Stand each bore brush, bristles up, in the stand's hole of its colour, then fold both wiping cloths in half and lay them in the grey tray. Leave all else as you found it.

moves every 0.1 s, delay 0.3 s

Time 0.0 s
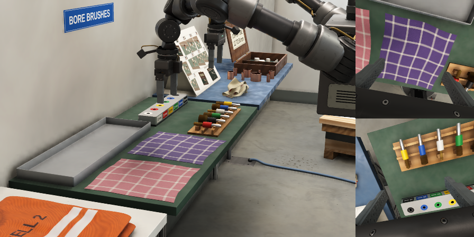C516 R536598789500600500467500406110e595515805 L491606681500600500533500594110e526523632

hold
R500497500 L500497500
R500490500e500491500 L500490500e500491500
R500481500e500482500 L500481500e500482500
R500474499e500475500 L501474500e500475500
R501473499e500474499 L501473500e501474500
R501474500e501475499 L500474500e501475500
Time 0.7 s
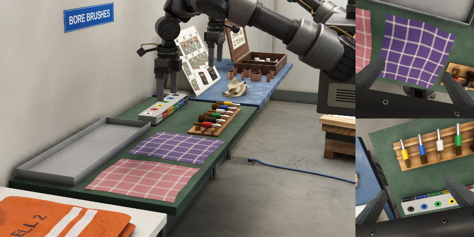C516 R536596790500600500467500405110e595514805 L491603682500600500533500594110e526521632

R500479500e500478500 L500479500e500479500
R500487500e499485502 L500487500e498485499
Re499493502 Le498493499
R500500500
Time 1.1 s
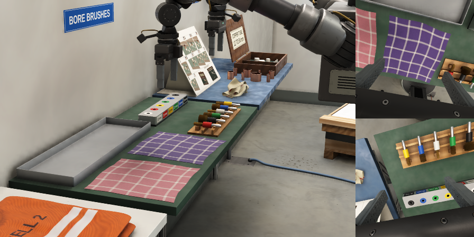C516 R536585789500600500467500405110e596504805 L491593681500600500533500594110e526511632

hold
hold
hold
B500500501
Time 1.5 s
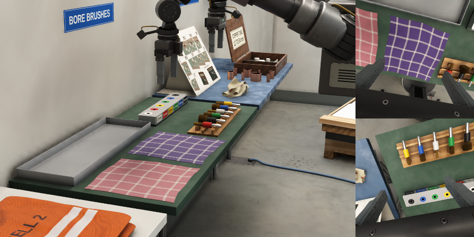C516 R536583789500600500467500406110e595500805 L491591682500600500533500594110e526508632

B500500511
B500500528
R499500498 L499500497 B500500545
R498499496 B500500554
B500500554
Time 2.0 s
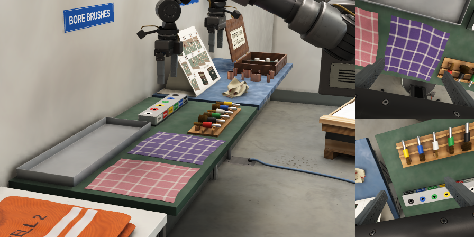C516 R535583789500600500468500405110e594500805 L491591680500600500532500595110e526507630

L501500499 B500500544
B500500528
hold
R501500504 L500499504
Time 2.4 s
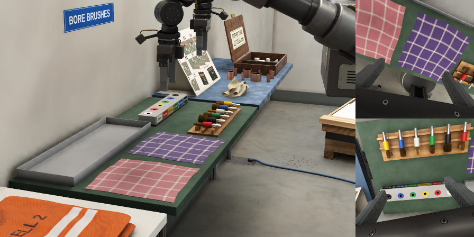C516 R520583769500600500483500401110e576500795 L493591655500600500517500598110e535507612

R501500503
hold
hold
hold
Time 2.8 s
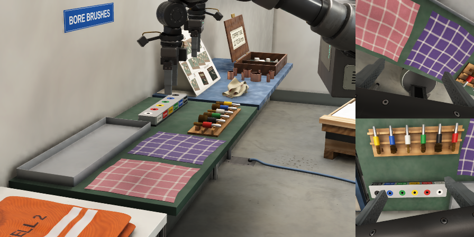C516 R516583763500600500488500401110e570500791 L494591648500600500512500599110e539507607

hold
R501501502500498500500
R502503503500495499500
R503504503500492499500
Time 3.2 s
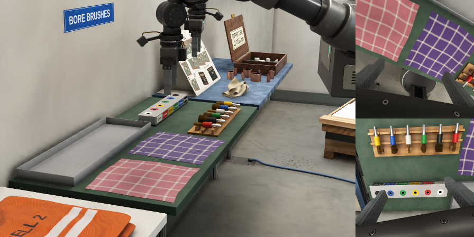C516 R516583764500600500488500401110e571500791 L494591649500600500513500599110e538508607

R503505504499489498500
R505506505499485498500
R506508507499483497500e500506506
R507509508499480497500e499508507
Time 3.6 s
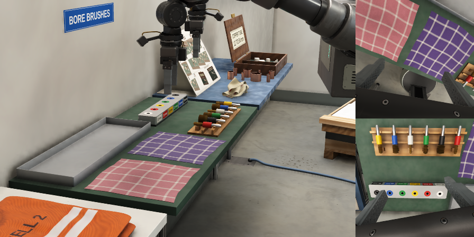C516 R517584765501600500494500400110e571501792 L494591649500600500513500599110e538508607

R507511509498477497500e499508507
R508512509498474497500e500508507
R510512510497472496500e500508507
R511513511496471496500e501509508
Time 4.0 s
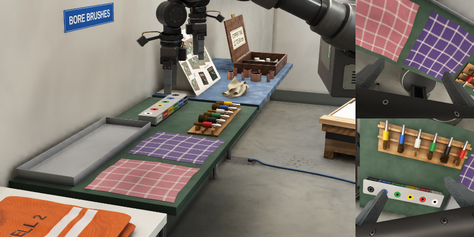C516 R519587767504600499517498401110e571503794 L494591649500600500513500599110e538507607

R512514511495469496500e501509508
R512515511495467496500e501510509
R513515512494466496500e501509509
R514515512493465496500e501510509
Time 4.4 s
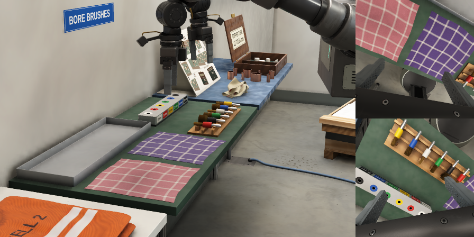C516 R522592771510599497552493415110e571506797 L494591649500600500513500599110e538507607

R515515512492464496500e501511509
R515515512491464497500e501511509
R515515511490464497500e502510509
R516515511490464497500e502511509
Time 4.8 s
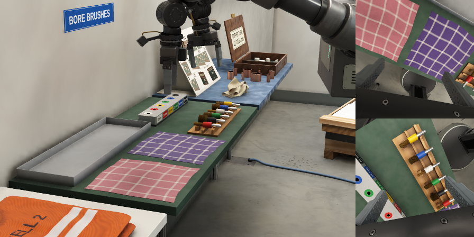C516 R528598776517598495584483449110e571510800 L494591649500600500513500599110e538507607

R516515511489464497500e502511509
R516514510488465498500e503510509
R516514510488466498500e503509508
R516512509488468498500e503509508
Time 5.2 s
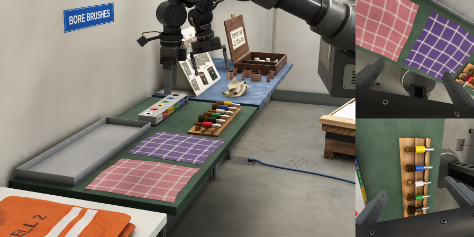C516 R534604780525597493597475499110e572514804 L494591649500600500513500599110e538507607

R515512509488470498500e503508507
R515511508488472499500e503509507
R514510508488474499500e503509507
R513509507489476500500e503508507
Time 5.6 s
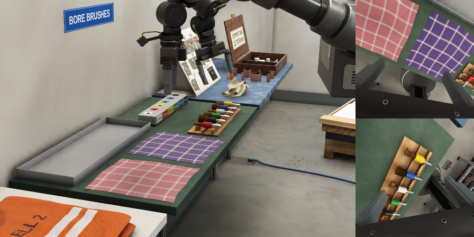C516 R540610785531594490585476547110e573518807 L494591649500600500513500599110e538507607

R512508506490478500500e502507505
R511508505491480500500e503505505
R510506504492483500500e502505504
R508505503493486500500e501504503
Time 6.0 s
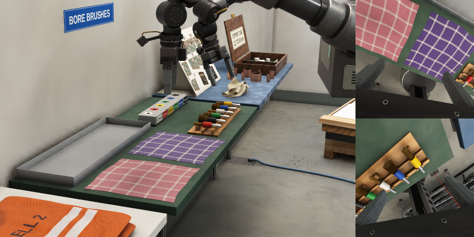C516 R546614788537592488562486577110e574521810 L494591649500600500513500599110e539507607

R506504503494489500500e501503502
R504503502495492500500e500503501
R503501501497495500500e500503501
R502500500
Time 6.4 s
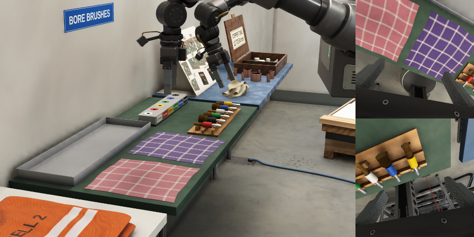C516 R550617790540591487540496591110e575524812 L494591649500600500513500599110e538507607

R501500500
hold
hold
R500502500500500500460 L501500500500503500470
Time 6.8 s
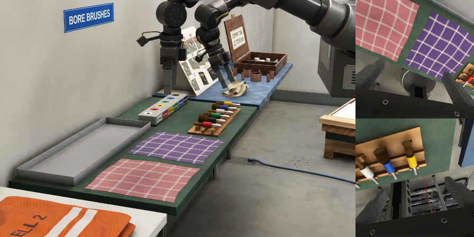C516 R551618790541590486533500594110e575524813 L494591649500600500513500599110e539507607

R499505500500500500460 L502500501500506500460
R499510501500500499460 L504500502500512500460
R499514501500499499460 L506500504500516500460
R498516501500499500460 L509501506500519500460
R498517501500500500473 L513501507500521500460
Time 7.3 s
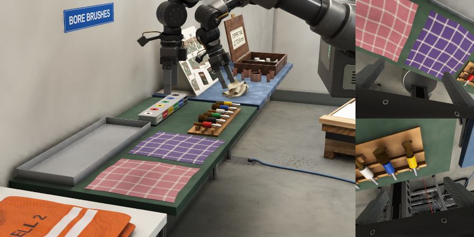C516 R551619790541590486533500594099e575525813 L495591649500600500516500599110e539507607

R498517501500500500500 L517501509500522500470
R498518501 L519501510500521500500
R498518501 L522502512500521500500e504492501
R499519501 L524503513500521500500
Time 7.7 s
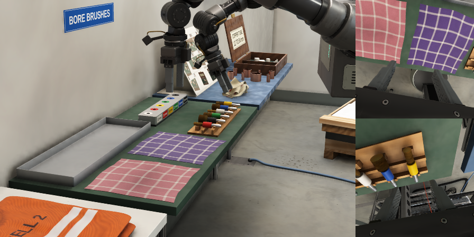C516 R550625791542590486532500595049e573529812 L498591651500600500541500591068e539506607

R502518500 L525504514500521500500
R505518499 L526504514500521500500
R505515498 L527505515500522499500
R505511498 L527505515500522499500
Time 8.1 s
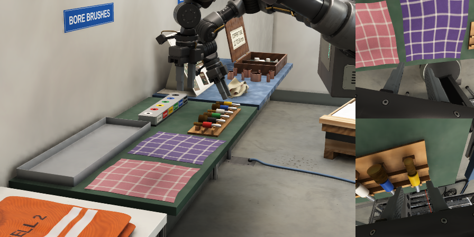C516 R549632791542590486532500595043e571534811 L506592656500600500566500575040e541503607

R503506499 L525507514500521500500
R502503500500499500460 L524508514500521500500e501497508
R501501500500499500460 L523509513500521500500e500498509
R500499500500500500460 L521510511500522500500e499500510
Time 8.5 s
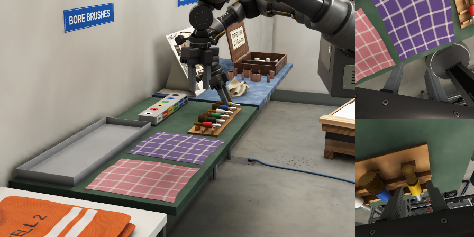C516 R551639790542590486532500595043e571538811 L517594662500600500586500552040e541502609

R500495500500500500469 L518511510500521499500e498502509
R500490499500500501500 L516512509500521499500e498503509
R499482499501500503500 L512513507500520500500e497504507
R497475499502500506500 L509513504500519500500e497505506
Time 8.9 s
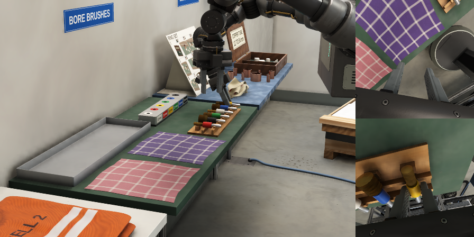C516 R552639791542590486531500595020e571539811 L526598667499600500597501524040e541502612

R491472498504499514500 L505510502500514500500
R483473495505498522500 L503507501501509500500
R470476491507497529500 L501503500500505500500
R458480488508497533500 L501501499500502500500
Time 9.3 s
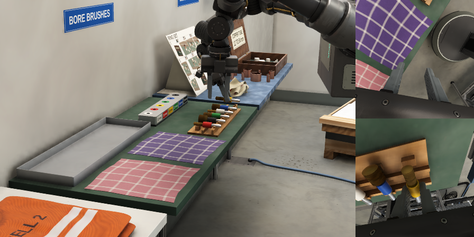C516 R551633790538591487531500595019e574534814 L531603670500600500600500496040e540503616

R445484484509498535500
R435487482509498536500e495507498
R429491481509497536500e486516493 L499500500
R426495482509497536500e481520489
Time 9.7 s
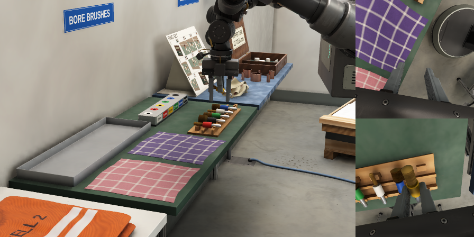C516 R540624787503600497528502596019e583527820 L532605670500600500599500487040e539504616

R426500484508497536500e479523487
R429503486508497536500
R437507490509497534500
R447509494508497532500
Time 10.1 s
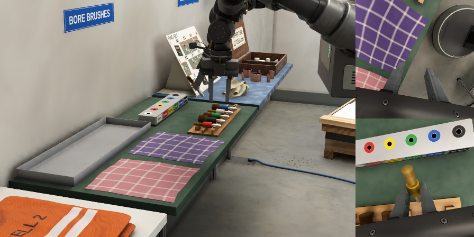C516 R513619780456589508523503597019e578531817 L532605670500600500599500487040e539504616

R463509498507498525500e498542501
R478506502505499518500
R490503502
R496502500501499504500
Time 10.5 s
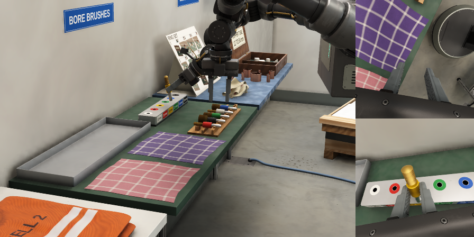C516 R487621775420559514518502598019e572545813 L532605670500600500599500487040e539504616

hold
hold
hold
hold
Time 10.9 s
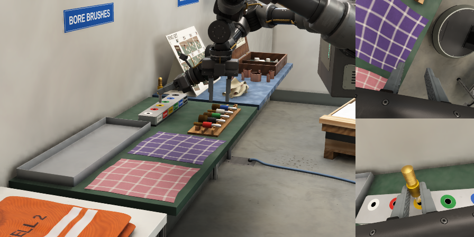C516 R481622776412545515517500598019e572552813 L532605670500600500599500487040e539504616

hold
R501501500
R501503501501500501500e502508501
R501505502e503511502
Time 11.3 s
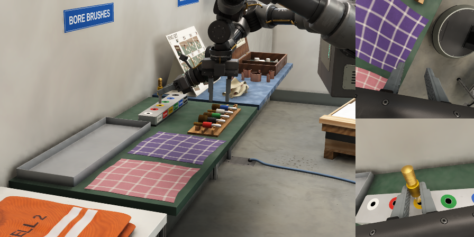C516 R481623776412544515517500599019e572552813 L532605670500600500599500487040e539504616

R500506502e503511502
R500506500e502510501
R500505499e500507499
R500505499e498502498
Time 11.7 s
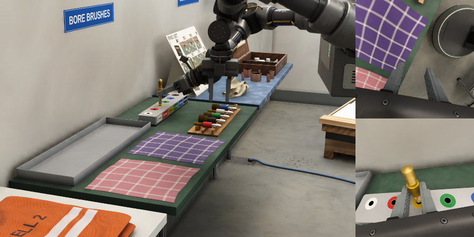C516 R481624776411544516517500598019e573554814 L532605670500600500599500487040e539504616

R501506500e497502497
R500506500e498502498
R500506500e500504499
R500506500e499505498
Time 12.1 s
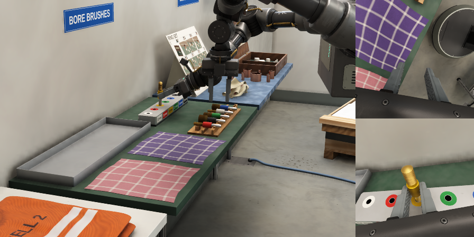C516 R481627776411544516517500599019e573557814 L532605670500600500599500487040e539504616

R501505500
R501506500
R500506500
R500506500
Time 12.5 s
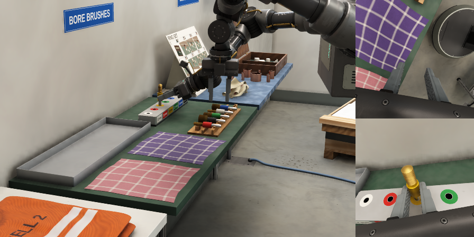C516 R481629776411544516517500598019e572558813 L532604670500600500599500487040e539504616

R500506500e500507499
Re502507501
R500501500500500500524
R501500500
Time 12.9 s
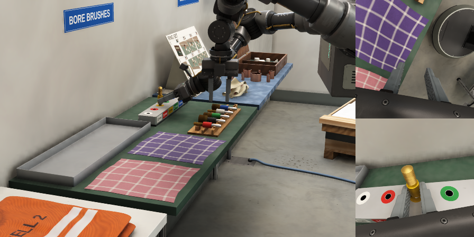C516 R481632776411544516517500599019e572560812 L532605670500600500599500487040e539504616

hold
hold
hold
hold
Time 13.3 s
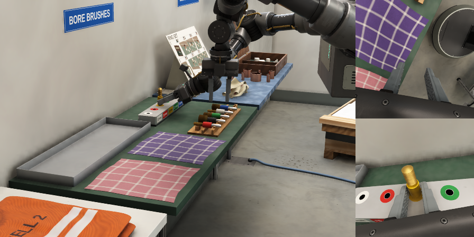C516 R481633776411544516517500599032e572562812 L532605670500600500599500487040e539504616

hold
hold
hold
hold
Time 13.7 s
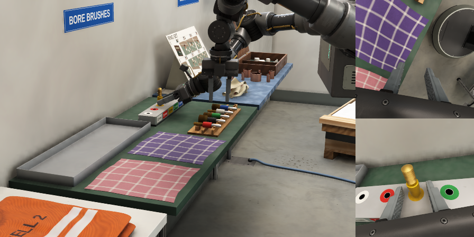C516 R481633776411544516517500599043e572562812 L532605670500600500599500487040e539504616

R505497499
R512494498
R522490497499501496500
R529487495497501491500
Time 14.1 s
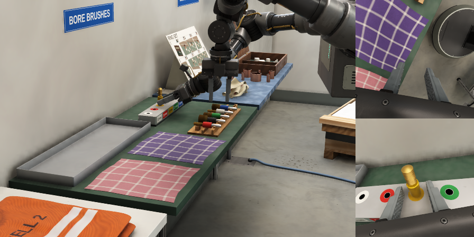C516 R481633776411544516517500599043e572562812 L532605670500600500599500487040e539504616

R529487495496501486500e508480510
R527490497496501483500e498471502
R526491500495502481500e493466497
R532492501494502475500
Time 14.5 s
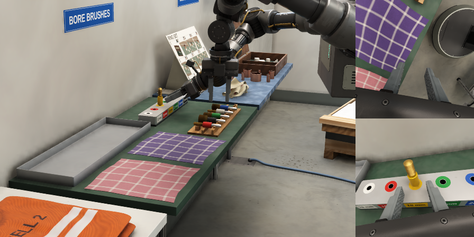C516 R491629774415551515518501598043e576559817 L532605670500600500599500487040e539504616

R544492504492503466500
R554492506491504460500
R560494507490505457500e500466496
R560498506490504457500e498473494
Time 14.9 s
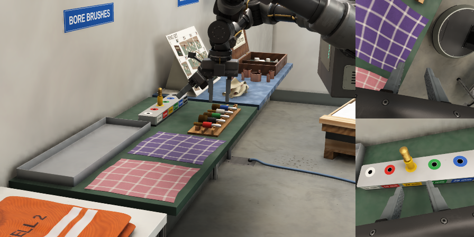C516 R502625774434574511519503598043e576547817 L532605670500600500599500487040e539504616

R556501505490504458500e493483490
R549505504490504458500e484490482
R540508503490503459500e476498475
R529508501491503466500e473502471
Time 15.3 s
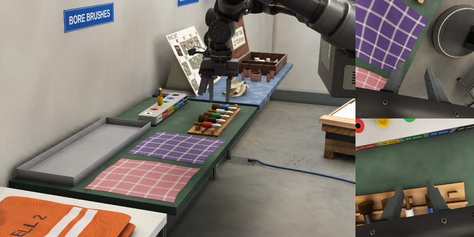C516 R525624776484599501526503597043e576535816 L532605670500600500599500487040e539504616

R518508499493502475500e476503473
R509505499496501486500
R504502499499501494500
hold
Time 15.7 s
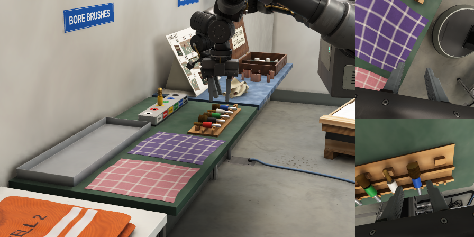C516 R540628777536592487531501595043e567534806 L532605670500600500599500487040e539504616

hold
hold
R501503500
R503506500
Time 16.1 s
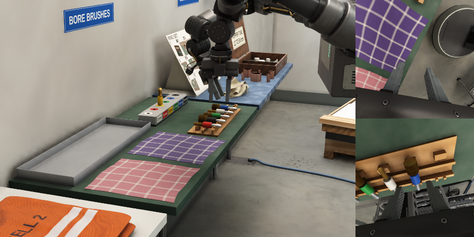C516 R541628777541590486532500595043e565534803 L532605670500600500599500487040e539504616

R506512499500499499500
R507516498
R508519497
R509519497
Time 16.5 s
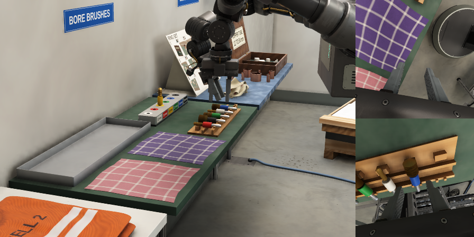C516 R542630777541590486532500595043e565535804 L532605670500600500599500487040e539504616

R508515498
R505511499
R503505499
R502502499500500500460
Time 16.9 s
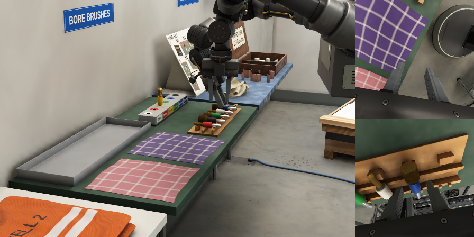C516 R545637776542590486531500595043e565540804 L532605670500600500599500487040e539504616

R501501500500500500460
R500500500500500500460
R500500500500500500471
hold
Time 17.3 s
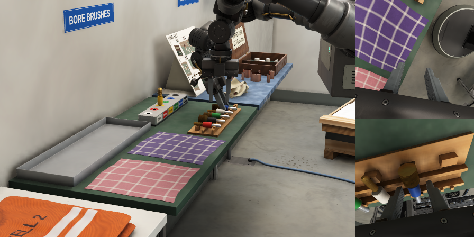C516 R547639776542590486531500595037e565542805 L532605670500600500599500487040e539504616

hold
R500499500
R500495500
R500489500
R499480501501500503500
R497473502502499508500
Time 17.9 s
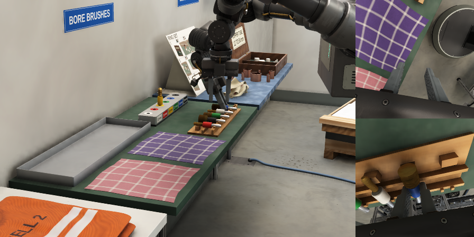C516 R547639776542590486531500595019e565542805 L532605670500600500599500487040e539504616

R490470506505498518500
R482471511507498528500
R469475519508498535500e537478530
R457479527509497539500e536486528
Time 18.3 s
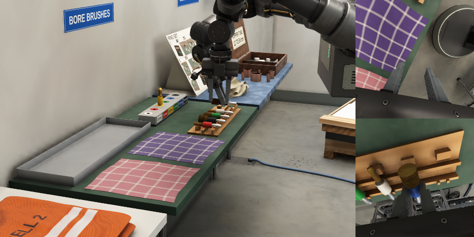C516 R546633776538592488531500595019e568537808 L532605670500600500599500487040e539504616

R446485532510497541500e532499525
R438490535511497543500e530513525
R434496536511497543500e526526523
R434500535510497542500e524535521
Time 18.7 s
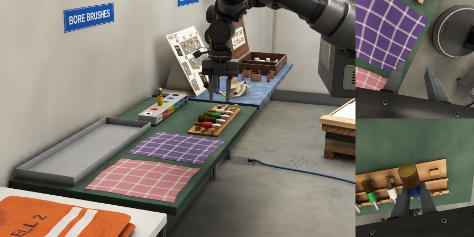C516 R535622783495600499527503596019e581528819 L532605670500600500599500487040e539504616

R442504530509497538500e519543518
R451507524509498534500e518552513
R462507518508498529500e515552509
R473506514506499522500e509543503
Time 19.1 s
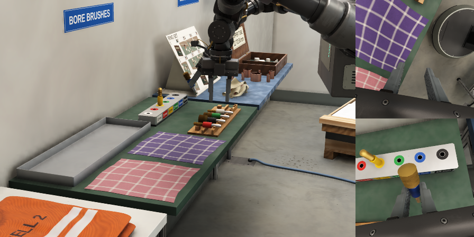C516 R509620796441580510521503598019e591536828 L532604670500600500599500487040e539504616

R485504508504499514500e504527500
R493502503502499507500e498511498
Re499504499
hold
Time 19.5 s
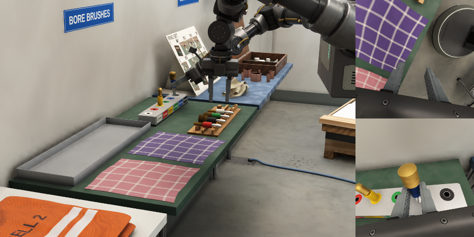C516 R493622804415550515518501598019e596555831 L532605670500600500599500487040e539505616

hold
hold
R501503499500500501500
R501505499
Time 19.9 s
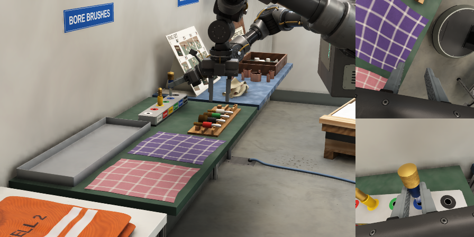C516 R491622805412545516517500598019e596558831 L532605670500600500599500487040e539504616

R500506500
R500506500
R500506500
R501506500
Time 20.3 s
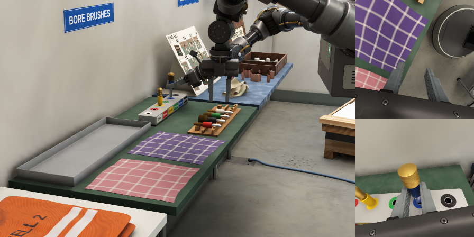C516 R491624805411544516517500598019e596558831 L532605670500600500599500487040e539504616

R500506500
R500506499
R500505499
R500505499
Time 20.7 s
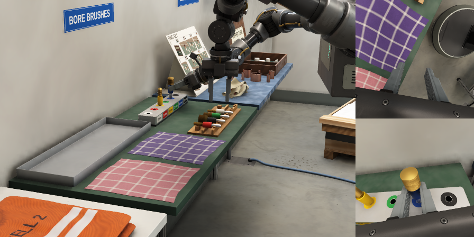C516 R491626805411544516517500598019e596560830 L532605670500600500599500487040e539504616

R500505500
R501506500
R501506499
R500506499
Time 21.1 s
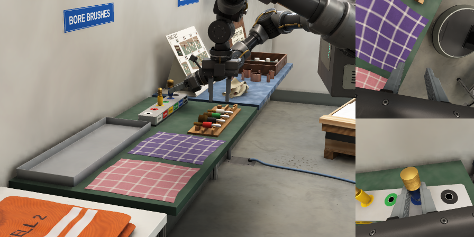C516 R491628805411544516517500598019e595561830 L532605670500600500599500487040e539504616

R500505499
R500505500
R500504500
R500503500500500500524
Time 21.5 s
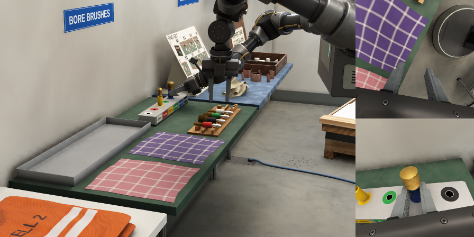C516 R491631805411544516517500598019e594563829 L532605670500600500599500487040e539504616

hold
hold
hold
hold
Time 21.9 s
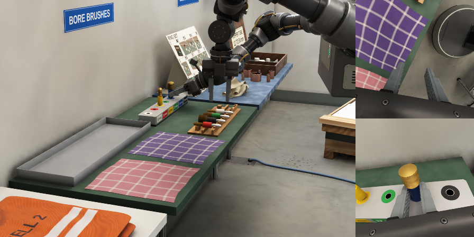C516 R491632805411543516517500598019e594564829 L532604670500600500599500487040e539504616

hold
hold
hold
hold
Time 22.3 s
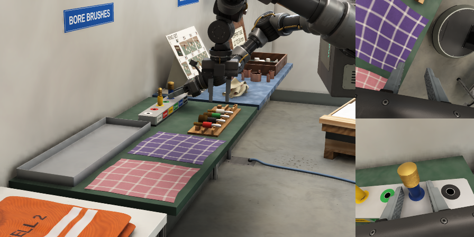C516 R491633805411544516517500598043e594564829 L532605670500600500599500487040e539504616

R501499500
R505497499
R512494498
R521490495499500496500
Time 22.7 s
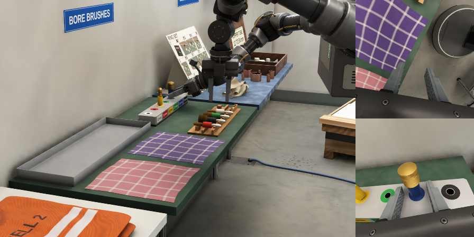C516 R491633805411544516517500598043e594564829 L532605670500600500599500487040e539504616

R528487491497500491500e515478511
R529486487495501484500e507468507
R528489483494501479500e497465501
R527491480494502475500e484465494
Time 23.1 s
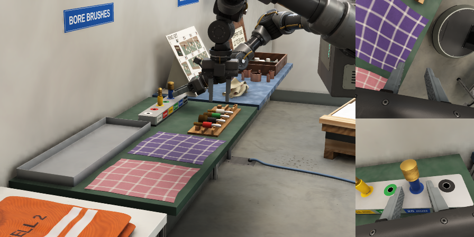C516 R497630804413547515517501598043e597562831 L532605670500600500599500487040e539504616

R530492473493502470500e469462485
R533492468493503466500
R536493461492504462500
R538494454491504459500
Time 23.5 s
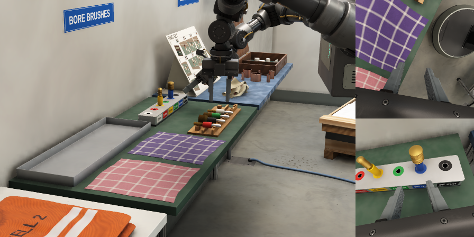C516 R508626796430571511519504598043e598550832 L532605670500600500599500487040e539504616

R539498451491504457500e452475457
R536501453491503457500e453484453
R532506459490503458500e456494452
R526509467490503461500e459501450
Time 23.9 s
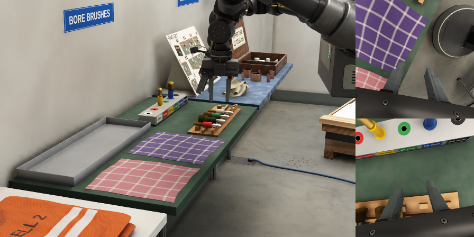C516 R523624780474596502525504597043e582536821 L532605670500600500599500487040e539504616

R518509477492503469500
R511507486495502478500
R506504494497501488500e487506481
Re495500492
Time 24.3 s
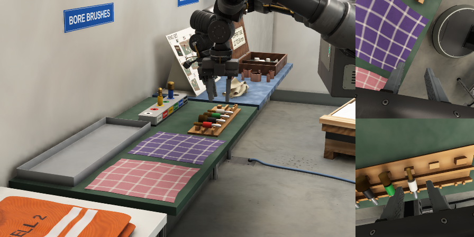C516 R534627765528596490530501595043e565533803 L532605670500600500599500487040e539504616

R501500500
hold
hold
R501503499
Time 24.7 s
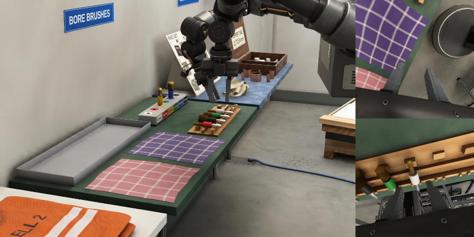C516 R536628763542590486531500595043e558535794 L532605670500600500599500487040e539504616

R503507498
R506512498
R508516498
R509519497
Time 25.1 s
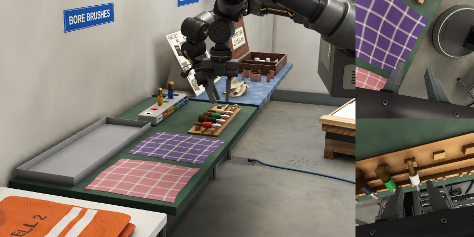C516 R537629763541590486531500595043e558535794 L532605670500600500599500487040e539504616

R509519497
R507515497
R505510498
R503506499
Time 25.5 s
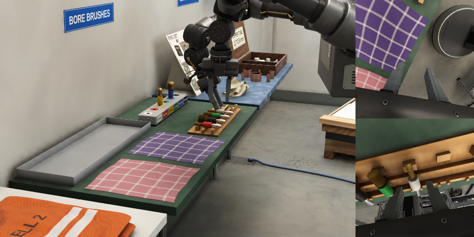C516 R540635762542590486531500595043e559539795 L532605670500600500599500487040e539504616

R501503500500500500460
R500501500500500500460
R500500500500500500462
hold
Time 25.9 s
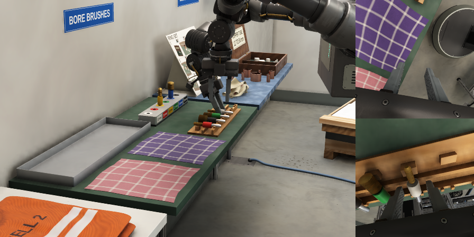C516 R542639761542590486531500595043e559543796 L532605670500600500599500487040e539504616

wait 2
R500499500
R500495500
R500490499
R500482499501500502500
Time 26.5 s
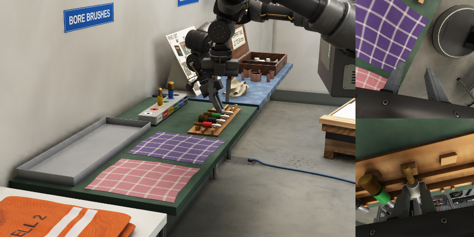C516 R542639761542590486531500595019e559543796 L532605670500600500599500487040e539504616

R498475499501499506500
R491472498503498514500
R483473496504497522500
R470476492505496530500e514474512
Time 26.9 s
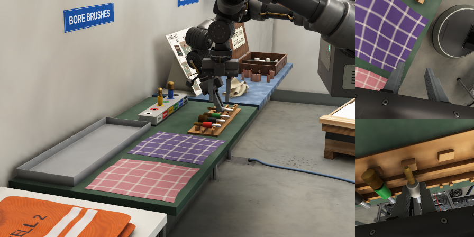C516 R542636761541590486531500595019e560540797 L532605670500600500599500487040e539504616

R457479489506495534500
R444484486506495536500
R436487484506494536500
R429492483506494536500
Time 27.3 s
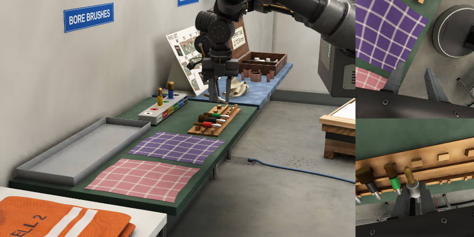C516 R535625759514599492527503596019e565531803 L532605670500600500599500487040e539504616

R426495483506495536500e486513484
R427499485506495537500e485521484
R429503486507494537500e487530487
R436507489506494536500e488537491
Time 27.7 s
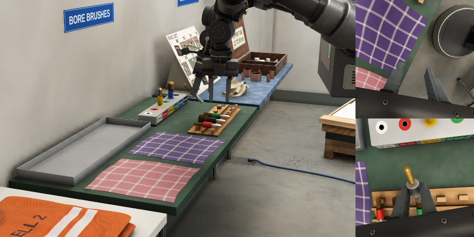C516 R510620753466594500517506598019e563529800 L532605670500600500599500487040e539504616

R446508493506495533500e494543497
R463507497505497525500e499540500
R478506500503498518500e501532503
R490504501e502518502
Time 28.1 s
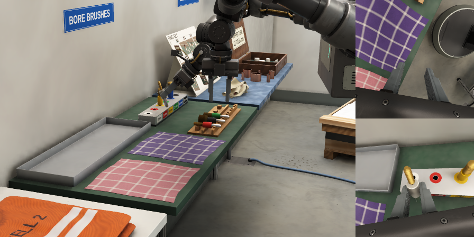C516 R482620747425566503507504600019e558539794 L532605670500600500599500487040e539504616

R497502501501499504500
hold
R500501500
hold
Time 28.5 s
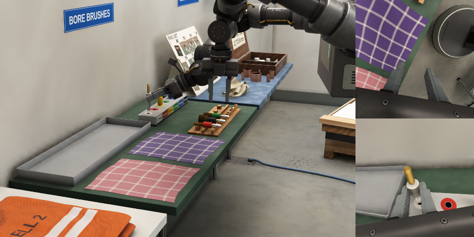C516 R471622746411545503503501600019e558551794 L532604670500600500599500487040e539504616

hold
hold
R500502500
R500505500
R501506500
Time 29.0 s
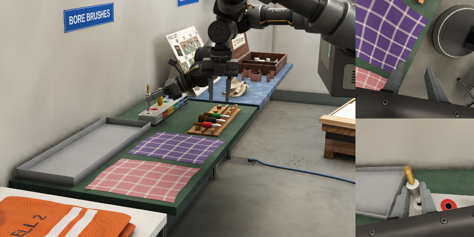C516 R471623746410544502503500600019e558551794 L532605670500600500599500487040e539504616

R501506500e501507501
R500506500e502511502
R500506500e503511504
R500505500e502509502
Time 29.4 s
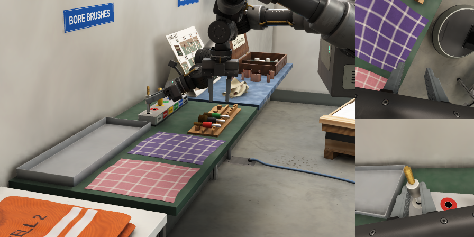C516 R471624746410544503503500600019e557552794 L532605670500600500599500487040e539504616

R501506500
R500505500
R500506499
R500506499
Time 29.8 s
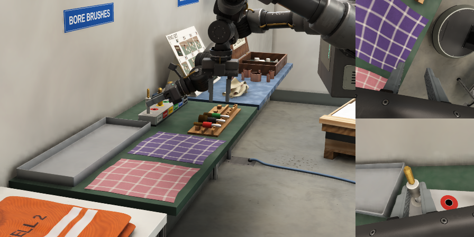C516 R471627747410544502503500600019e558557795 L532605670500600500599500487040e539504616

R501506500
R501506500
R501506500
R500505500
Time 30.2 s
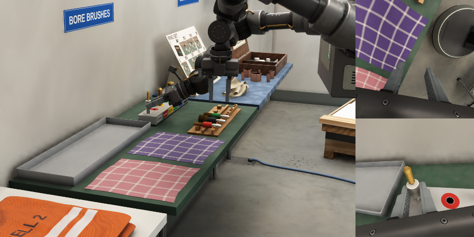C516 R471629746410544503503500600019e558558794 L532605670500600500599500487040e539504616

R500505500
R500504500
R500502500500500500524
hold
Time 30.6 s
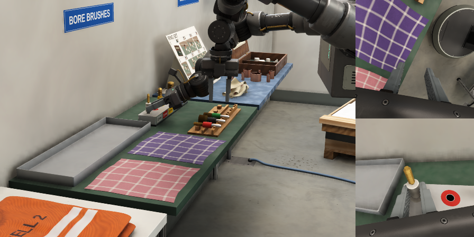C516 R471632746410544502503500600019e558559793 L532605670500600500599500487040e539504616

hold
hold
hold
hold
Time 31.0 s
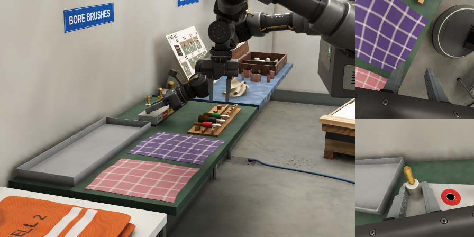C516 R471633746410544502503500600035e558560793 L532605670500600500599500487040e539504616

R506497500
R513494500500500499500
R522490500499501496500
R529487499498502491500
R532487498497502485500e507486515
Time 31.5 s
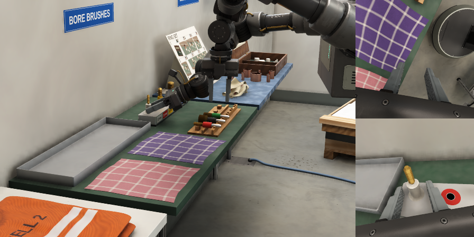C516 R472632746410544502503500600043e558560793 L532605670500600500599500487040e539504616

R530489500497503480500e499477503
R530490501496504477500e495472496
R539491502495505470500e494467493
R550492503494506463500
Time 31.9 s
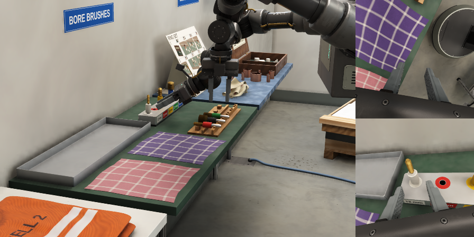C516 R482628746416554503504502600043e561556800 L532605670500600500599500487040e539504616

R558493505494507458500
R560495505493507457500
R558499504493507456500e497475491
R554502502493507456500e493475483
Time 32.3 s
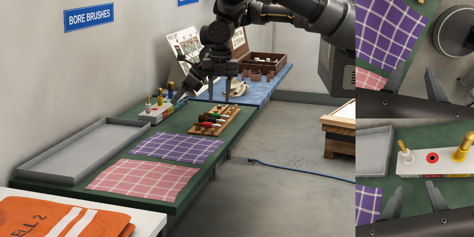C516 R497625746443582501511506599043e560544798 L532605670500600500599500487040e539504616

R546506501493507458500e488485475
R537509499493506461500e485500472
R525509498494505469500e484508470
R514507498496503479500e487507474
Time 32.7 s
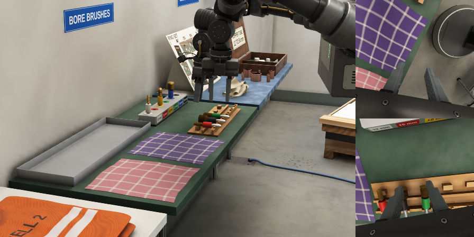C516 R520624748497600496524505597043e559535795 L532604670500600500599500487040e539504616

R507504499498502489500e492504482
R503501500
hold
R500500501500500500500
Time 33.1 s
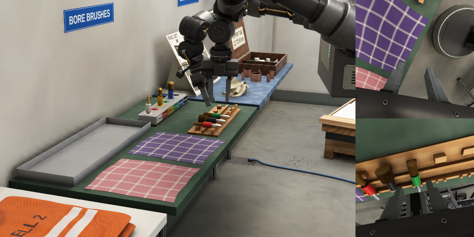C516 R531628748538591487531501595043e554536785 L532605670500600500599500487040e539504616

R500500500
R501501500
R502504499
R504508499
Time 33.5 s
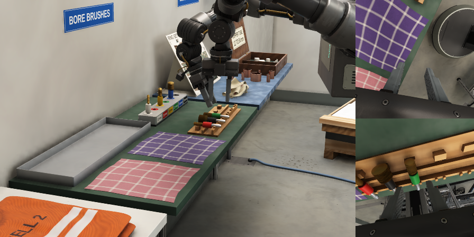C516 R532628748541590486532500595043e553536783 L532605670500600500599500487040e539504616

R506514498
R508518498
R509519498
R508517498
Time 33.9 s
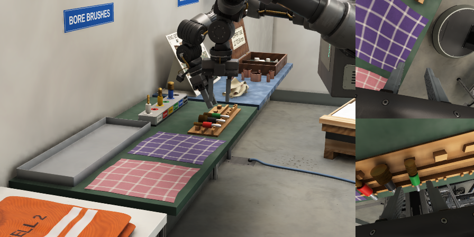C516 R532630748542590486532500595043e553537783 L532605670500600500599500487040e539504616

R507514497
R504509498500499500500
hold
R501501500500500500460
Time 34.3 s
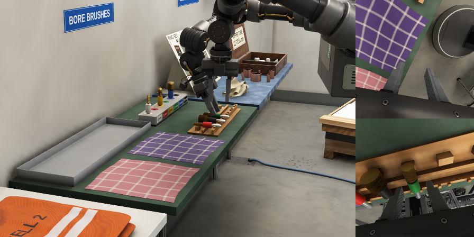C516 R536637747542590486532500595043e553542785 L532605670500600500599500487040e539504616

R500500500500500500460
R500500500500500500460
R500500500500500500461
hold
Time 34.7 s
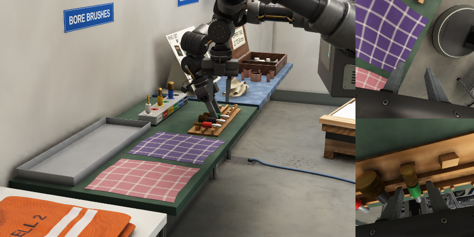C516 R537639746542590486531500595043e553544785 L532605670500600500599500487040e539504616

hold
R500498500
R500494500
R500487500500500501500
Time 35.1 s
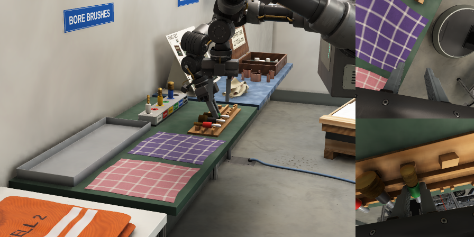C516 R537639746542590486531500595019e553544785 L532605670500600500599500487040e539504616

R500480501501500503500
R498475504502499508500
R493472508504499516500
R486473515506498524500
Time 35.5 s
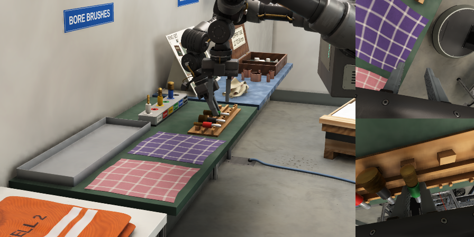C516 R537636746541590486531500595019e553542786 L532605670500600500599500487040e539504616

R478477524508498530500
R468481534509497534500e526477532
R460485542509497536500e527485532
R455489547509497536500e526497532
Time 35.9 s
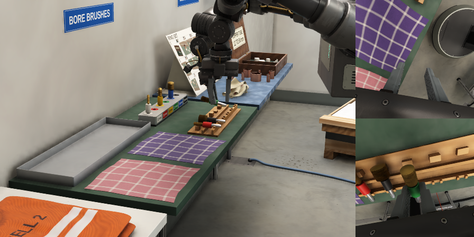C516 R533626751517598493529501596019e559533794 L532605670500600500599500487040e539504616

R450492549509497537500e526508533
R448497548509497537500
R446501546509497537500
R450504541509498535500
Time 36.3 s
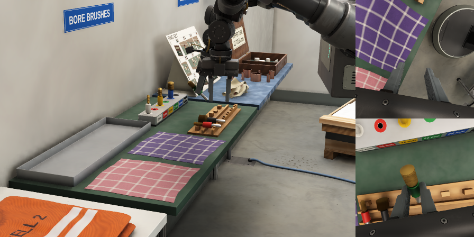C516 R516620767469595505524503597019e569527807 L532604670500600500599500487040e539504616

R456506532508498532500
R465508524507498528500e518545517
R475507517506499522500e512539509 Le500500501
R484505511505499515500e507531504
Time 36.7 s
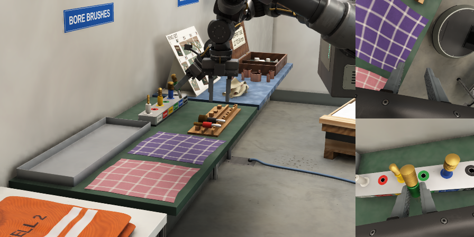C516 R496620784428568513520502598019e579538819 L532605670500600500599500487040e539504616

R492503505503499508500
hold
hold
R500500499
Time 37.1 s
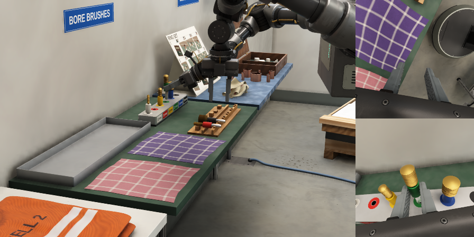C516 R486622791413546516518500598019e583553823 L532605670500600500599500487040e539504616

hold
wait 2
R500502499500500501500
R500504499
R500506500500500501500
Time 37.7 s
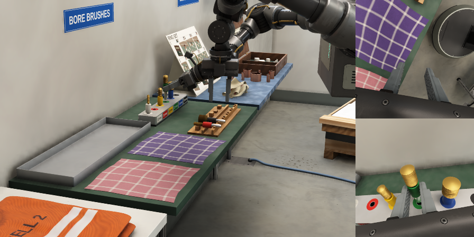C516 R486623791412545516518500598019e584555823 L532605670500600500599500487040e539504616

R500506500
R501506500
R500505500
R500506500
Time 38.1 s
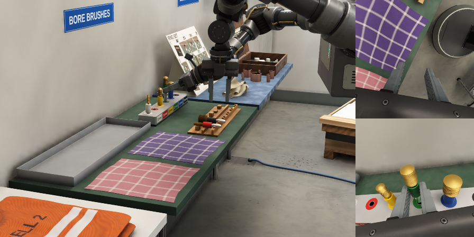C516 R486625790411544516518500598019e583556823 L532605670500600500599500487040e539504616

R500506500e503508501
R501506500e503510501
R501506500e503508501
R500505500e500507499
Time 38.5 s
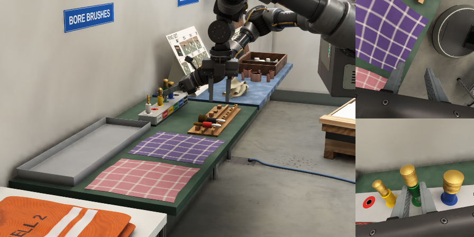C516 R486627790411543516518500598019e583558822 L532605670500600500599500487040e539504616

R500505499
R500505500
R500506500
R500506500
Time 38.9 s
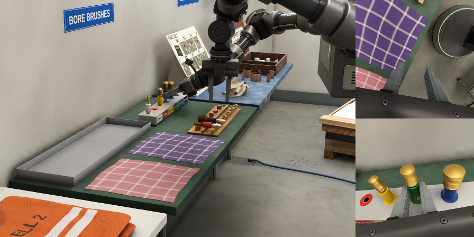C516 R486629791411544516518500598019e584561823 L532605670500600500599500487040e539504616

R501505499
R501503500
R500501500500500500524
hold
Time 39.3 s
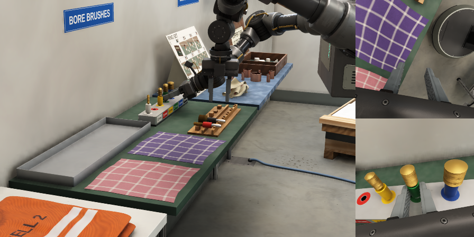C516 R486632791411544516518500598019e583563822 L532605670500600500599500487040e539504616

hold
hold
hold
hold
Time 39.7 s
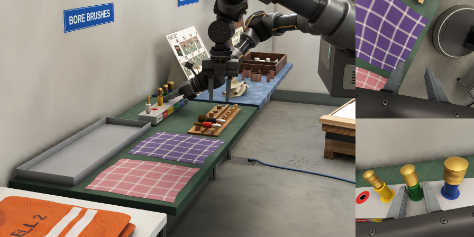C516 R486632791411544516517500598036e583563822 L532605670500600500599500487040e539504616

hold
hold
hold
R505497499
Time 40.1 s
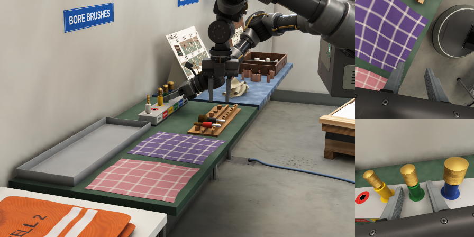C516 R486632791411544516518500598043e583563822 L532605670500600500599500487040e539504616

R512494497
R522489494499500496500
R528487491497501491500
R527488485496501486500e501472504
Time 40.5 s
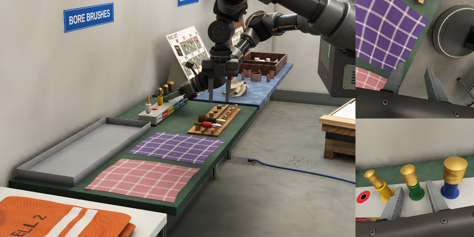C516 R487632790411544516518500598043e584563822 L532605670500600500599500487040e539504616

R523491482495501482500e486462494
R520491480495501479500e476457485
R524492470494502473500e464452471
R530492456492503465500e454450456
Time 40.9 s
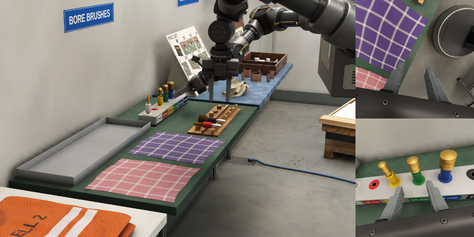C516 R497627786418555514518502598043e587557826 L532604670500600500599500487040e539504616

R534492443492504459500e451450444
R535493435491504457500e454461438
R534498432491504457500
R532502433491504457500
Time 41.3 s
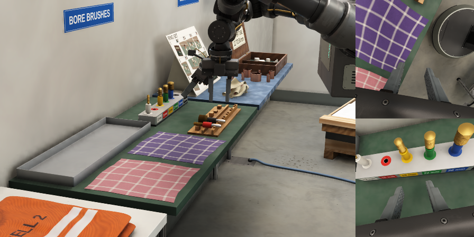C516 R507624771445583508521505598043e575539816 L532605670500600500599500487040e539504616

R529506441490503458500
R525509451490503459500
R518509466491503467500e477519447
R511508479494502476500e484512457
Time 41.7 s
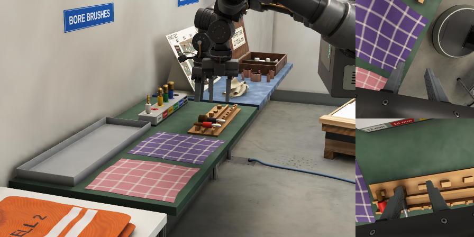C516 R520624746500600498527502596043e559530793 L532605670500600500599500487040e539504616

R505505491496501487500e492504474
R503502497e497502488
hold
hold
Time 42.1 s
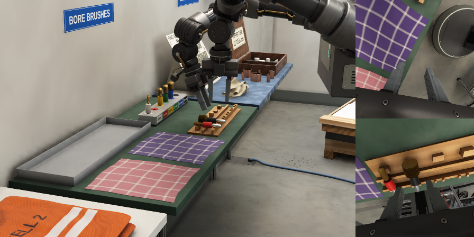C516 R526628733539591487531500595043e549536772 L532605670500600500599500487040e539504616

hold
R501503499
R503507499
R506512499501500500500
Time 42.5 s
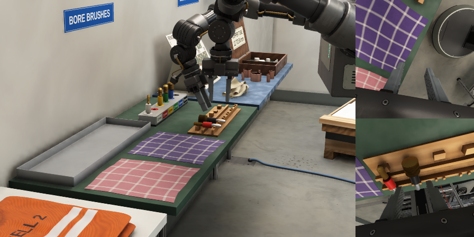C516 R527628733542590486531501595043e548536769 L532605670500600500599500487040e539504616

R508516498
R509519497
R509519497
R508516498
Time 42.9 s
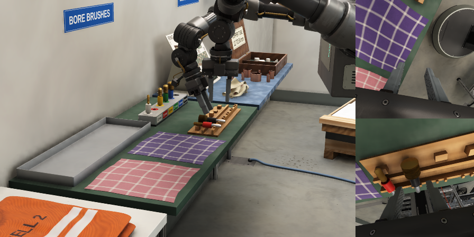C516 R528631733542590487531500595043e548538770 L532605670500600500599500487040e539504616

R505511499
R503506499
R501502500500500500460
R501501500500500500460
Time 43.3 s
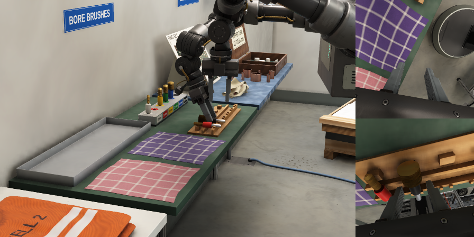C516 R531638732542590487531500595043e548543771 L532605670500600500599500487040e539504616

R500500500500500500460
R500500500500500500471
hold
hold
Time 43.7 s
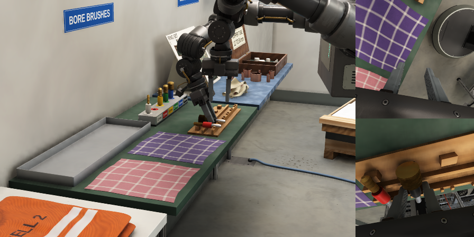C516 R532639732542590487531500595022e548544771 L532605670500600500599500487040e539504616

R500499500
R500495500
R500490500
R500482501500500502500
R500476503501500505500
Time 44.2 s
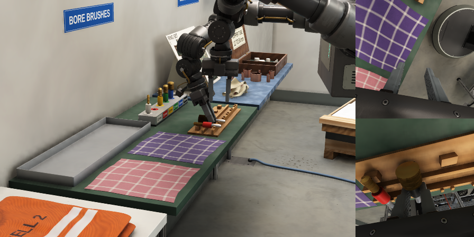C516 R532639732542590487531500595019e548545771 L532605670500600500599500487040e539504616

R498474508503499511500
R496476515504499516500
R493479527505498521500
R490482539506498525500
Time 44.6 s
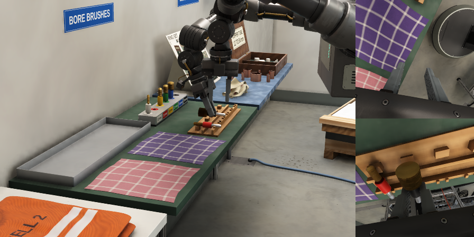C516 R532632732537592488531500595019e549540774 L532605670500600500599500487040e539504616

R486485552507498527500e530477548
R483487560507498526500e533483548
R481489568507498526500e538491551
R478491573507498527500e544500554
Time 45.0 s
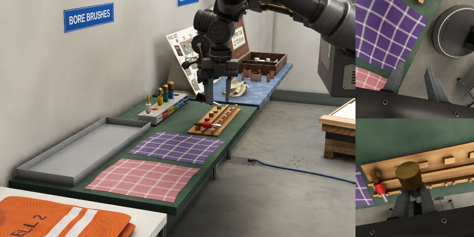C516 R528624745508600496528502596019e556530789 L532605670500600500599500487040e539504616

R476494576507498527500e548509554
R475496577507498527500e552517552
R473498574507498527500
R471500571507498527500e556540544
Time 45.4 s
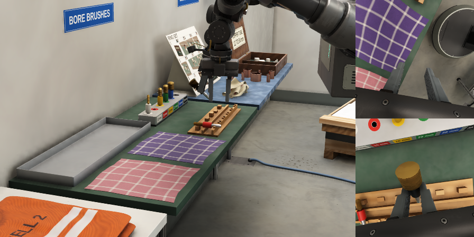C516 R520620772471596504524503597019e571526809 L532605670500600500599500487040e539504616

R471502564507498527500e551542535
R471504557507498528500
R472505546507498527500
R474506535507499525500
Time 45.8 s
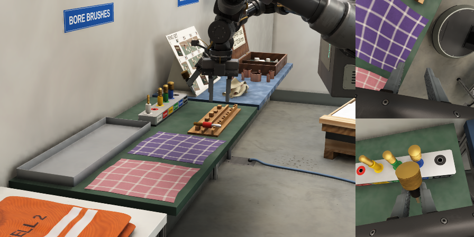C516 R509619801439578511521502598019e592536828 L532605670500600500599500487040e539504616

R480505522505499520500
R487504511503499514500
R493502503502499507500
hold
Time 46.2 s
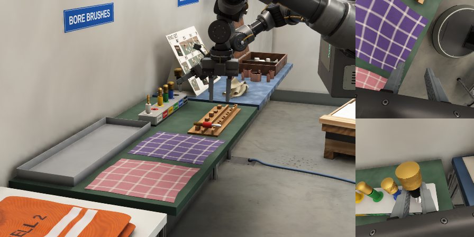C516 R498622818416552516519500598019e605550835 L532604670500600500599500487040e540504616

hold
hold
hold
R500500500
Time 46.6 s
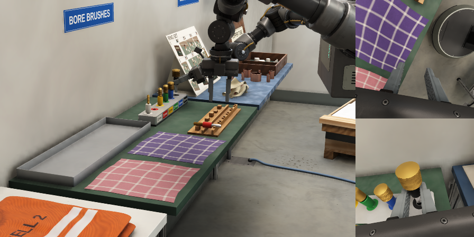C516 R496622820412544517518500598019e604555835 L532605670500600500599500487040e540504616

hold
R500502500500500501500
R500504500
R500506500
R499506500e500507499
R500505500e502508500
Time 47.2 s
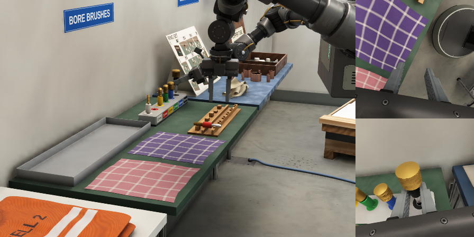C516 R496623820412544516518500598019e604555835 L532605670500600500599500487040e540504616

R501506500
R501506500
R500505500
R500505500
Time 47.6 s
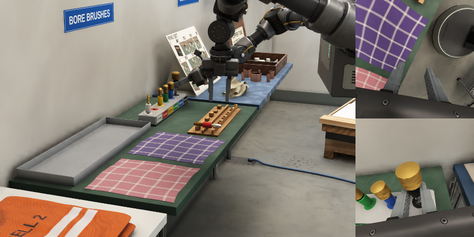C516 R496625820412544516518500598019e604557835 L532605670500600500599500487040e539504616

R500505500
R500506499
R500506499
R500506500
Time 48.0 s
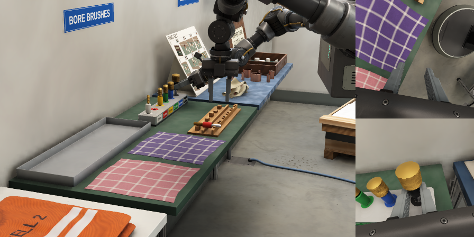C516 R496628820412544516518500598019e604559834 L532605670500600500599500487040e540504616

R500505500
R500505500
R501506499
R501505499
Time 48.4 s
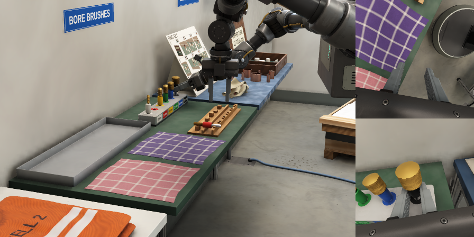C516 R496631820412544516518500598019e603561834 L532605670500600500599500487040e539504616

R500503500
R500500500500500500524
R500500500
hold
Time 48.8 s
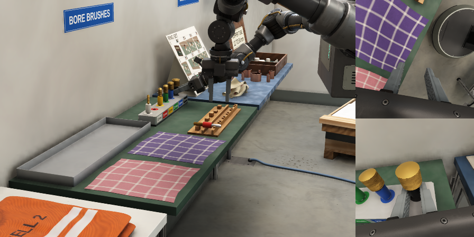C516 R496633820412544516518500598019e602562833 L532605670500600500599500487040e539504616

hold
hold
hold
hold
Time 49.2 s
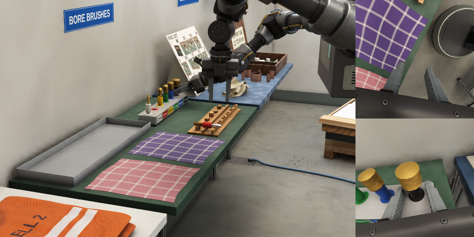C516 R496633820412544516518500598043e602562833 L532605670500600500599500487040e539504616

hold
hold
hold
R506497499
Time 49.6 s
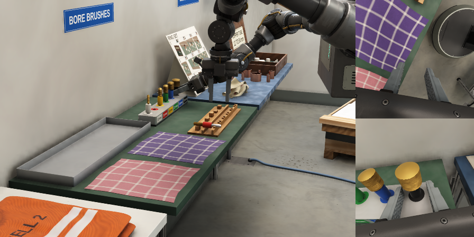C516 R496633820412544516518500598043e602562833 L532605670500600500599500487040e540504616

R512494497
R520490495499500498500
R525487491498500494500
R525487484496500487500
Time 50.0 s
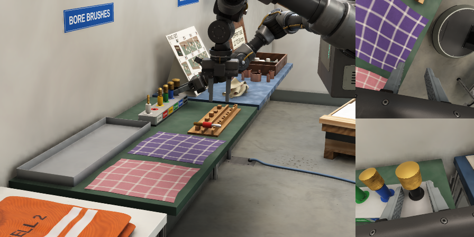C516 R497632820412544516518500598043e602562833 L532605670500600500599500487040e539504616

R522489474495501481500e499472502
R518491461494501477500
R515492450494502474500
R513493439494502473500
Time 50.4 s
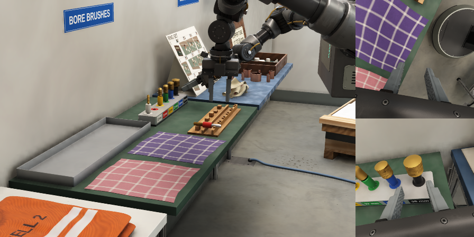C516 R508627813419558514519502598043e609554837 L532604670500600500599500487040e539504616

R512493431494502472500e429467459
R511495423494503472500e426465447
R511495418495503472500
R510497415495503472500
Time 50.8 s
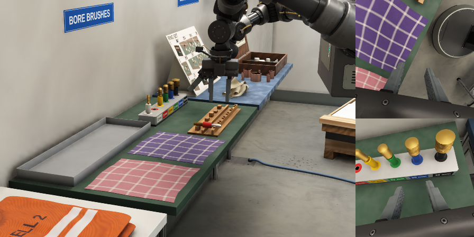C516 R513624790444582509521504598043e590542828 L532605670500600500599500487040e539504616

R509498415494502472500
R508501417493502473500e452492429
R508502421493502473500e459491425
R508503430493502474500
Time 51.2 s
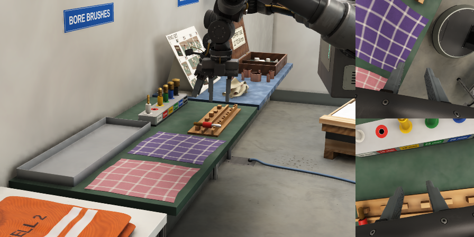C516 R517623758478598503525503597043e564534802 L532605670500600500599500487040e540504616

R508505439493502474500e474508432
R508508453493502474500e481509439
R507509467494501477500
R505507479495501482500
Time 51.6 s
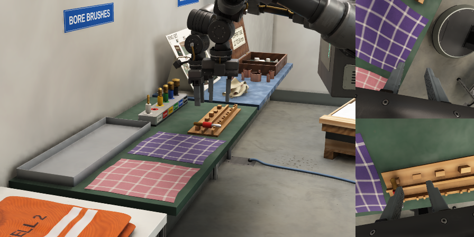C516 R520624732510599495529502596043e552532781 L532605670500600500599500487040e539504617

R503505488496501488500
R502503496498501494500
hold
hold
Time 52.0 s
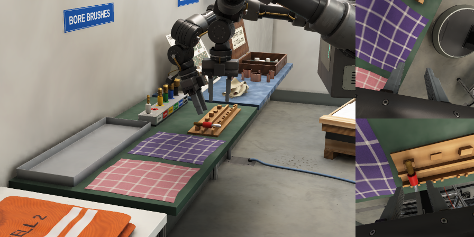C516 R522627719538591487530500595043e546537758 L532605670500600500599500487040e539504616

hold
hold
R501502499
R503506498
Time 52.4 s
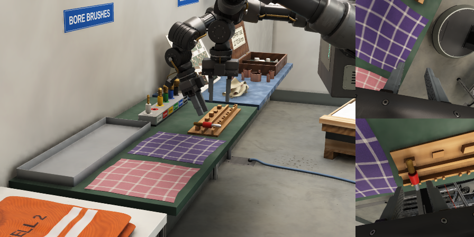C516 R522628719541590486531500595043e546539755 L532605670500600500599500487040e539504616

R505512498
R507517498
R508519497
R508518497
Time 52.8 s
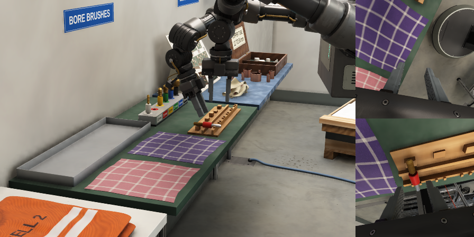C516 R523630718541590486531500595043e546540755 L532605670500600500599500487040e539504616

R508515497
R505511498
R503506499
R501503500500500500460
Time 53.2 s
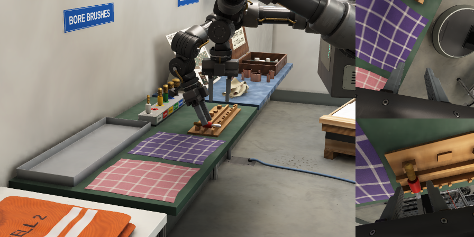C516 R526637717541590486531500595043e546545756 L532605670500600500599500487040e539504616

R501500500500500500460
R501500500500500500460
R500500500500500500460
hold
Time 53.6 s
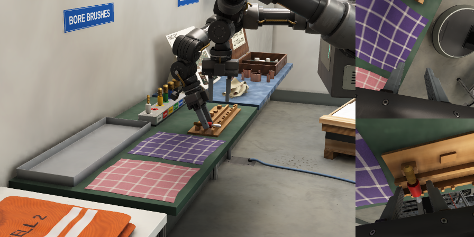C516 R527639717541590486531500595043e546547757 L532605670500600500599500487040e539504616

hold
R500499501
R500496501
R500490500
R500482500501500502500
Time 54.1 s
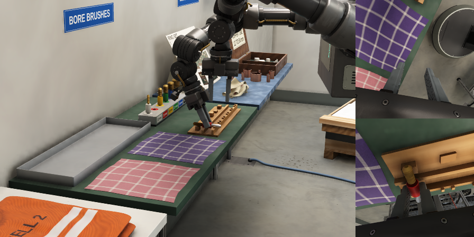C516 R527639717541590486531500595019e546547757 L532605670500600500599500487040e539504616

R499476502501499505500
R495473507502498513500
R489473513504497521500
R480476522505496529500
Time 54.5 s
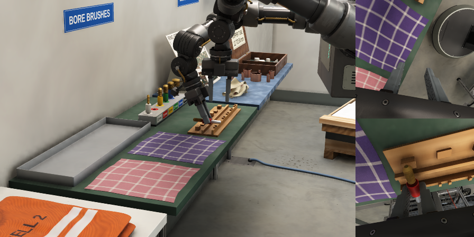C516 R527634717540591487531500595019e546544758 L532605670500600500599500487040e539504616

R472479532506495534500
R464483540506495536500
R457486546506494537500
R452491549506494536500e518497540
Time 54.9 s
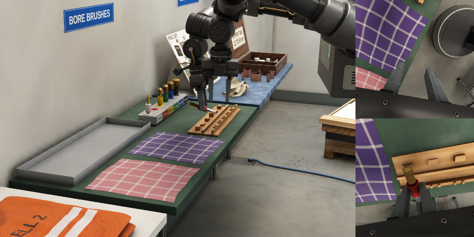C516 R521624724509599494526504597019e549533770 L532605670500600500599500487040e539504616

R448494550506495537500e518507540
R446499547506495537500e518520540
R447503543506494537500e518533540
R452506535506495535500e516538533
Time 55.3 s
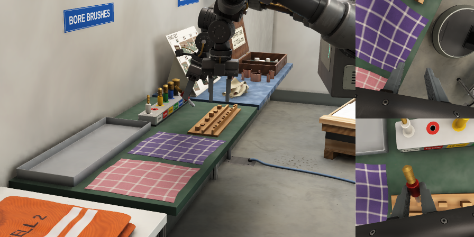C516 R504619742461592500515506599019e556528787 L532605670500600500599500487040e539504616

R459508526506496532500e515548528
R469507518505497525500e513548521 Le500499501
R480506512504498518500e511539514
R489503506502499511500e505524505
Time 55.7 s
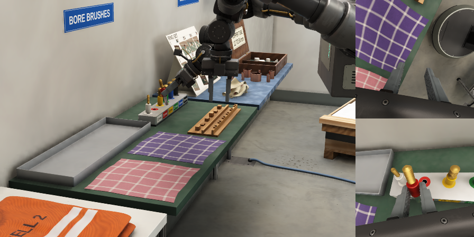C516 R483620757422563502506504600019e563538802 L532605670500600500599500487040e539504616

R496502501501499505500e502510502
Re501503501
R500500499
hold
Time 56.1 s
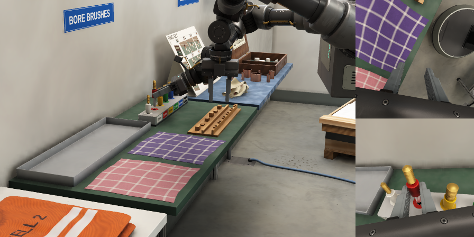C516 R476622761410544503503500600019e567553808 L532605670500600500599500487040e540504616

R500501500
R500504500
R500505500
R500506500
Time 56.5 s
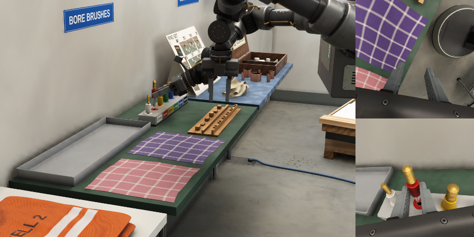C516 R476622761410544502503500600019e567554808 L532605670500600500599500487040e540504616

R500506499
R500506499
R500506500
R500506500e501508500
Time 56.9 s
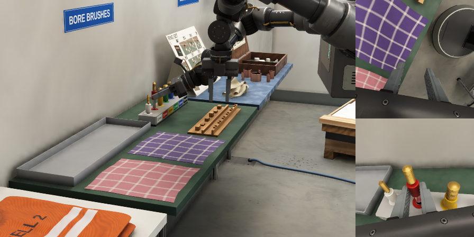C516 R476624761410544502503500600019e567555808 L532605670500600500599500487040e540504616

R501505500e503511502
R501505500e503510502
R500506500e501507500
R500506500e499506498
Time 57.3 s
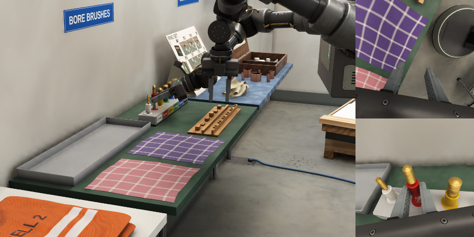C516 R476627761410544503503500600019e567557807 L532605670500600500599500487040e540504616

R500506499e499504498
R500505500e499503498
R500506500e499503498
R501506500e499504498
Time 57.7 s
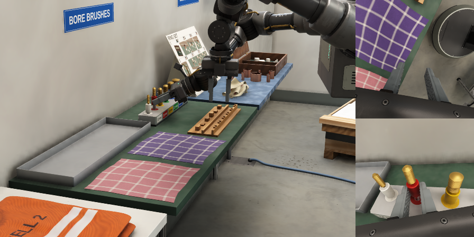C516 R476629761410544502503500600019e567560807 L532605670500600500599500487040e540504616

R501506499e499505498
R500504500e500504499
R500503500
R500501500500500500524
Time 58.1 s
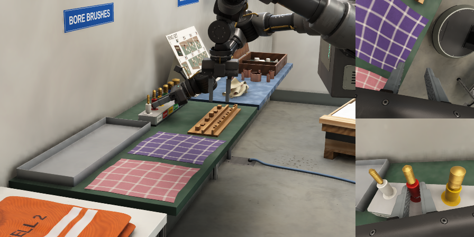C516 R476632761410544502503500600019e567562807 L532605670500600500599500487040e540504616

hold
hold
hold
hold
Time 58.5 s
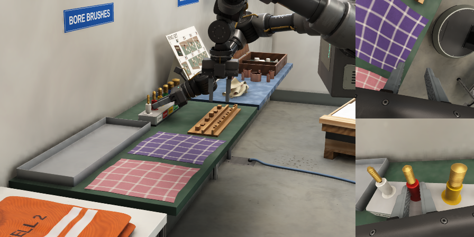C516 R476633761410544502503500600026e567563806 L532605670500600500599500487040e539504617

hold
hold
R505497500
R511494500
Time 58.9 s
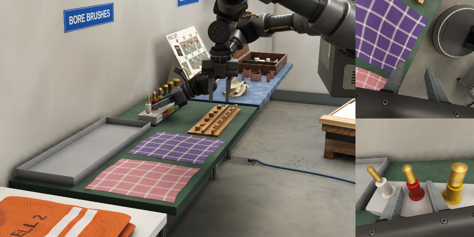C516 R476633761410544502503500600043e567563806 L532605670500600500599500487040e539504617

R521489500500500497500
R530486498500500492497
R534485497500500486500e506470511
R535485497500500480500e497457502
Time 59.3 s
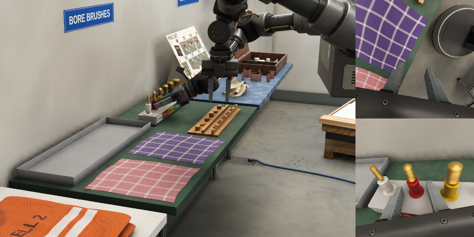C516 R479632761410544502503500600043e568562807 L532605670500600500599500487040e539504617

R535485498499501476500e492453494
R540483498498504471500e491450487
R545482499496509467500e489452482
R544481501493519470500e488457478
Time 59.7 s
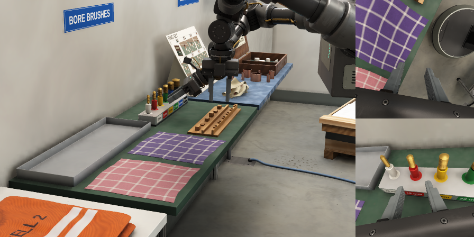C516 R492626760421561501502500600040e571552812 L532604670500600500599500487040e539504617

R540483500490530475500e489465478
R539484498489538482500e491470479
R540483498489543486500e495472483
R544482498488546488500e501467486
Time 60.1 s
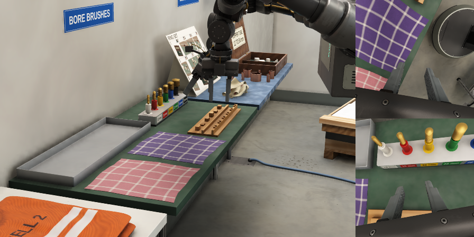C516 R509619759451587505520505598040e567534807 L532605670500600500599500487040e539504617

R546481497488547489500e506468492
R546481497488547489500e511467496
R542483497489546489500e512478503
R533486498489544489500e513488509
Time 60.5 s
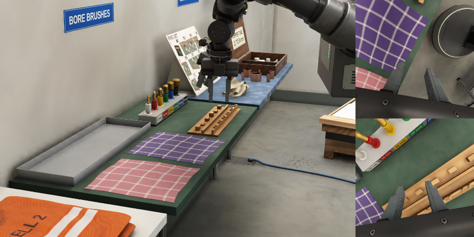C516 R525612758473596511571512569040e566522800 L532605670500600500599500487040e539504617

R525490498489541490500
R515494498492532492500
R508497499495521495500
R503499499497510497500
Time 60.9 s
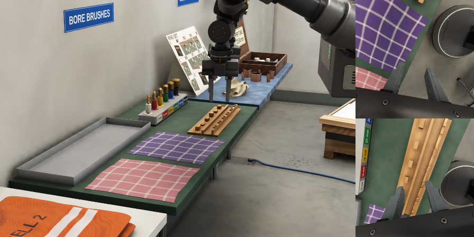C516 R540606757493600506599507513040e570513801 L532605670500600500599500487040e540504617

hold
hold
hold
hold
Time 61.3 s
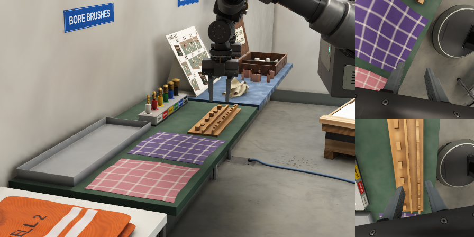C516 R543604757500600500599500487040e573514805 L532605670500600500599500487040e540504616

B500500504
B500500512
B500500522
L500500498 B500500531
R500499498 B500500540
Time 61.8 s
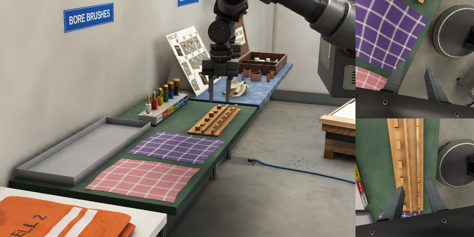C516 R543604756500600500599500488040e573514805 L532605669500600500599500488040e540504616

B500500547
B500500554
R500500499 B500500559
L501500499 B500500565
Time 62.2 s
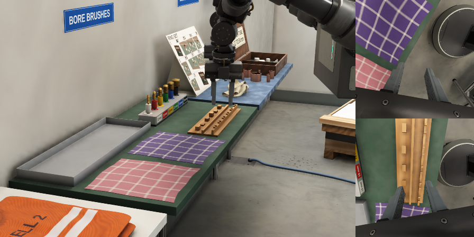C516 R535604745500600500600500498040e562514798 L534605657500600500600500498040e546504607

B500500570
B500500575
L500500499500499500500 B500500578
B500500580
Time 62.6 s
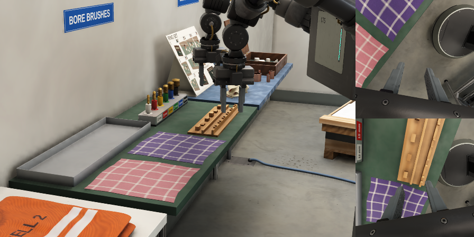C516 R525604722500600500599500517040e542514780 L540605636500600500599500517040e561504589

B500500580
R500500500 B500500582
L501499500 B500500580
B500500579
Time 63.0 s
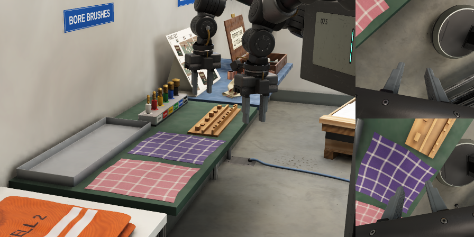C516 R519604691500600500592500540040e522514752 L554605611500600500591500541040e585504571

B500500576
B500500571
B500500566
B500500561
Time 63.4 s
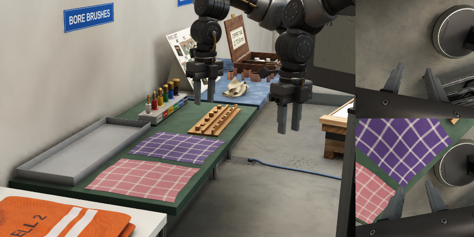C516 R520605659500600500579500561040e508514718 L574605590500600500579500562040e614504558

B500500555
B500500548
R500499501 L499500501 B500500541
B500500533
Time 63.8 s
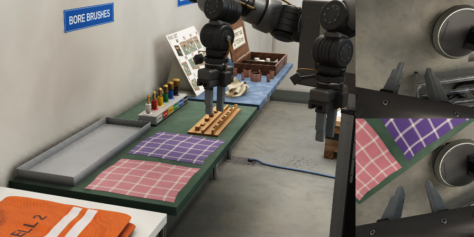C516 R527604634500600500565500576040e503514689 L593605577500600500565500576040e640504554

B500500523
R499500502 L499500501500501500500 B500500515
hold
B505500501
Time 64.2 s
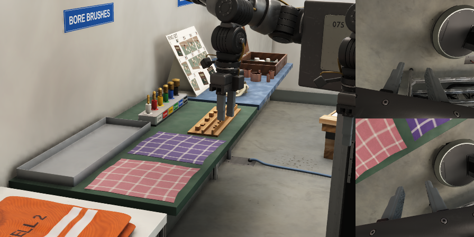C516 R534604620500600500556500583040e504514670 L606605571500600500556500583040e656504554

B514500499
R499501499 L499500499 B525500499
B536500500
B544500500
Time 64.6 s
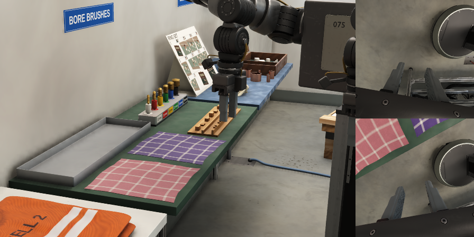C516 R534604618500600500554500584040e503514666 L607604570500600500555500584040e659504553

B552500500
B558500499
B563500499
B565500500
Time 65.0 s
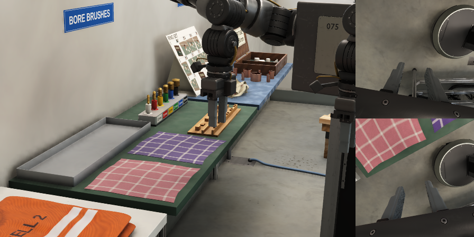C516 R525604603500600500555500584040e495514654 L598604555500600500555500584040e651504541

B566500500
B564500500
B563500499
B556500499
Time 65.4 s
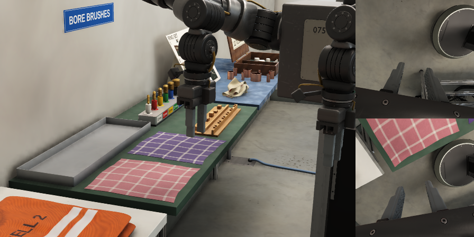C516 R509604580500600500555500584040e481514631 L582605532500600500555500584040e636504518

B550500500
B542500500
B533500500
B522500500
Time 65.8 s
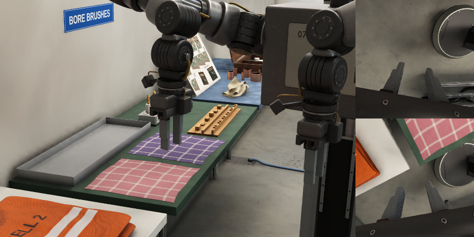C516 R494605558500600500555500584040e466514609 L567605510500600500555500583040e621504496

B512500500
B504500498
B500500493
B499500485
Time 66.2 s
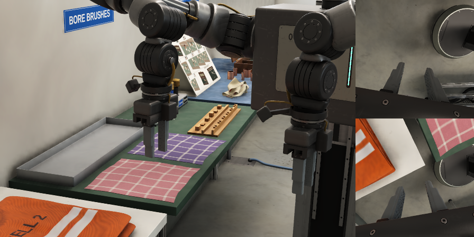C516 R487605547500600500555500584040e457514596 L560605499500600500555500583040e613504483

B500500476
L498500500 B500500468
B500500460
R499500502500501500500 L499500501 B500500454
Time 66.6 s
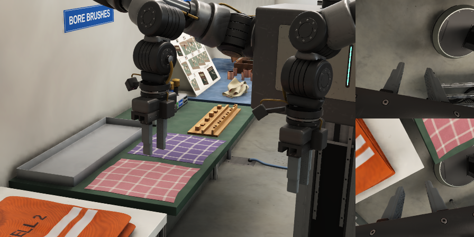C516 R486604551500600500557500582040e457514598 L558604500500600500558500582040e610504482

B500500447
L500500501 B500500441
B500500435
B500500432
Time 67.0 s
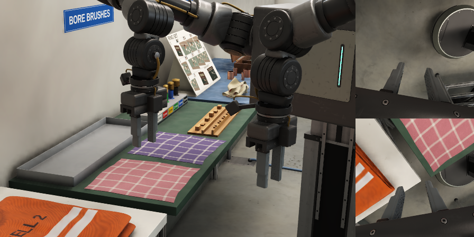C516 R479604566500600500568500573040e456514615 L543605507500600500568500574040e594504482

B500500428
L500499501 B500500425
B500500421
B500500418
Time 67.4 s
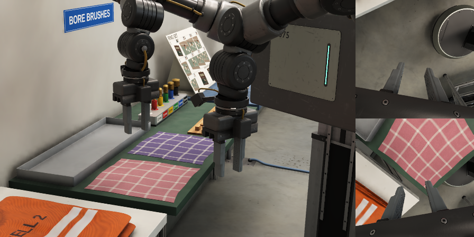C516 R473604592500600500581500558040e461514644 L524605521500600500581500558040e570504486

R500500501 B500500418
B500500418
B500500419
B500500421
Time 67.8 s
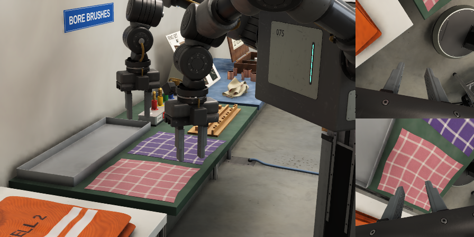C516 R473604624500600500593500537040e473514677 L505605543500600500593500537040e541504498

B500500423
B500500424
B500500428
B500500433
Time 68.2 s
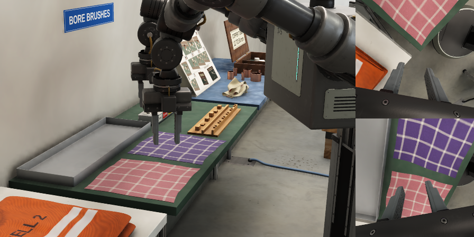C516 R480604655500600500599500513040e494514706 L492604569500600500599500513040e516504516

B500500440
B500500445
L500500498 B500500451
B500500458
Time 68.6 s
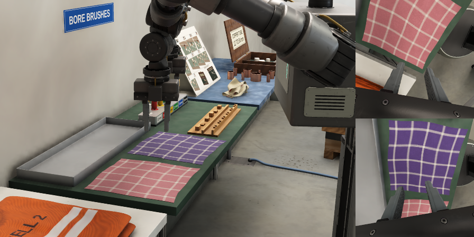C516 R493605681500600500600500491040e518514728 L486604593500600500600500492040e498504537

R500500499 B500500465
B500500473
B500500481
R499499498 L500500498 B500500489
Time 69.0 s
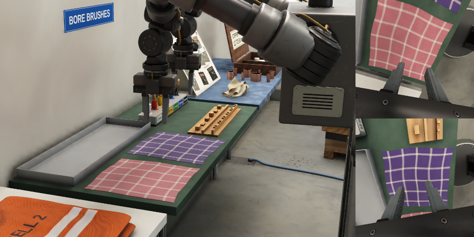C516 R504604695500600500597500477040e537514740 L485604610500600500597500478040e488504554

hold
hold
hold
hold
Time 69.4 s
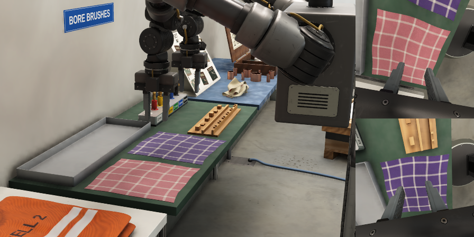C516 R509604700500600500596500472040e545514743 L485604616500600500596500473040e485504561

hold
R500501500 L501501503
R500503500500501500500 L501503507500501500500
R501509502500502500500 L502509517500503500500
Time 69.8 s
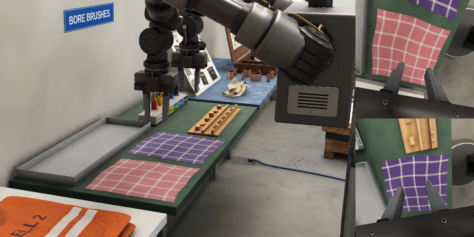C516 R509604700500600500596500472040e545514743 L485605616500600500596500473040e485504561

R501515504500503500500 L504515529500504500500
R502522506500504500500 L506522543500504500500
R502528506500504500500 L507527553500503500500e505523554
R502533507500504500500 L508530557500504500500e510526558
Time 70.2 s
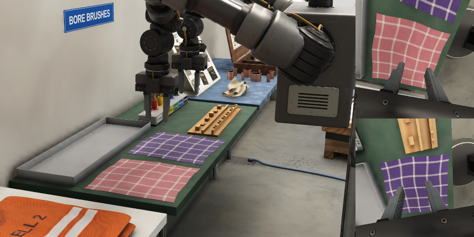C516 R509607700500600500596500471040e545515743 L485607620500600500595500470040e484505565

R502533507500504500500 L508531557500504500500e513528556
R502528505500504501500 L507528549500504500500
R502522503500504501500 L506523538501503501500
R501515502 L504515523501503501500
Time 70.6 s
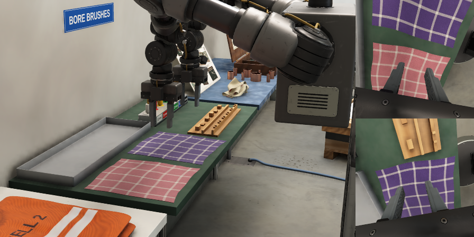C516 R509618703501600500594500465040e543522745 L488618641500600499594499465040e486514585

R500508501 L502509512
R500503499500501500500
L499501501
hold
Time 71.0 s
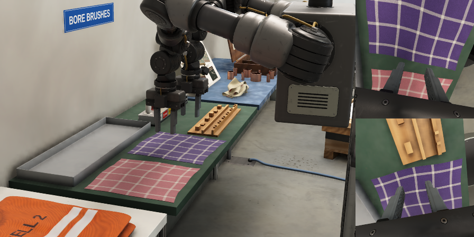C516 R510627704500600500592500461040e542529747 L490626655500600500592500461040e491524600

R500499500
hold
hold
R500502500 L500502500
R500511500500499500500 L501511500
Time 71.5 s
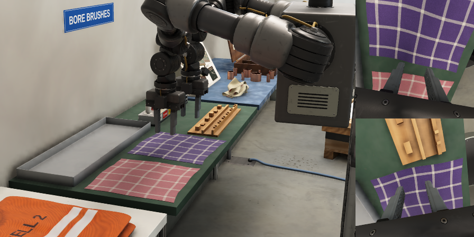C516 R510627704500600500592500461040e542530747 L490627655500600500592500461040e491525602

R500522500 L501522499
R499532501499499500500 L500532499500499500500
R499536501 L500536499
R500531501500499500500 L500531500
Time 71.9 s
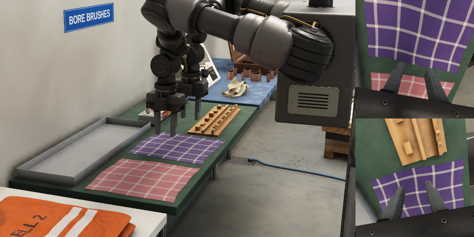C516 R510630704500600500592500461040e542531747 L490629655500600500592500461040e491526602

R501522500 L501523500
R501512499 L500512500
R501506499 L501506499
R500503500 L500502500
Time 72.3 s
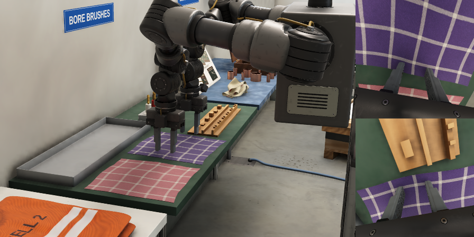C516 R510643704500600500593499462040e540541747 L490642655500600500592500462040e490536604

R500503500 L500502500
R500503500 L500503500
R500503500 L500503500
L500503500
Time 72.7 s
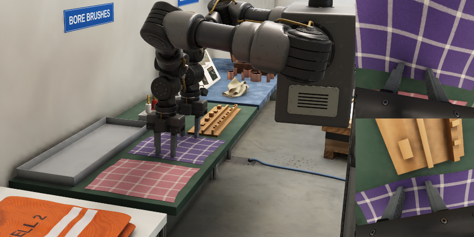C516 R510645704500600500593500462040e539543746 L490645655500600500592500462040e490539604

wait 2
R500502500499500500493 L500503500500500499493
hold
R500503500500500500493 L500503500500500500500
R500503500500500500493 L500503499500500500493
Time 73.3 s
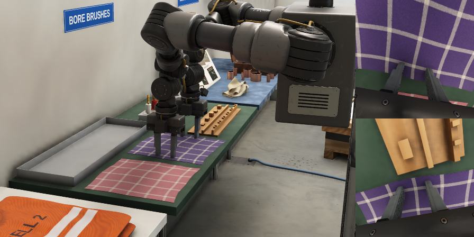C516 R510645704500600500593500462040e539544746 L491645655500600500592500462040e490540605

hold
R500502500500500499493 L500503500500500500493
hold
R500503500500500500493 L500503500500500500493
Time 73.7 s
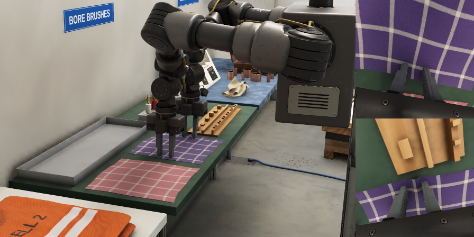C516 R510645704500600500593500463027e539544746 L491645655500600500592500462027e490540605

hold
R500503500499500500495 L499503500500500499494
hold
R500503501500500500497 L499502500500500500497
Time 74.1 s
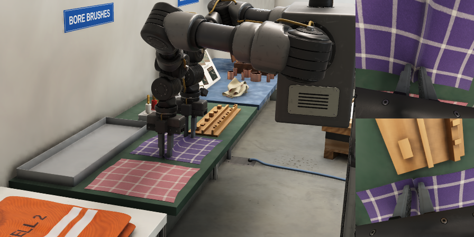C516 R510645704500600500593500463014e539544746 L491645655500600500592500462014e490540605

hold
R499503501500500500497 L500503499500500500497
hold
R499502501
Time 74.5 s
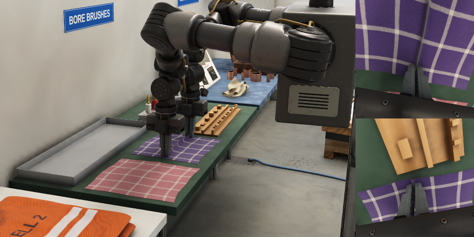C516 R510645704500600500593500463004e540544747 L491645655500600500592500462002e490540604

L500503500500500499504
hold
R499502501500501500504
hold
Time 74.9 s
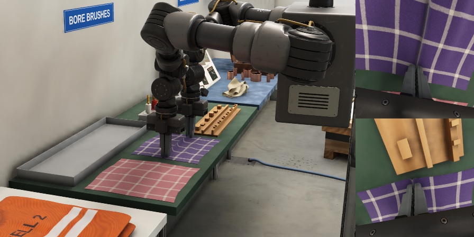C516 R510645704500600499593500463002e539544746 L491645655500600500592500462002e490540604

R499503501500500500500
hold
hold
hold
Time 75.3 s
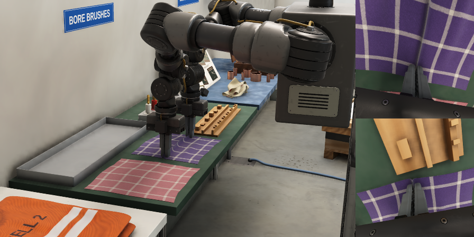C516 R510645704500600499593500462003e540544747 L491645655500600501592500462002e490540604

R499496501 L500497499500500501500e498500497
R499487501501500502500 L500488499e497498495
R499473500502500503500 L500474500501500503500e497486493
R500461499502500504500 L500461500501500504500
R500455500502500505500 L499454500502500505500
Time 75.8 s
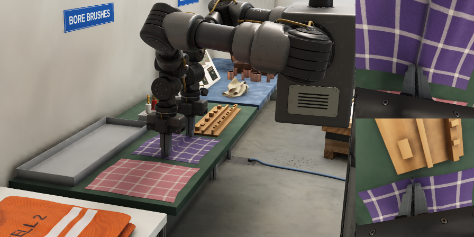C516 R510644704500600500593500462002e540543747 L491645655499600501592501462002e490540604

R497453501503500506500 L497452501503500506500
R488457504504500508500 L489456503505499508500
R478460506505499510500e506471497 L480460505507499509500
R470465509505498512500e506475497 L472465508509499510500
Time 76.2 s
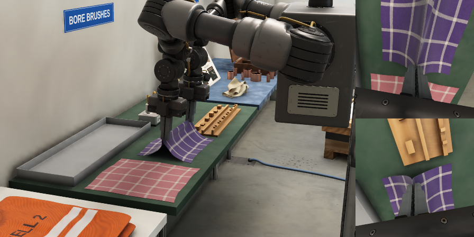C516 R510629704493600502592507462002e543534748 L490629655494600503592507462002e489531601

R464468511506498513500 L466468510510500512500
R459475513505498514500 L462475512510500512500e499485488
R454482515505498514500 L457482513510500512500e498492491
R450491516505499513500 L453491515508500511500
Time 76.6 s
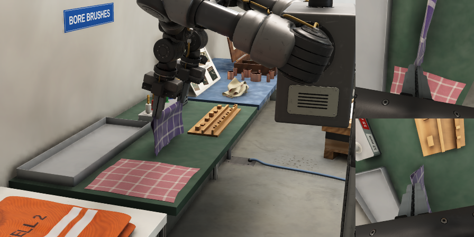C516 R500613707478597508591523465002e546523747 L482613658481597513591523465002e489520595

R447498516505499512500 L449498516507500511500
R446502517504499512500 L448503516507500510500
R446504517504498512500e490514496 L448504516507500511500
R446504518504499512500e488515494 L448504517507501511500
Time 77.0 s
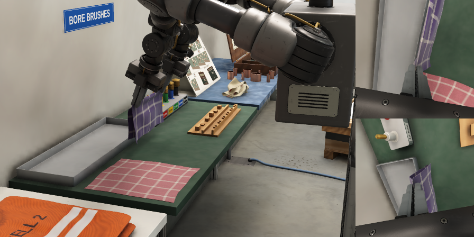C516 R482607713461591514586541469002e545521746 L464607663466591524586541468002e488516591

R446503517504499512500e487516493 L448503517507501511500
R448505517504499512500e487517493 L449505516507501510500e495528505
R451507515504499511500e487517492 L453507515506500510500e496533506
R458512514503499509500e487520491 L459512513505500509500e496536507
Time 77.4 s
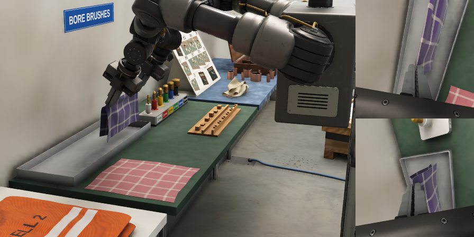C516 R460608720448583518579555473003e540526744 L443608670454582533579555472002e487523592

R465517511502499507500e487522491 L466517511503500507500e500536509
R477521508e488520492 L478521507
R488523504500500500500 L489524504500500499500
R502524499498500495500 L502525499499500495500e501522505
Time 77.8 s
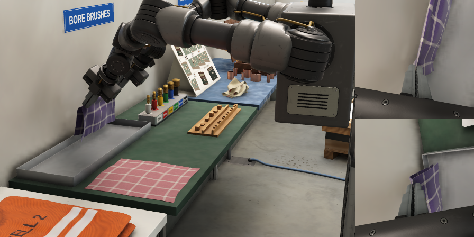C516 R440612726436574521571567477002e534535740 L423612676444573539570567476002e485539596

R512524496497500492500 L512524496498500492500e500517501
R520524493497500490500 L520523493497500490500
R524524492497500489500 L524523492496500489500
R526523491496500489500 L526523491496500489500
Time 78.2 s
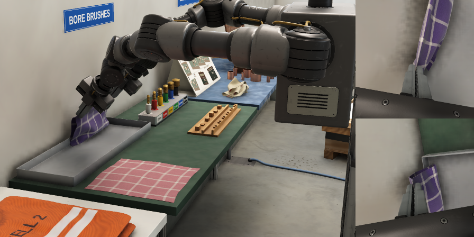C516 R438620727439577520573564476002e531539737 L421621677446575538573564476002e486546598

R526522492496500489500 L526523491496500489500
R527522491496500488500 L526522491496500489500
R526522491497500488500 L526522491496500489500
R526522491497500489500 L525522490496500489500
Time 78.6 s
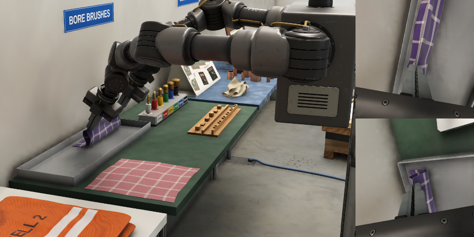C516 R447630724450585516581552473002e531542737 L431630674458584534581552473002e486550598

R524520492497500490500 L524520491497500490500
R518515494497500492500 L519515494498500492500
R512510496498500495500 L513510496498500494500
R506505498 L506504498
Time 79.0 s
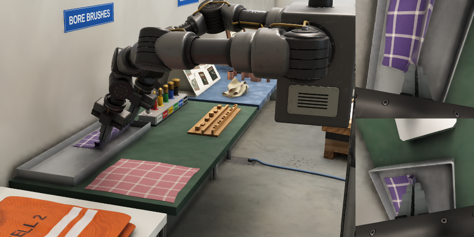C516 R459640720466593511589536471002e530546737 L442640670472591530588536471002e485554597

hold
hold
hold
R500500500500500500516 L500500499500500500516
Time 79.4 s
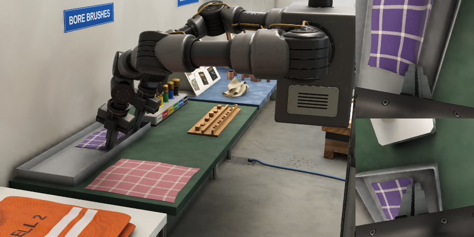C516 R462642719470595510590532471002e530547737 L446642669477593528590531470002e486555597

hold
L500500500
hold
hold
hold
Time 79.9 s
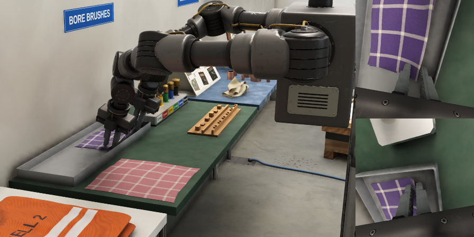C516 R462642719470595510590532471015e530547737 L446642669477593528590531470018e486555597

R500497500e498495498 L500498500
R500493500 L500494500
R500485499 L500486499
R501478499 L500478499
R501472498500500499512 L500472498500500500512
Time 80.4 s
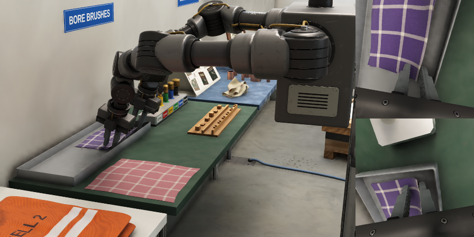C516 R462642719470595510590532470018e530547737 L446642669477593528590531470018e486555597

R502470496500501498500 L502471496499500499500
R504473488499501497516 L503472489497500498518
R506477478498501496500 L506476479496500497500
R509481465498501495500 L508480466495500496500e489476473
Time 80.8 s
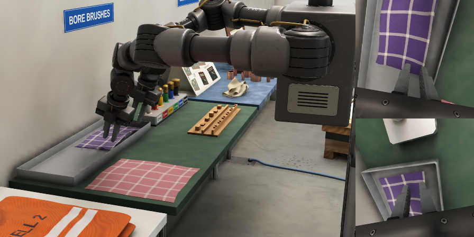C516 R462633719470595510590531470030e531539738 L446633668477593528590531470029e484548595

R513484452498501494500e486485478 L511484453495500495500e486477463
R516487440499501494500 L515487441494500495500
R519490432499501494500 L517490431494501495500
R521493426498501494500e478492461 L519494426494501495500
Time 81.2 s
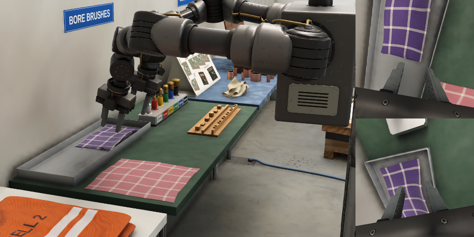C516 R464625711475597508591526469040e529535735 L448625661480595524591527469040e482541589

R522496422497501494500e477487452 L520496422494500495500
R523500423498501494500e478490448 L520500423494500495500
R523503424498501494500e479498446 L520502423494500495500
R521505430498501494500 L519506429494501495500
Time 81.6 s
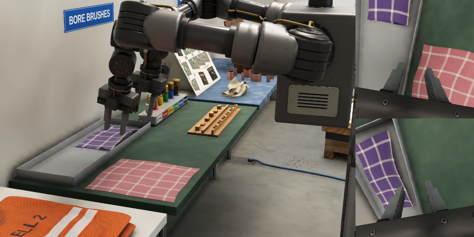C516 R471620684483598506593518467040e522531722 L454620635486598516592518466040e476534567

R517507439497501494500e487503453 L516508438494501495500e504499454
R514510450497501494500e491501458 L513511449494500495500e504501466
R511512463498501494500e493505467 L510512462494500495500
R508511475498501495500e495510479 L507512475495500496500
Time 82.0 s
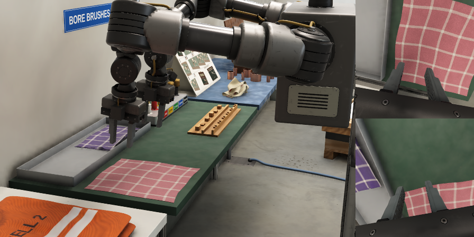C516 R480621654491600504593510465040e513529701 L462621605492599509593511465040e475532542

R504509487498500497500e497509489 L504509486497500497500
R502506495 L502506494498500498500
hold
R501500500500500500500
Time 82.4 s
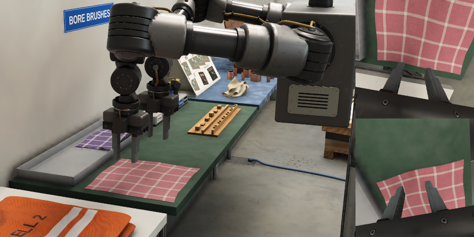C516 R485625638499600501593501463040e510531687 L466625589498600502593502464040e476533532

hold
hold
R499502500 L501502500
R499512500500499500500 L503511499500499500500
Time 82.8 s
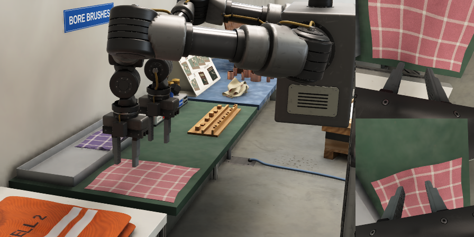C516 R486627636500600500593500464040e510532686 L467627587500600500593500464040e476534532

R498523500500497500500 L504522498500497500500
R498532499499496500500 L504532497500497500500
R497535499499497500500 L504536497500497500500
R499532500500498500500 L503531498
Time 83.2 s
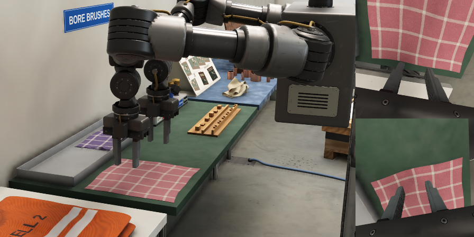C516 R485628636500600500593500464040e510533686 L467628587500600500594500465040e476535532

R500523500 L502522499
R501513501 L501511500
R501506500 L501505500
R500503500 L500502501
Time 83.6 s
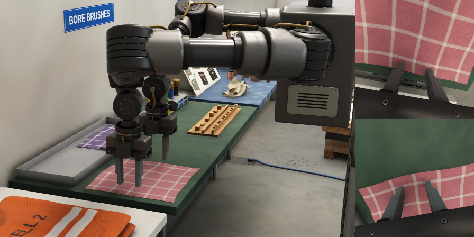C516 R484642636501600500595499468040e509543684 L469641586500600500595500469040e475545532

R500502500 L500502501
R500503500 L500503500
L500503500
L500503500
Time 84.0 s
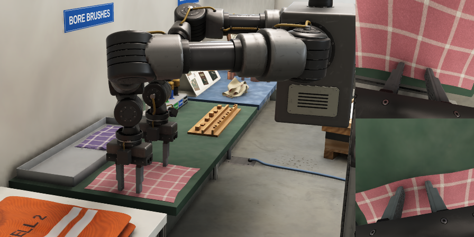C516 R485645636500600500595500468040e508546684 L469645586500600500595500468040e475547533

R500502500 L500503500
L500504500
R500503500500500500493 L500503500500500500493
hold
hold
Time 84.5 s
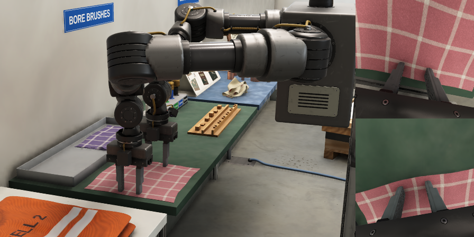C516 R485645636500600500595500468040e508546683 L469645586500600500595500468040e475548533

R499502500500500500493 L499503500500500499493
hold
R499503500500500500493 L500503500500500500493
hold
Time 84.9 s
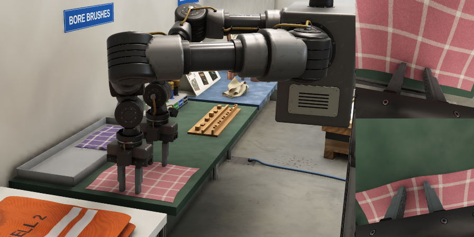C516 R485645636500600500595500468028e508546683 L469645586500600500595500468028e475548533

R500502500500500500493 L500502500500500500493
L500503500
R500503500499500500495 L500503500500500499494
hold
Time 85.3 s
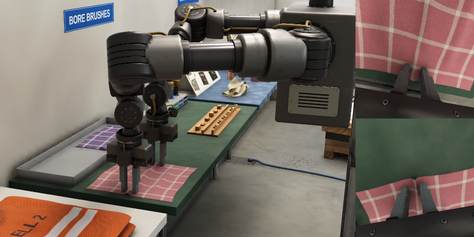C516 R485645636500600500595500468014e508546683 L469645586500600500595500468014e475548533

R499502501500500500497 L500503499500500500497
hold
R499503501500500500497 L500503499500500500497
hold
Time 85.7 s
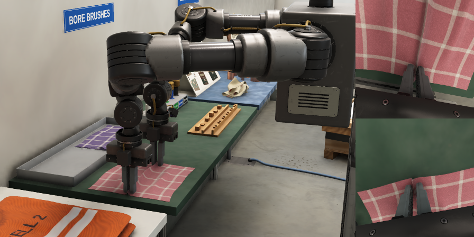C516 R485645636500600500595500468004e508546684 L469645586500600500595500468002e475548533

hold
R499503501500500500504 L500503499500500499504
hold
hold
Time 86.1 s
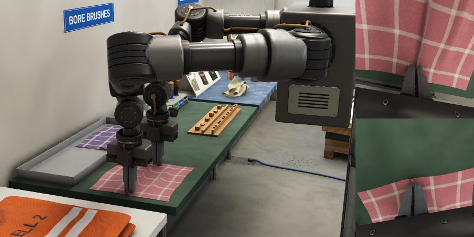C516 R485645636500600500595500468002e508546684 L469645586499600500595501468002e475548533

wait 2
R499496501 L500496499500500500500
R499488501501500501500 L500488499500500501500
R499473500501500503500 L500473500501499503500
R500461500502499505500 L500461500501499505500
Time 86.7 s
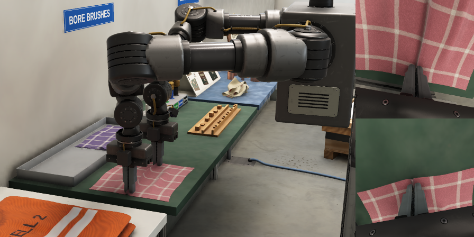C516 R485645636500600500595500468003e508546684 L469645586500600500595500468002e475548533

R499454501502499506500 L500454501501500506500
R497453502502500506500 L497453503501500506500e505461496
R489457505501500508500 L489457506502500508500e506459499
R481461509500499511500 L480460510503500510500e507463500
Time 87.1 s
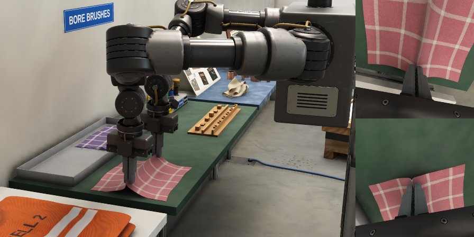C516 R484636636496600501595504469002e509539685 L469636586496600501595504469002e476542530

R473465514500499514500 L473464513504500512500
R467468516500499516500e509476515 L467468516505500514500
R461474517500498516500e508482515 L461474518505500515500
R457482518500498515500e505492514 L457482518505500514500
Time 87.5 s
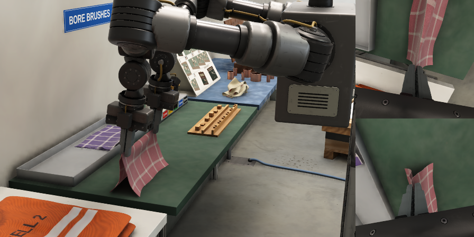C516 R479617639482598502594518470002e512524690 L463617589483598505594518469002e479525529

R453492519500498514500e502502512 L453492519504500513500
R450498520500499513500e499508509 L450499520504500512500
R448502520501499513500e498512507 L448503520504500512500e493518513
R447503520501498513500e497515506 L447503519504500512500
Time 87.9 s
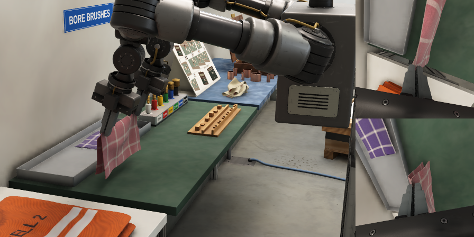C516 R466608644464593502589535472002e514519694 L450608595467594511589535471002e479522531

R448504519501498513500e496518504 L448504519504500512500
R448503519501498513500e496518503 L448504519504500512500
R450505519501498512500e496518500 L450506518503500512500
R453507518501499512500 L452507517503500511500
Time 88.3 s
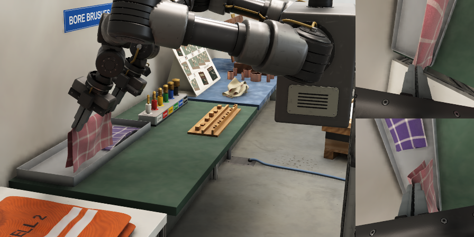C516 R445608652449586501583550474002e514523697 L429608603453587515583550473002e477528536

R459513515501499510500 L458512515503500510500
R466517512502499508500 L466517512503500507500
R477521507501500504500 L477522507
R489523503500500499500 L488523503500500500500
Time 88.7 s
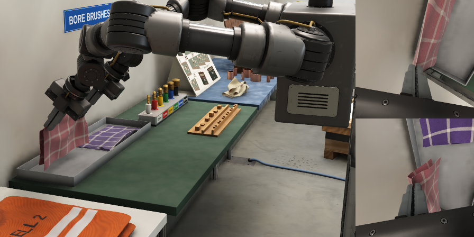C516 R425609660435576501574563476002e512531697 L409609610440578519574563476002e475534544

R502524499498500495500 L502524499498500495500
R512524496497500492500 L513524496497500492500
R520523494496500490500 L520523494496500490500
R524523492496500489500 L524524492496500489500e500504502
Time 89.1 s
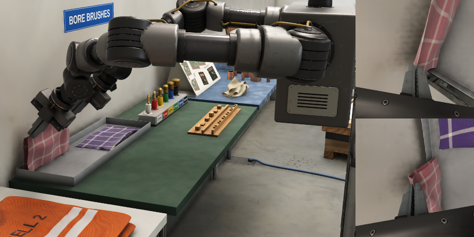C516 R415617664431573502571567478002e510541693 L399617613436574521570567477002e473543550

R525522492497500489500 L525523491497500489500e500502500
R527523491497500489500e500505500 L526523491497500489500
R527524491496500488500e500505500 L527523491496500489500
R526522492496500488500 L527521491496500488500
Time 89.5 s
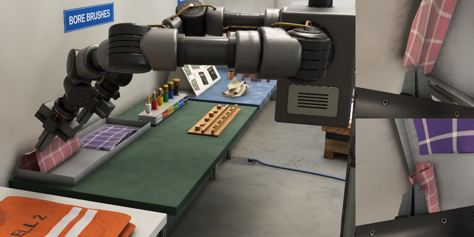C516 R421626661441581498578557475002e510545693 L405627611446582517578557474002e473546551

R526522492497500489500 L526522492496500489500
R524519493497500490500 L523519492497500490500
R519515494497500492500 L519516494497500492500
R513510496498500495500 L512509496498500495500
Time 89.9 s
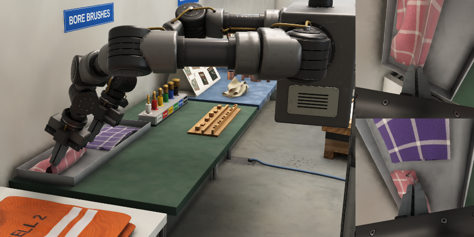C516 R433637658456589494587541472002e510548693 L417637607461591513587541472002e473548551

L507505498
R502502500500500499500
R500500500
hold
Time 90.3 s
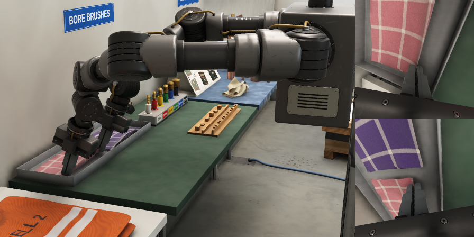C516 R439642655464593491590532471002e510550694 L423642605469595510590532470002e473550551

hold
hold
hold
hold
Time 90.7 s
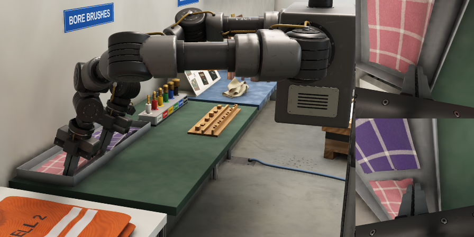C516 R440642655465593491590531471002e510550694 L424643605470595509590532470002e473550551

R500499501
hold
hold
R501500500
hold
R501500500500500500516 L500500500500500499516
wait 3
R500500500
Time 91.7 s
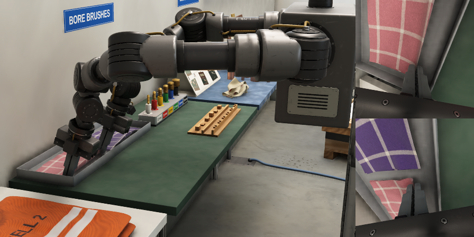C516 R440642655465593491590531471002e510550694 L424643605470595510590531470002e473550551

hold
R500497500 L500497500
R500493500 L500493500
R500485500500500500503 L500485500500500500503
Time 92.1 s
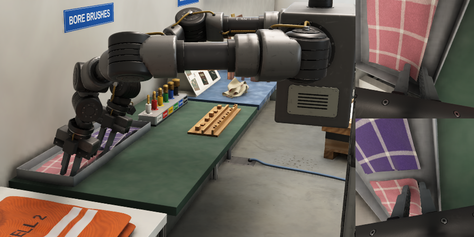C516 R440642656465593491590531471018e510550694 L424643605471595510590531470018e473550551

R501478500 L500477500
R503469499501500499525 L502468499500500500528
R506461498501501498500 L506461498499500499500
R514454496502501496525e503462497 L514453496499500497525e502466492
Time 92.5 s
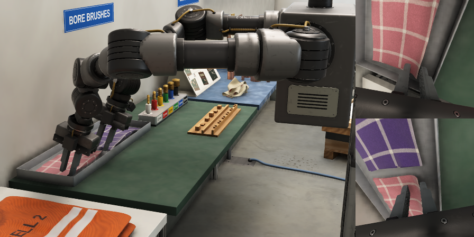C516 R440638656465593491590531471021e510548695 L424639605471595509590531470021e473549551

R525447493504502493500 L524446492498499495500e505460488
R536446490505502492500 L535445488498500494500e508456483
R544449487505502491500 L543448486498500493500e511454482
R544460488505502491500 L544460486498500493500e513455485
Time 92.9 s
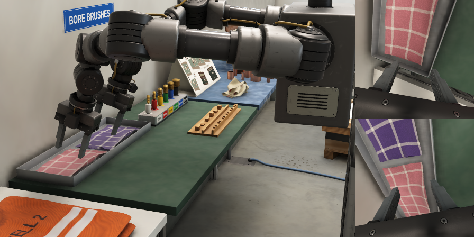C516 R443622655468595493591528471060e511537695 L428622604473596509591528470060e474538548

R539476490505502491500 L538475487498500493500e511467489
R529491493504501492500 L528490491498500494500
R516501496503501494500 L516500495498500495500
R507504498e500495491 L507504498
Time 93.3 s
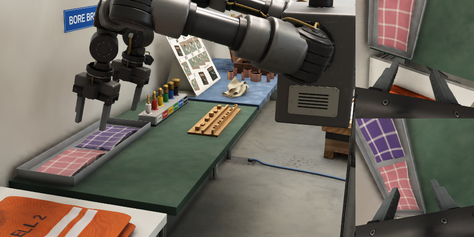C516 R460604650479598501593520470060e514520693 L444603599481598506593520470060e478520541

Re500497494 L502503499
hold
hold
hold
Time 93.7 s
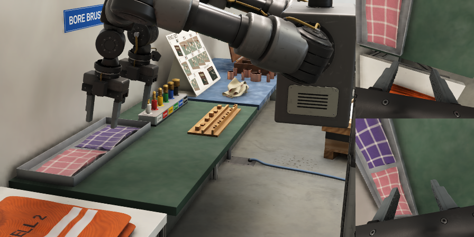C516 R466603648485599504594515469060e515516689 L450603597486599504594515469060e479517539

hold
hold
R500501500
hold
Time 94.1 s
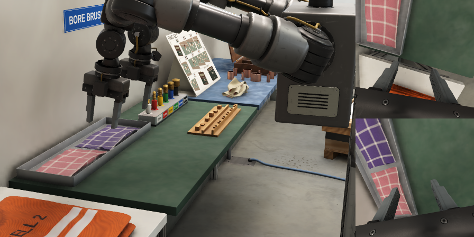C516 R466603648485599504594515469060e515516689 L450603597486599504594515469060e479517539

hold
hold
hold
hold
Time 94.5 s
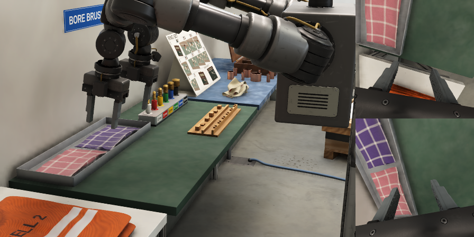C516 R466604648485599504594515469060e515516689 L450603597486599504594514469060e479517539

hold
hold
hold
hold
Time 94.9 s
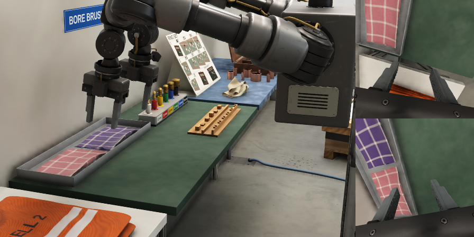C516 R466604648485599504594515469060e515516689 L450603597486599504594514469060e479517539

hold
hold
hold
hold
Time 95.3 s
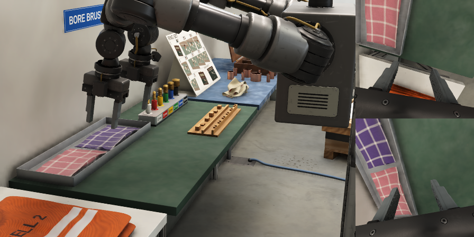C516 R466604648485599504594515469060e515516689 L450603597486599504594514469060e479517539

done
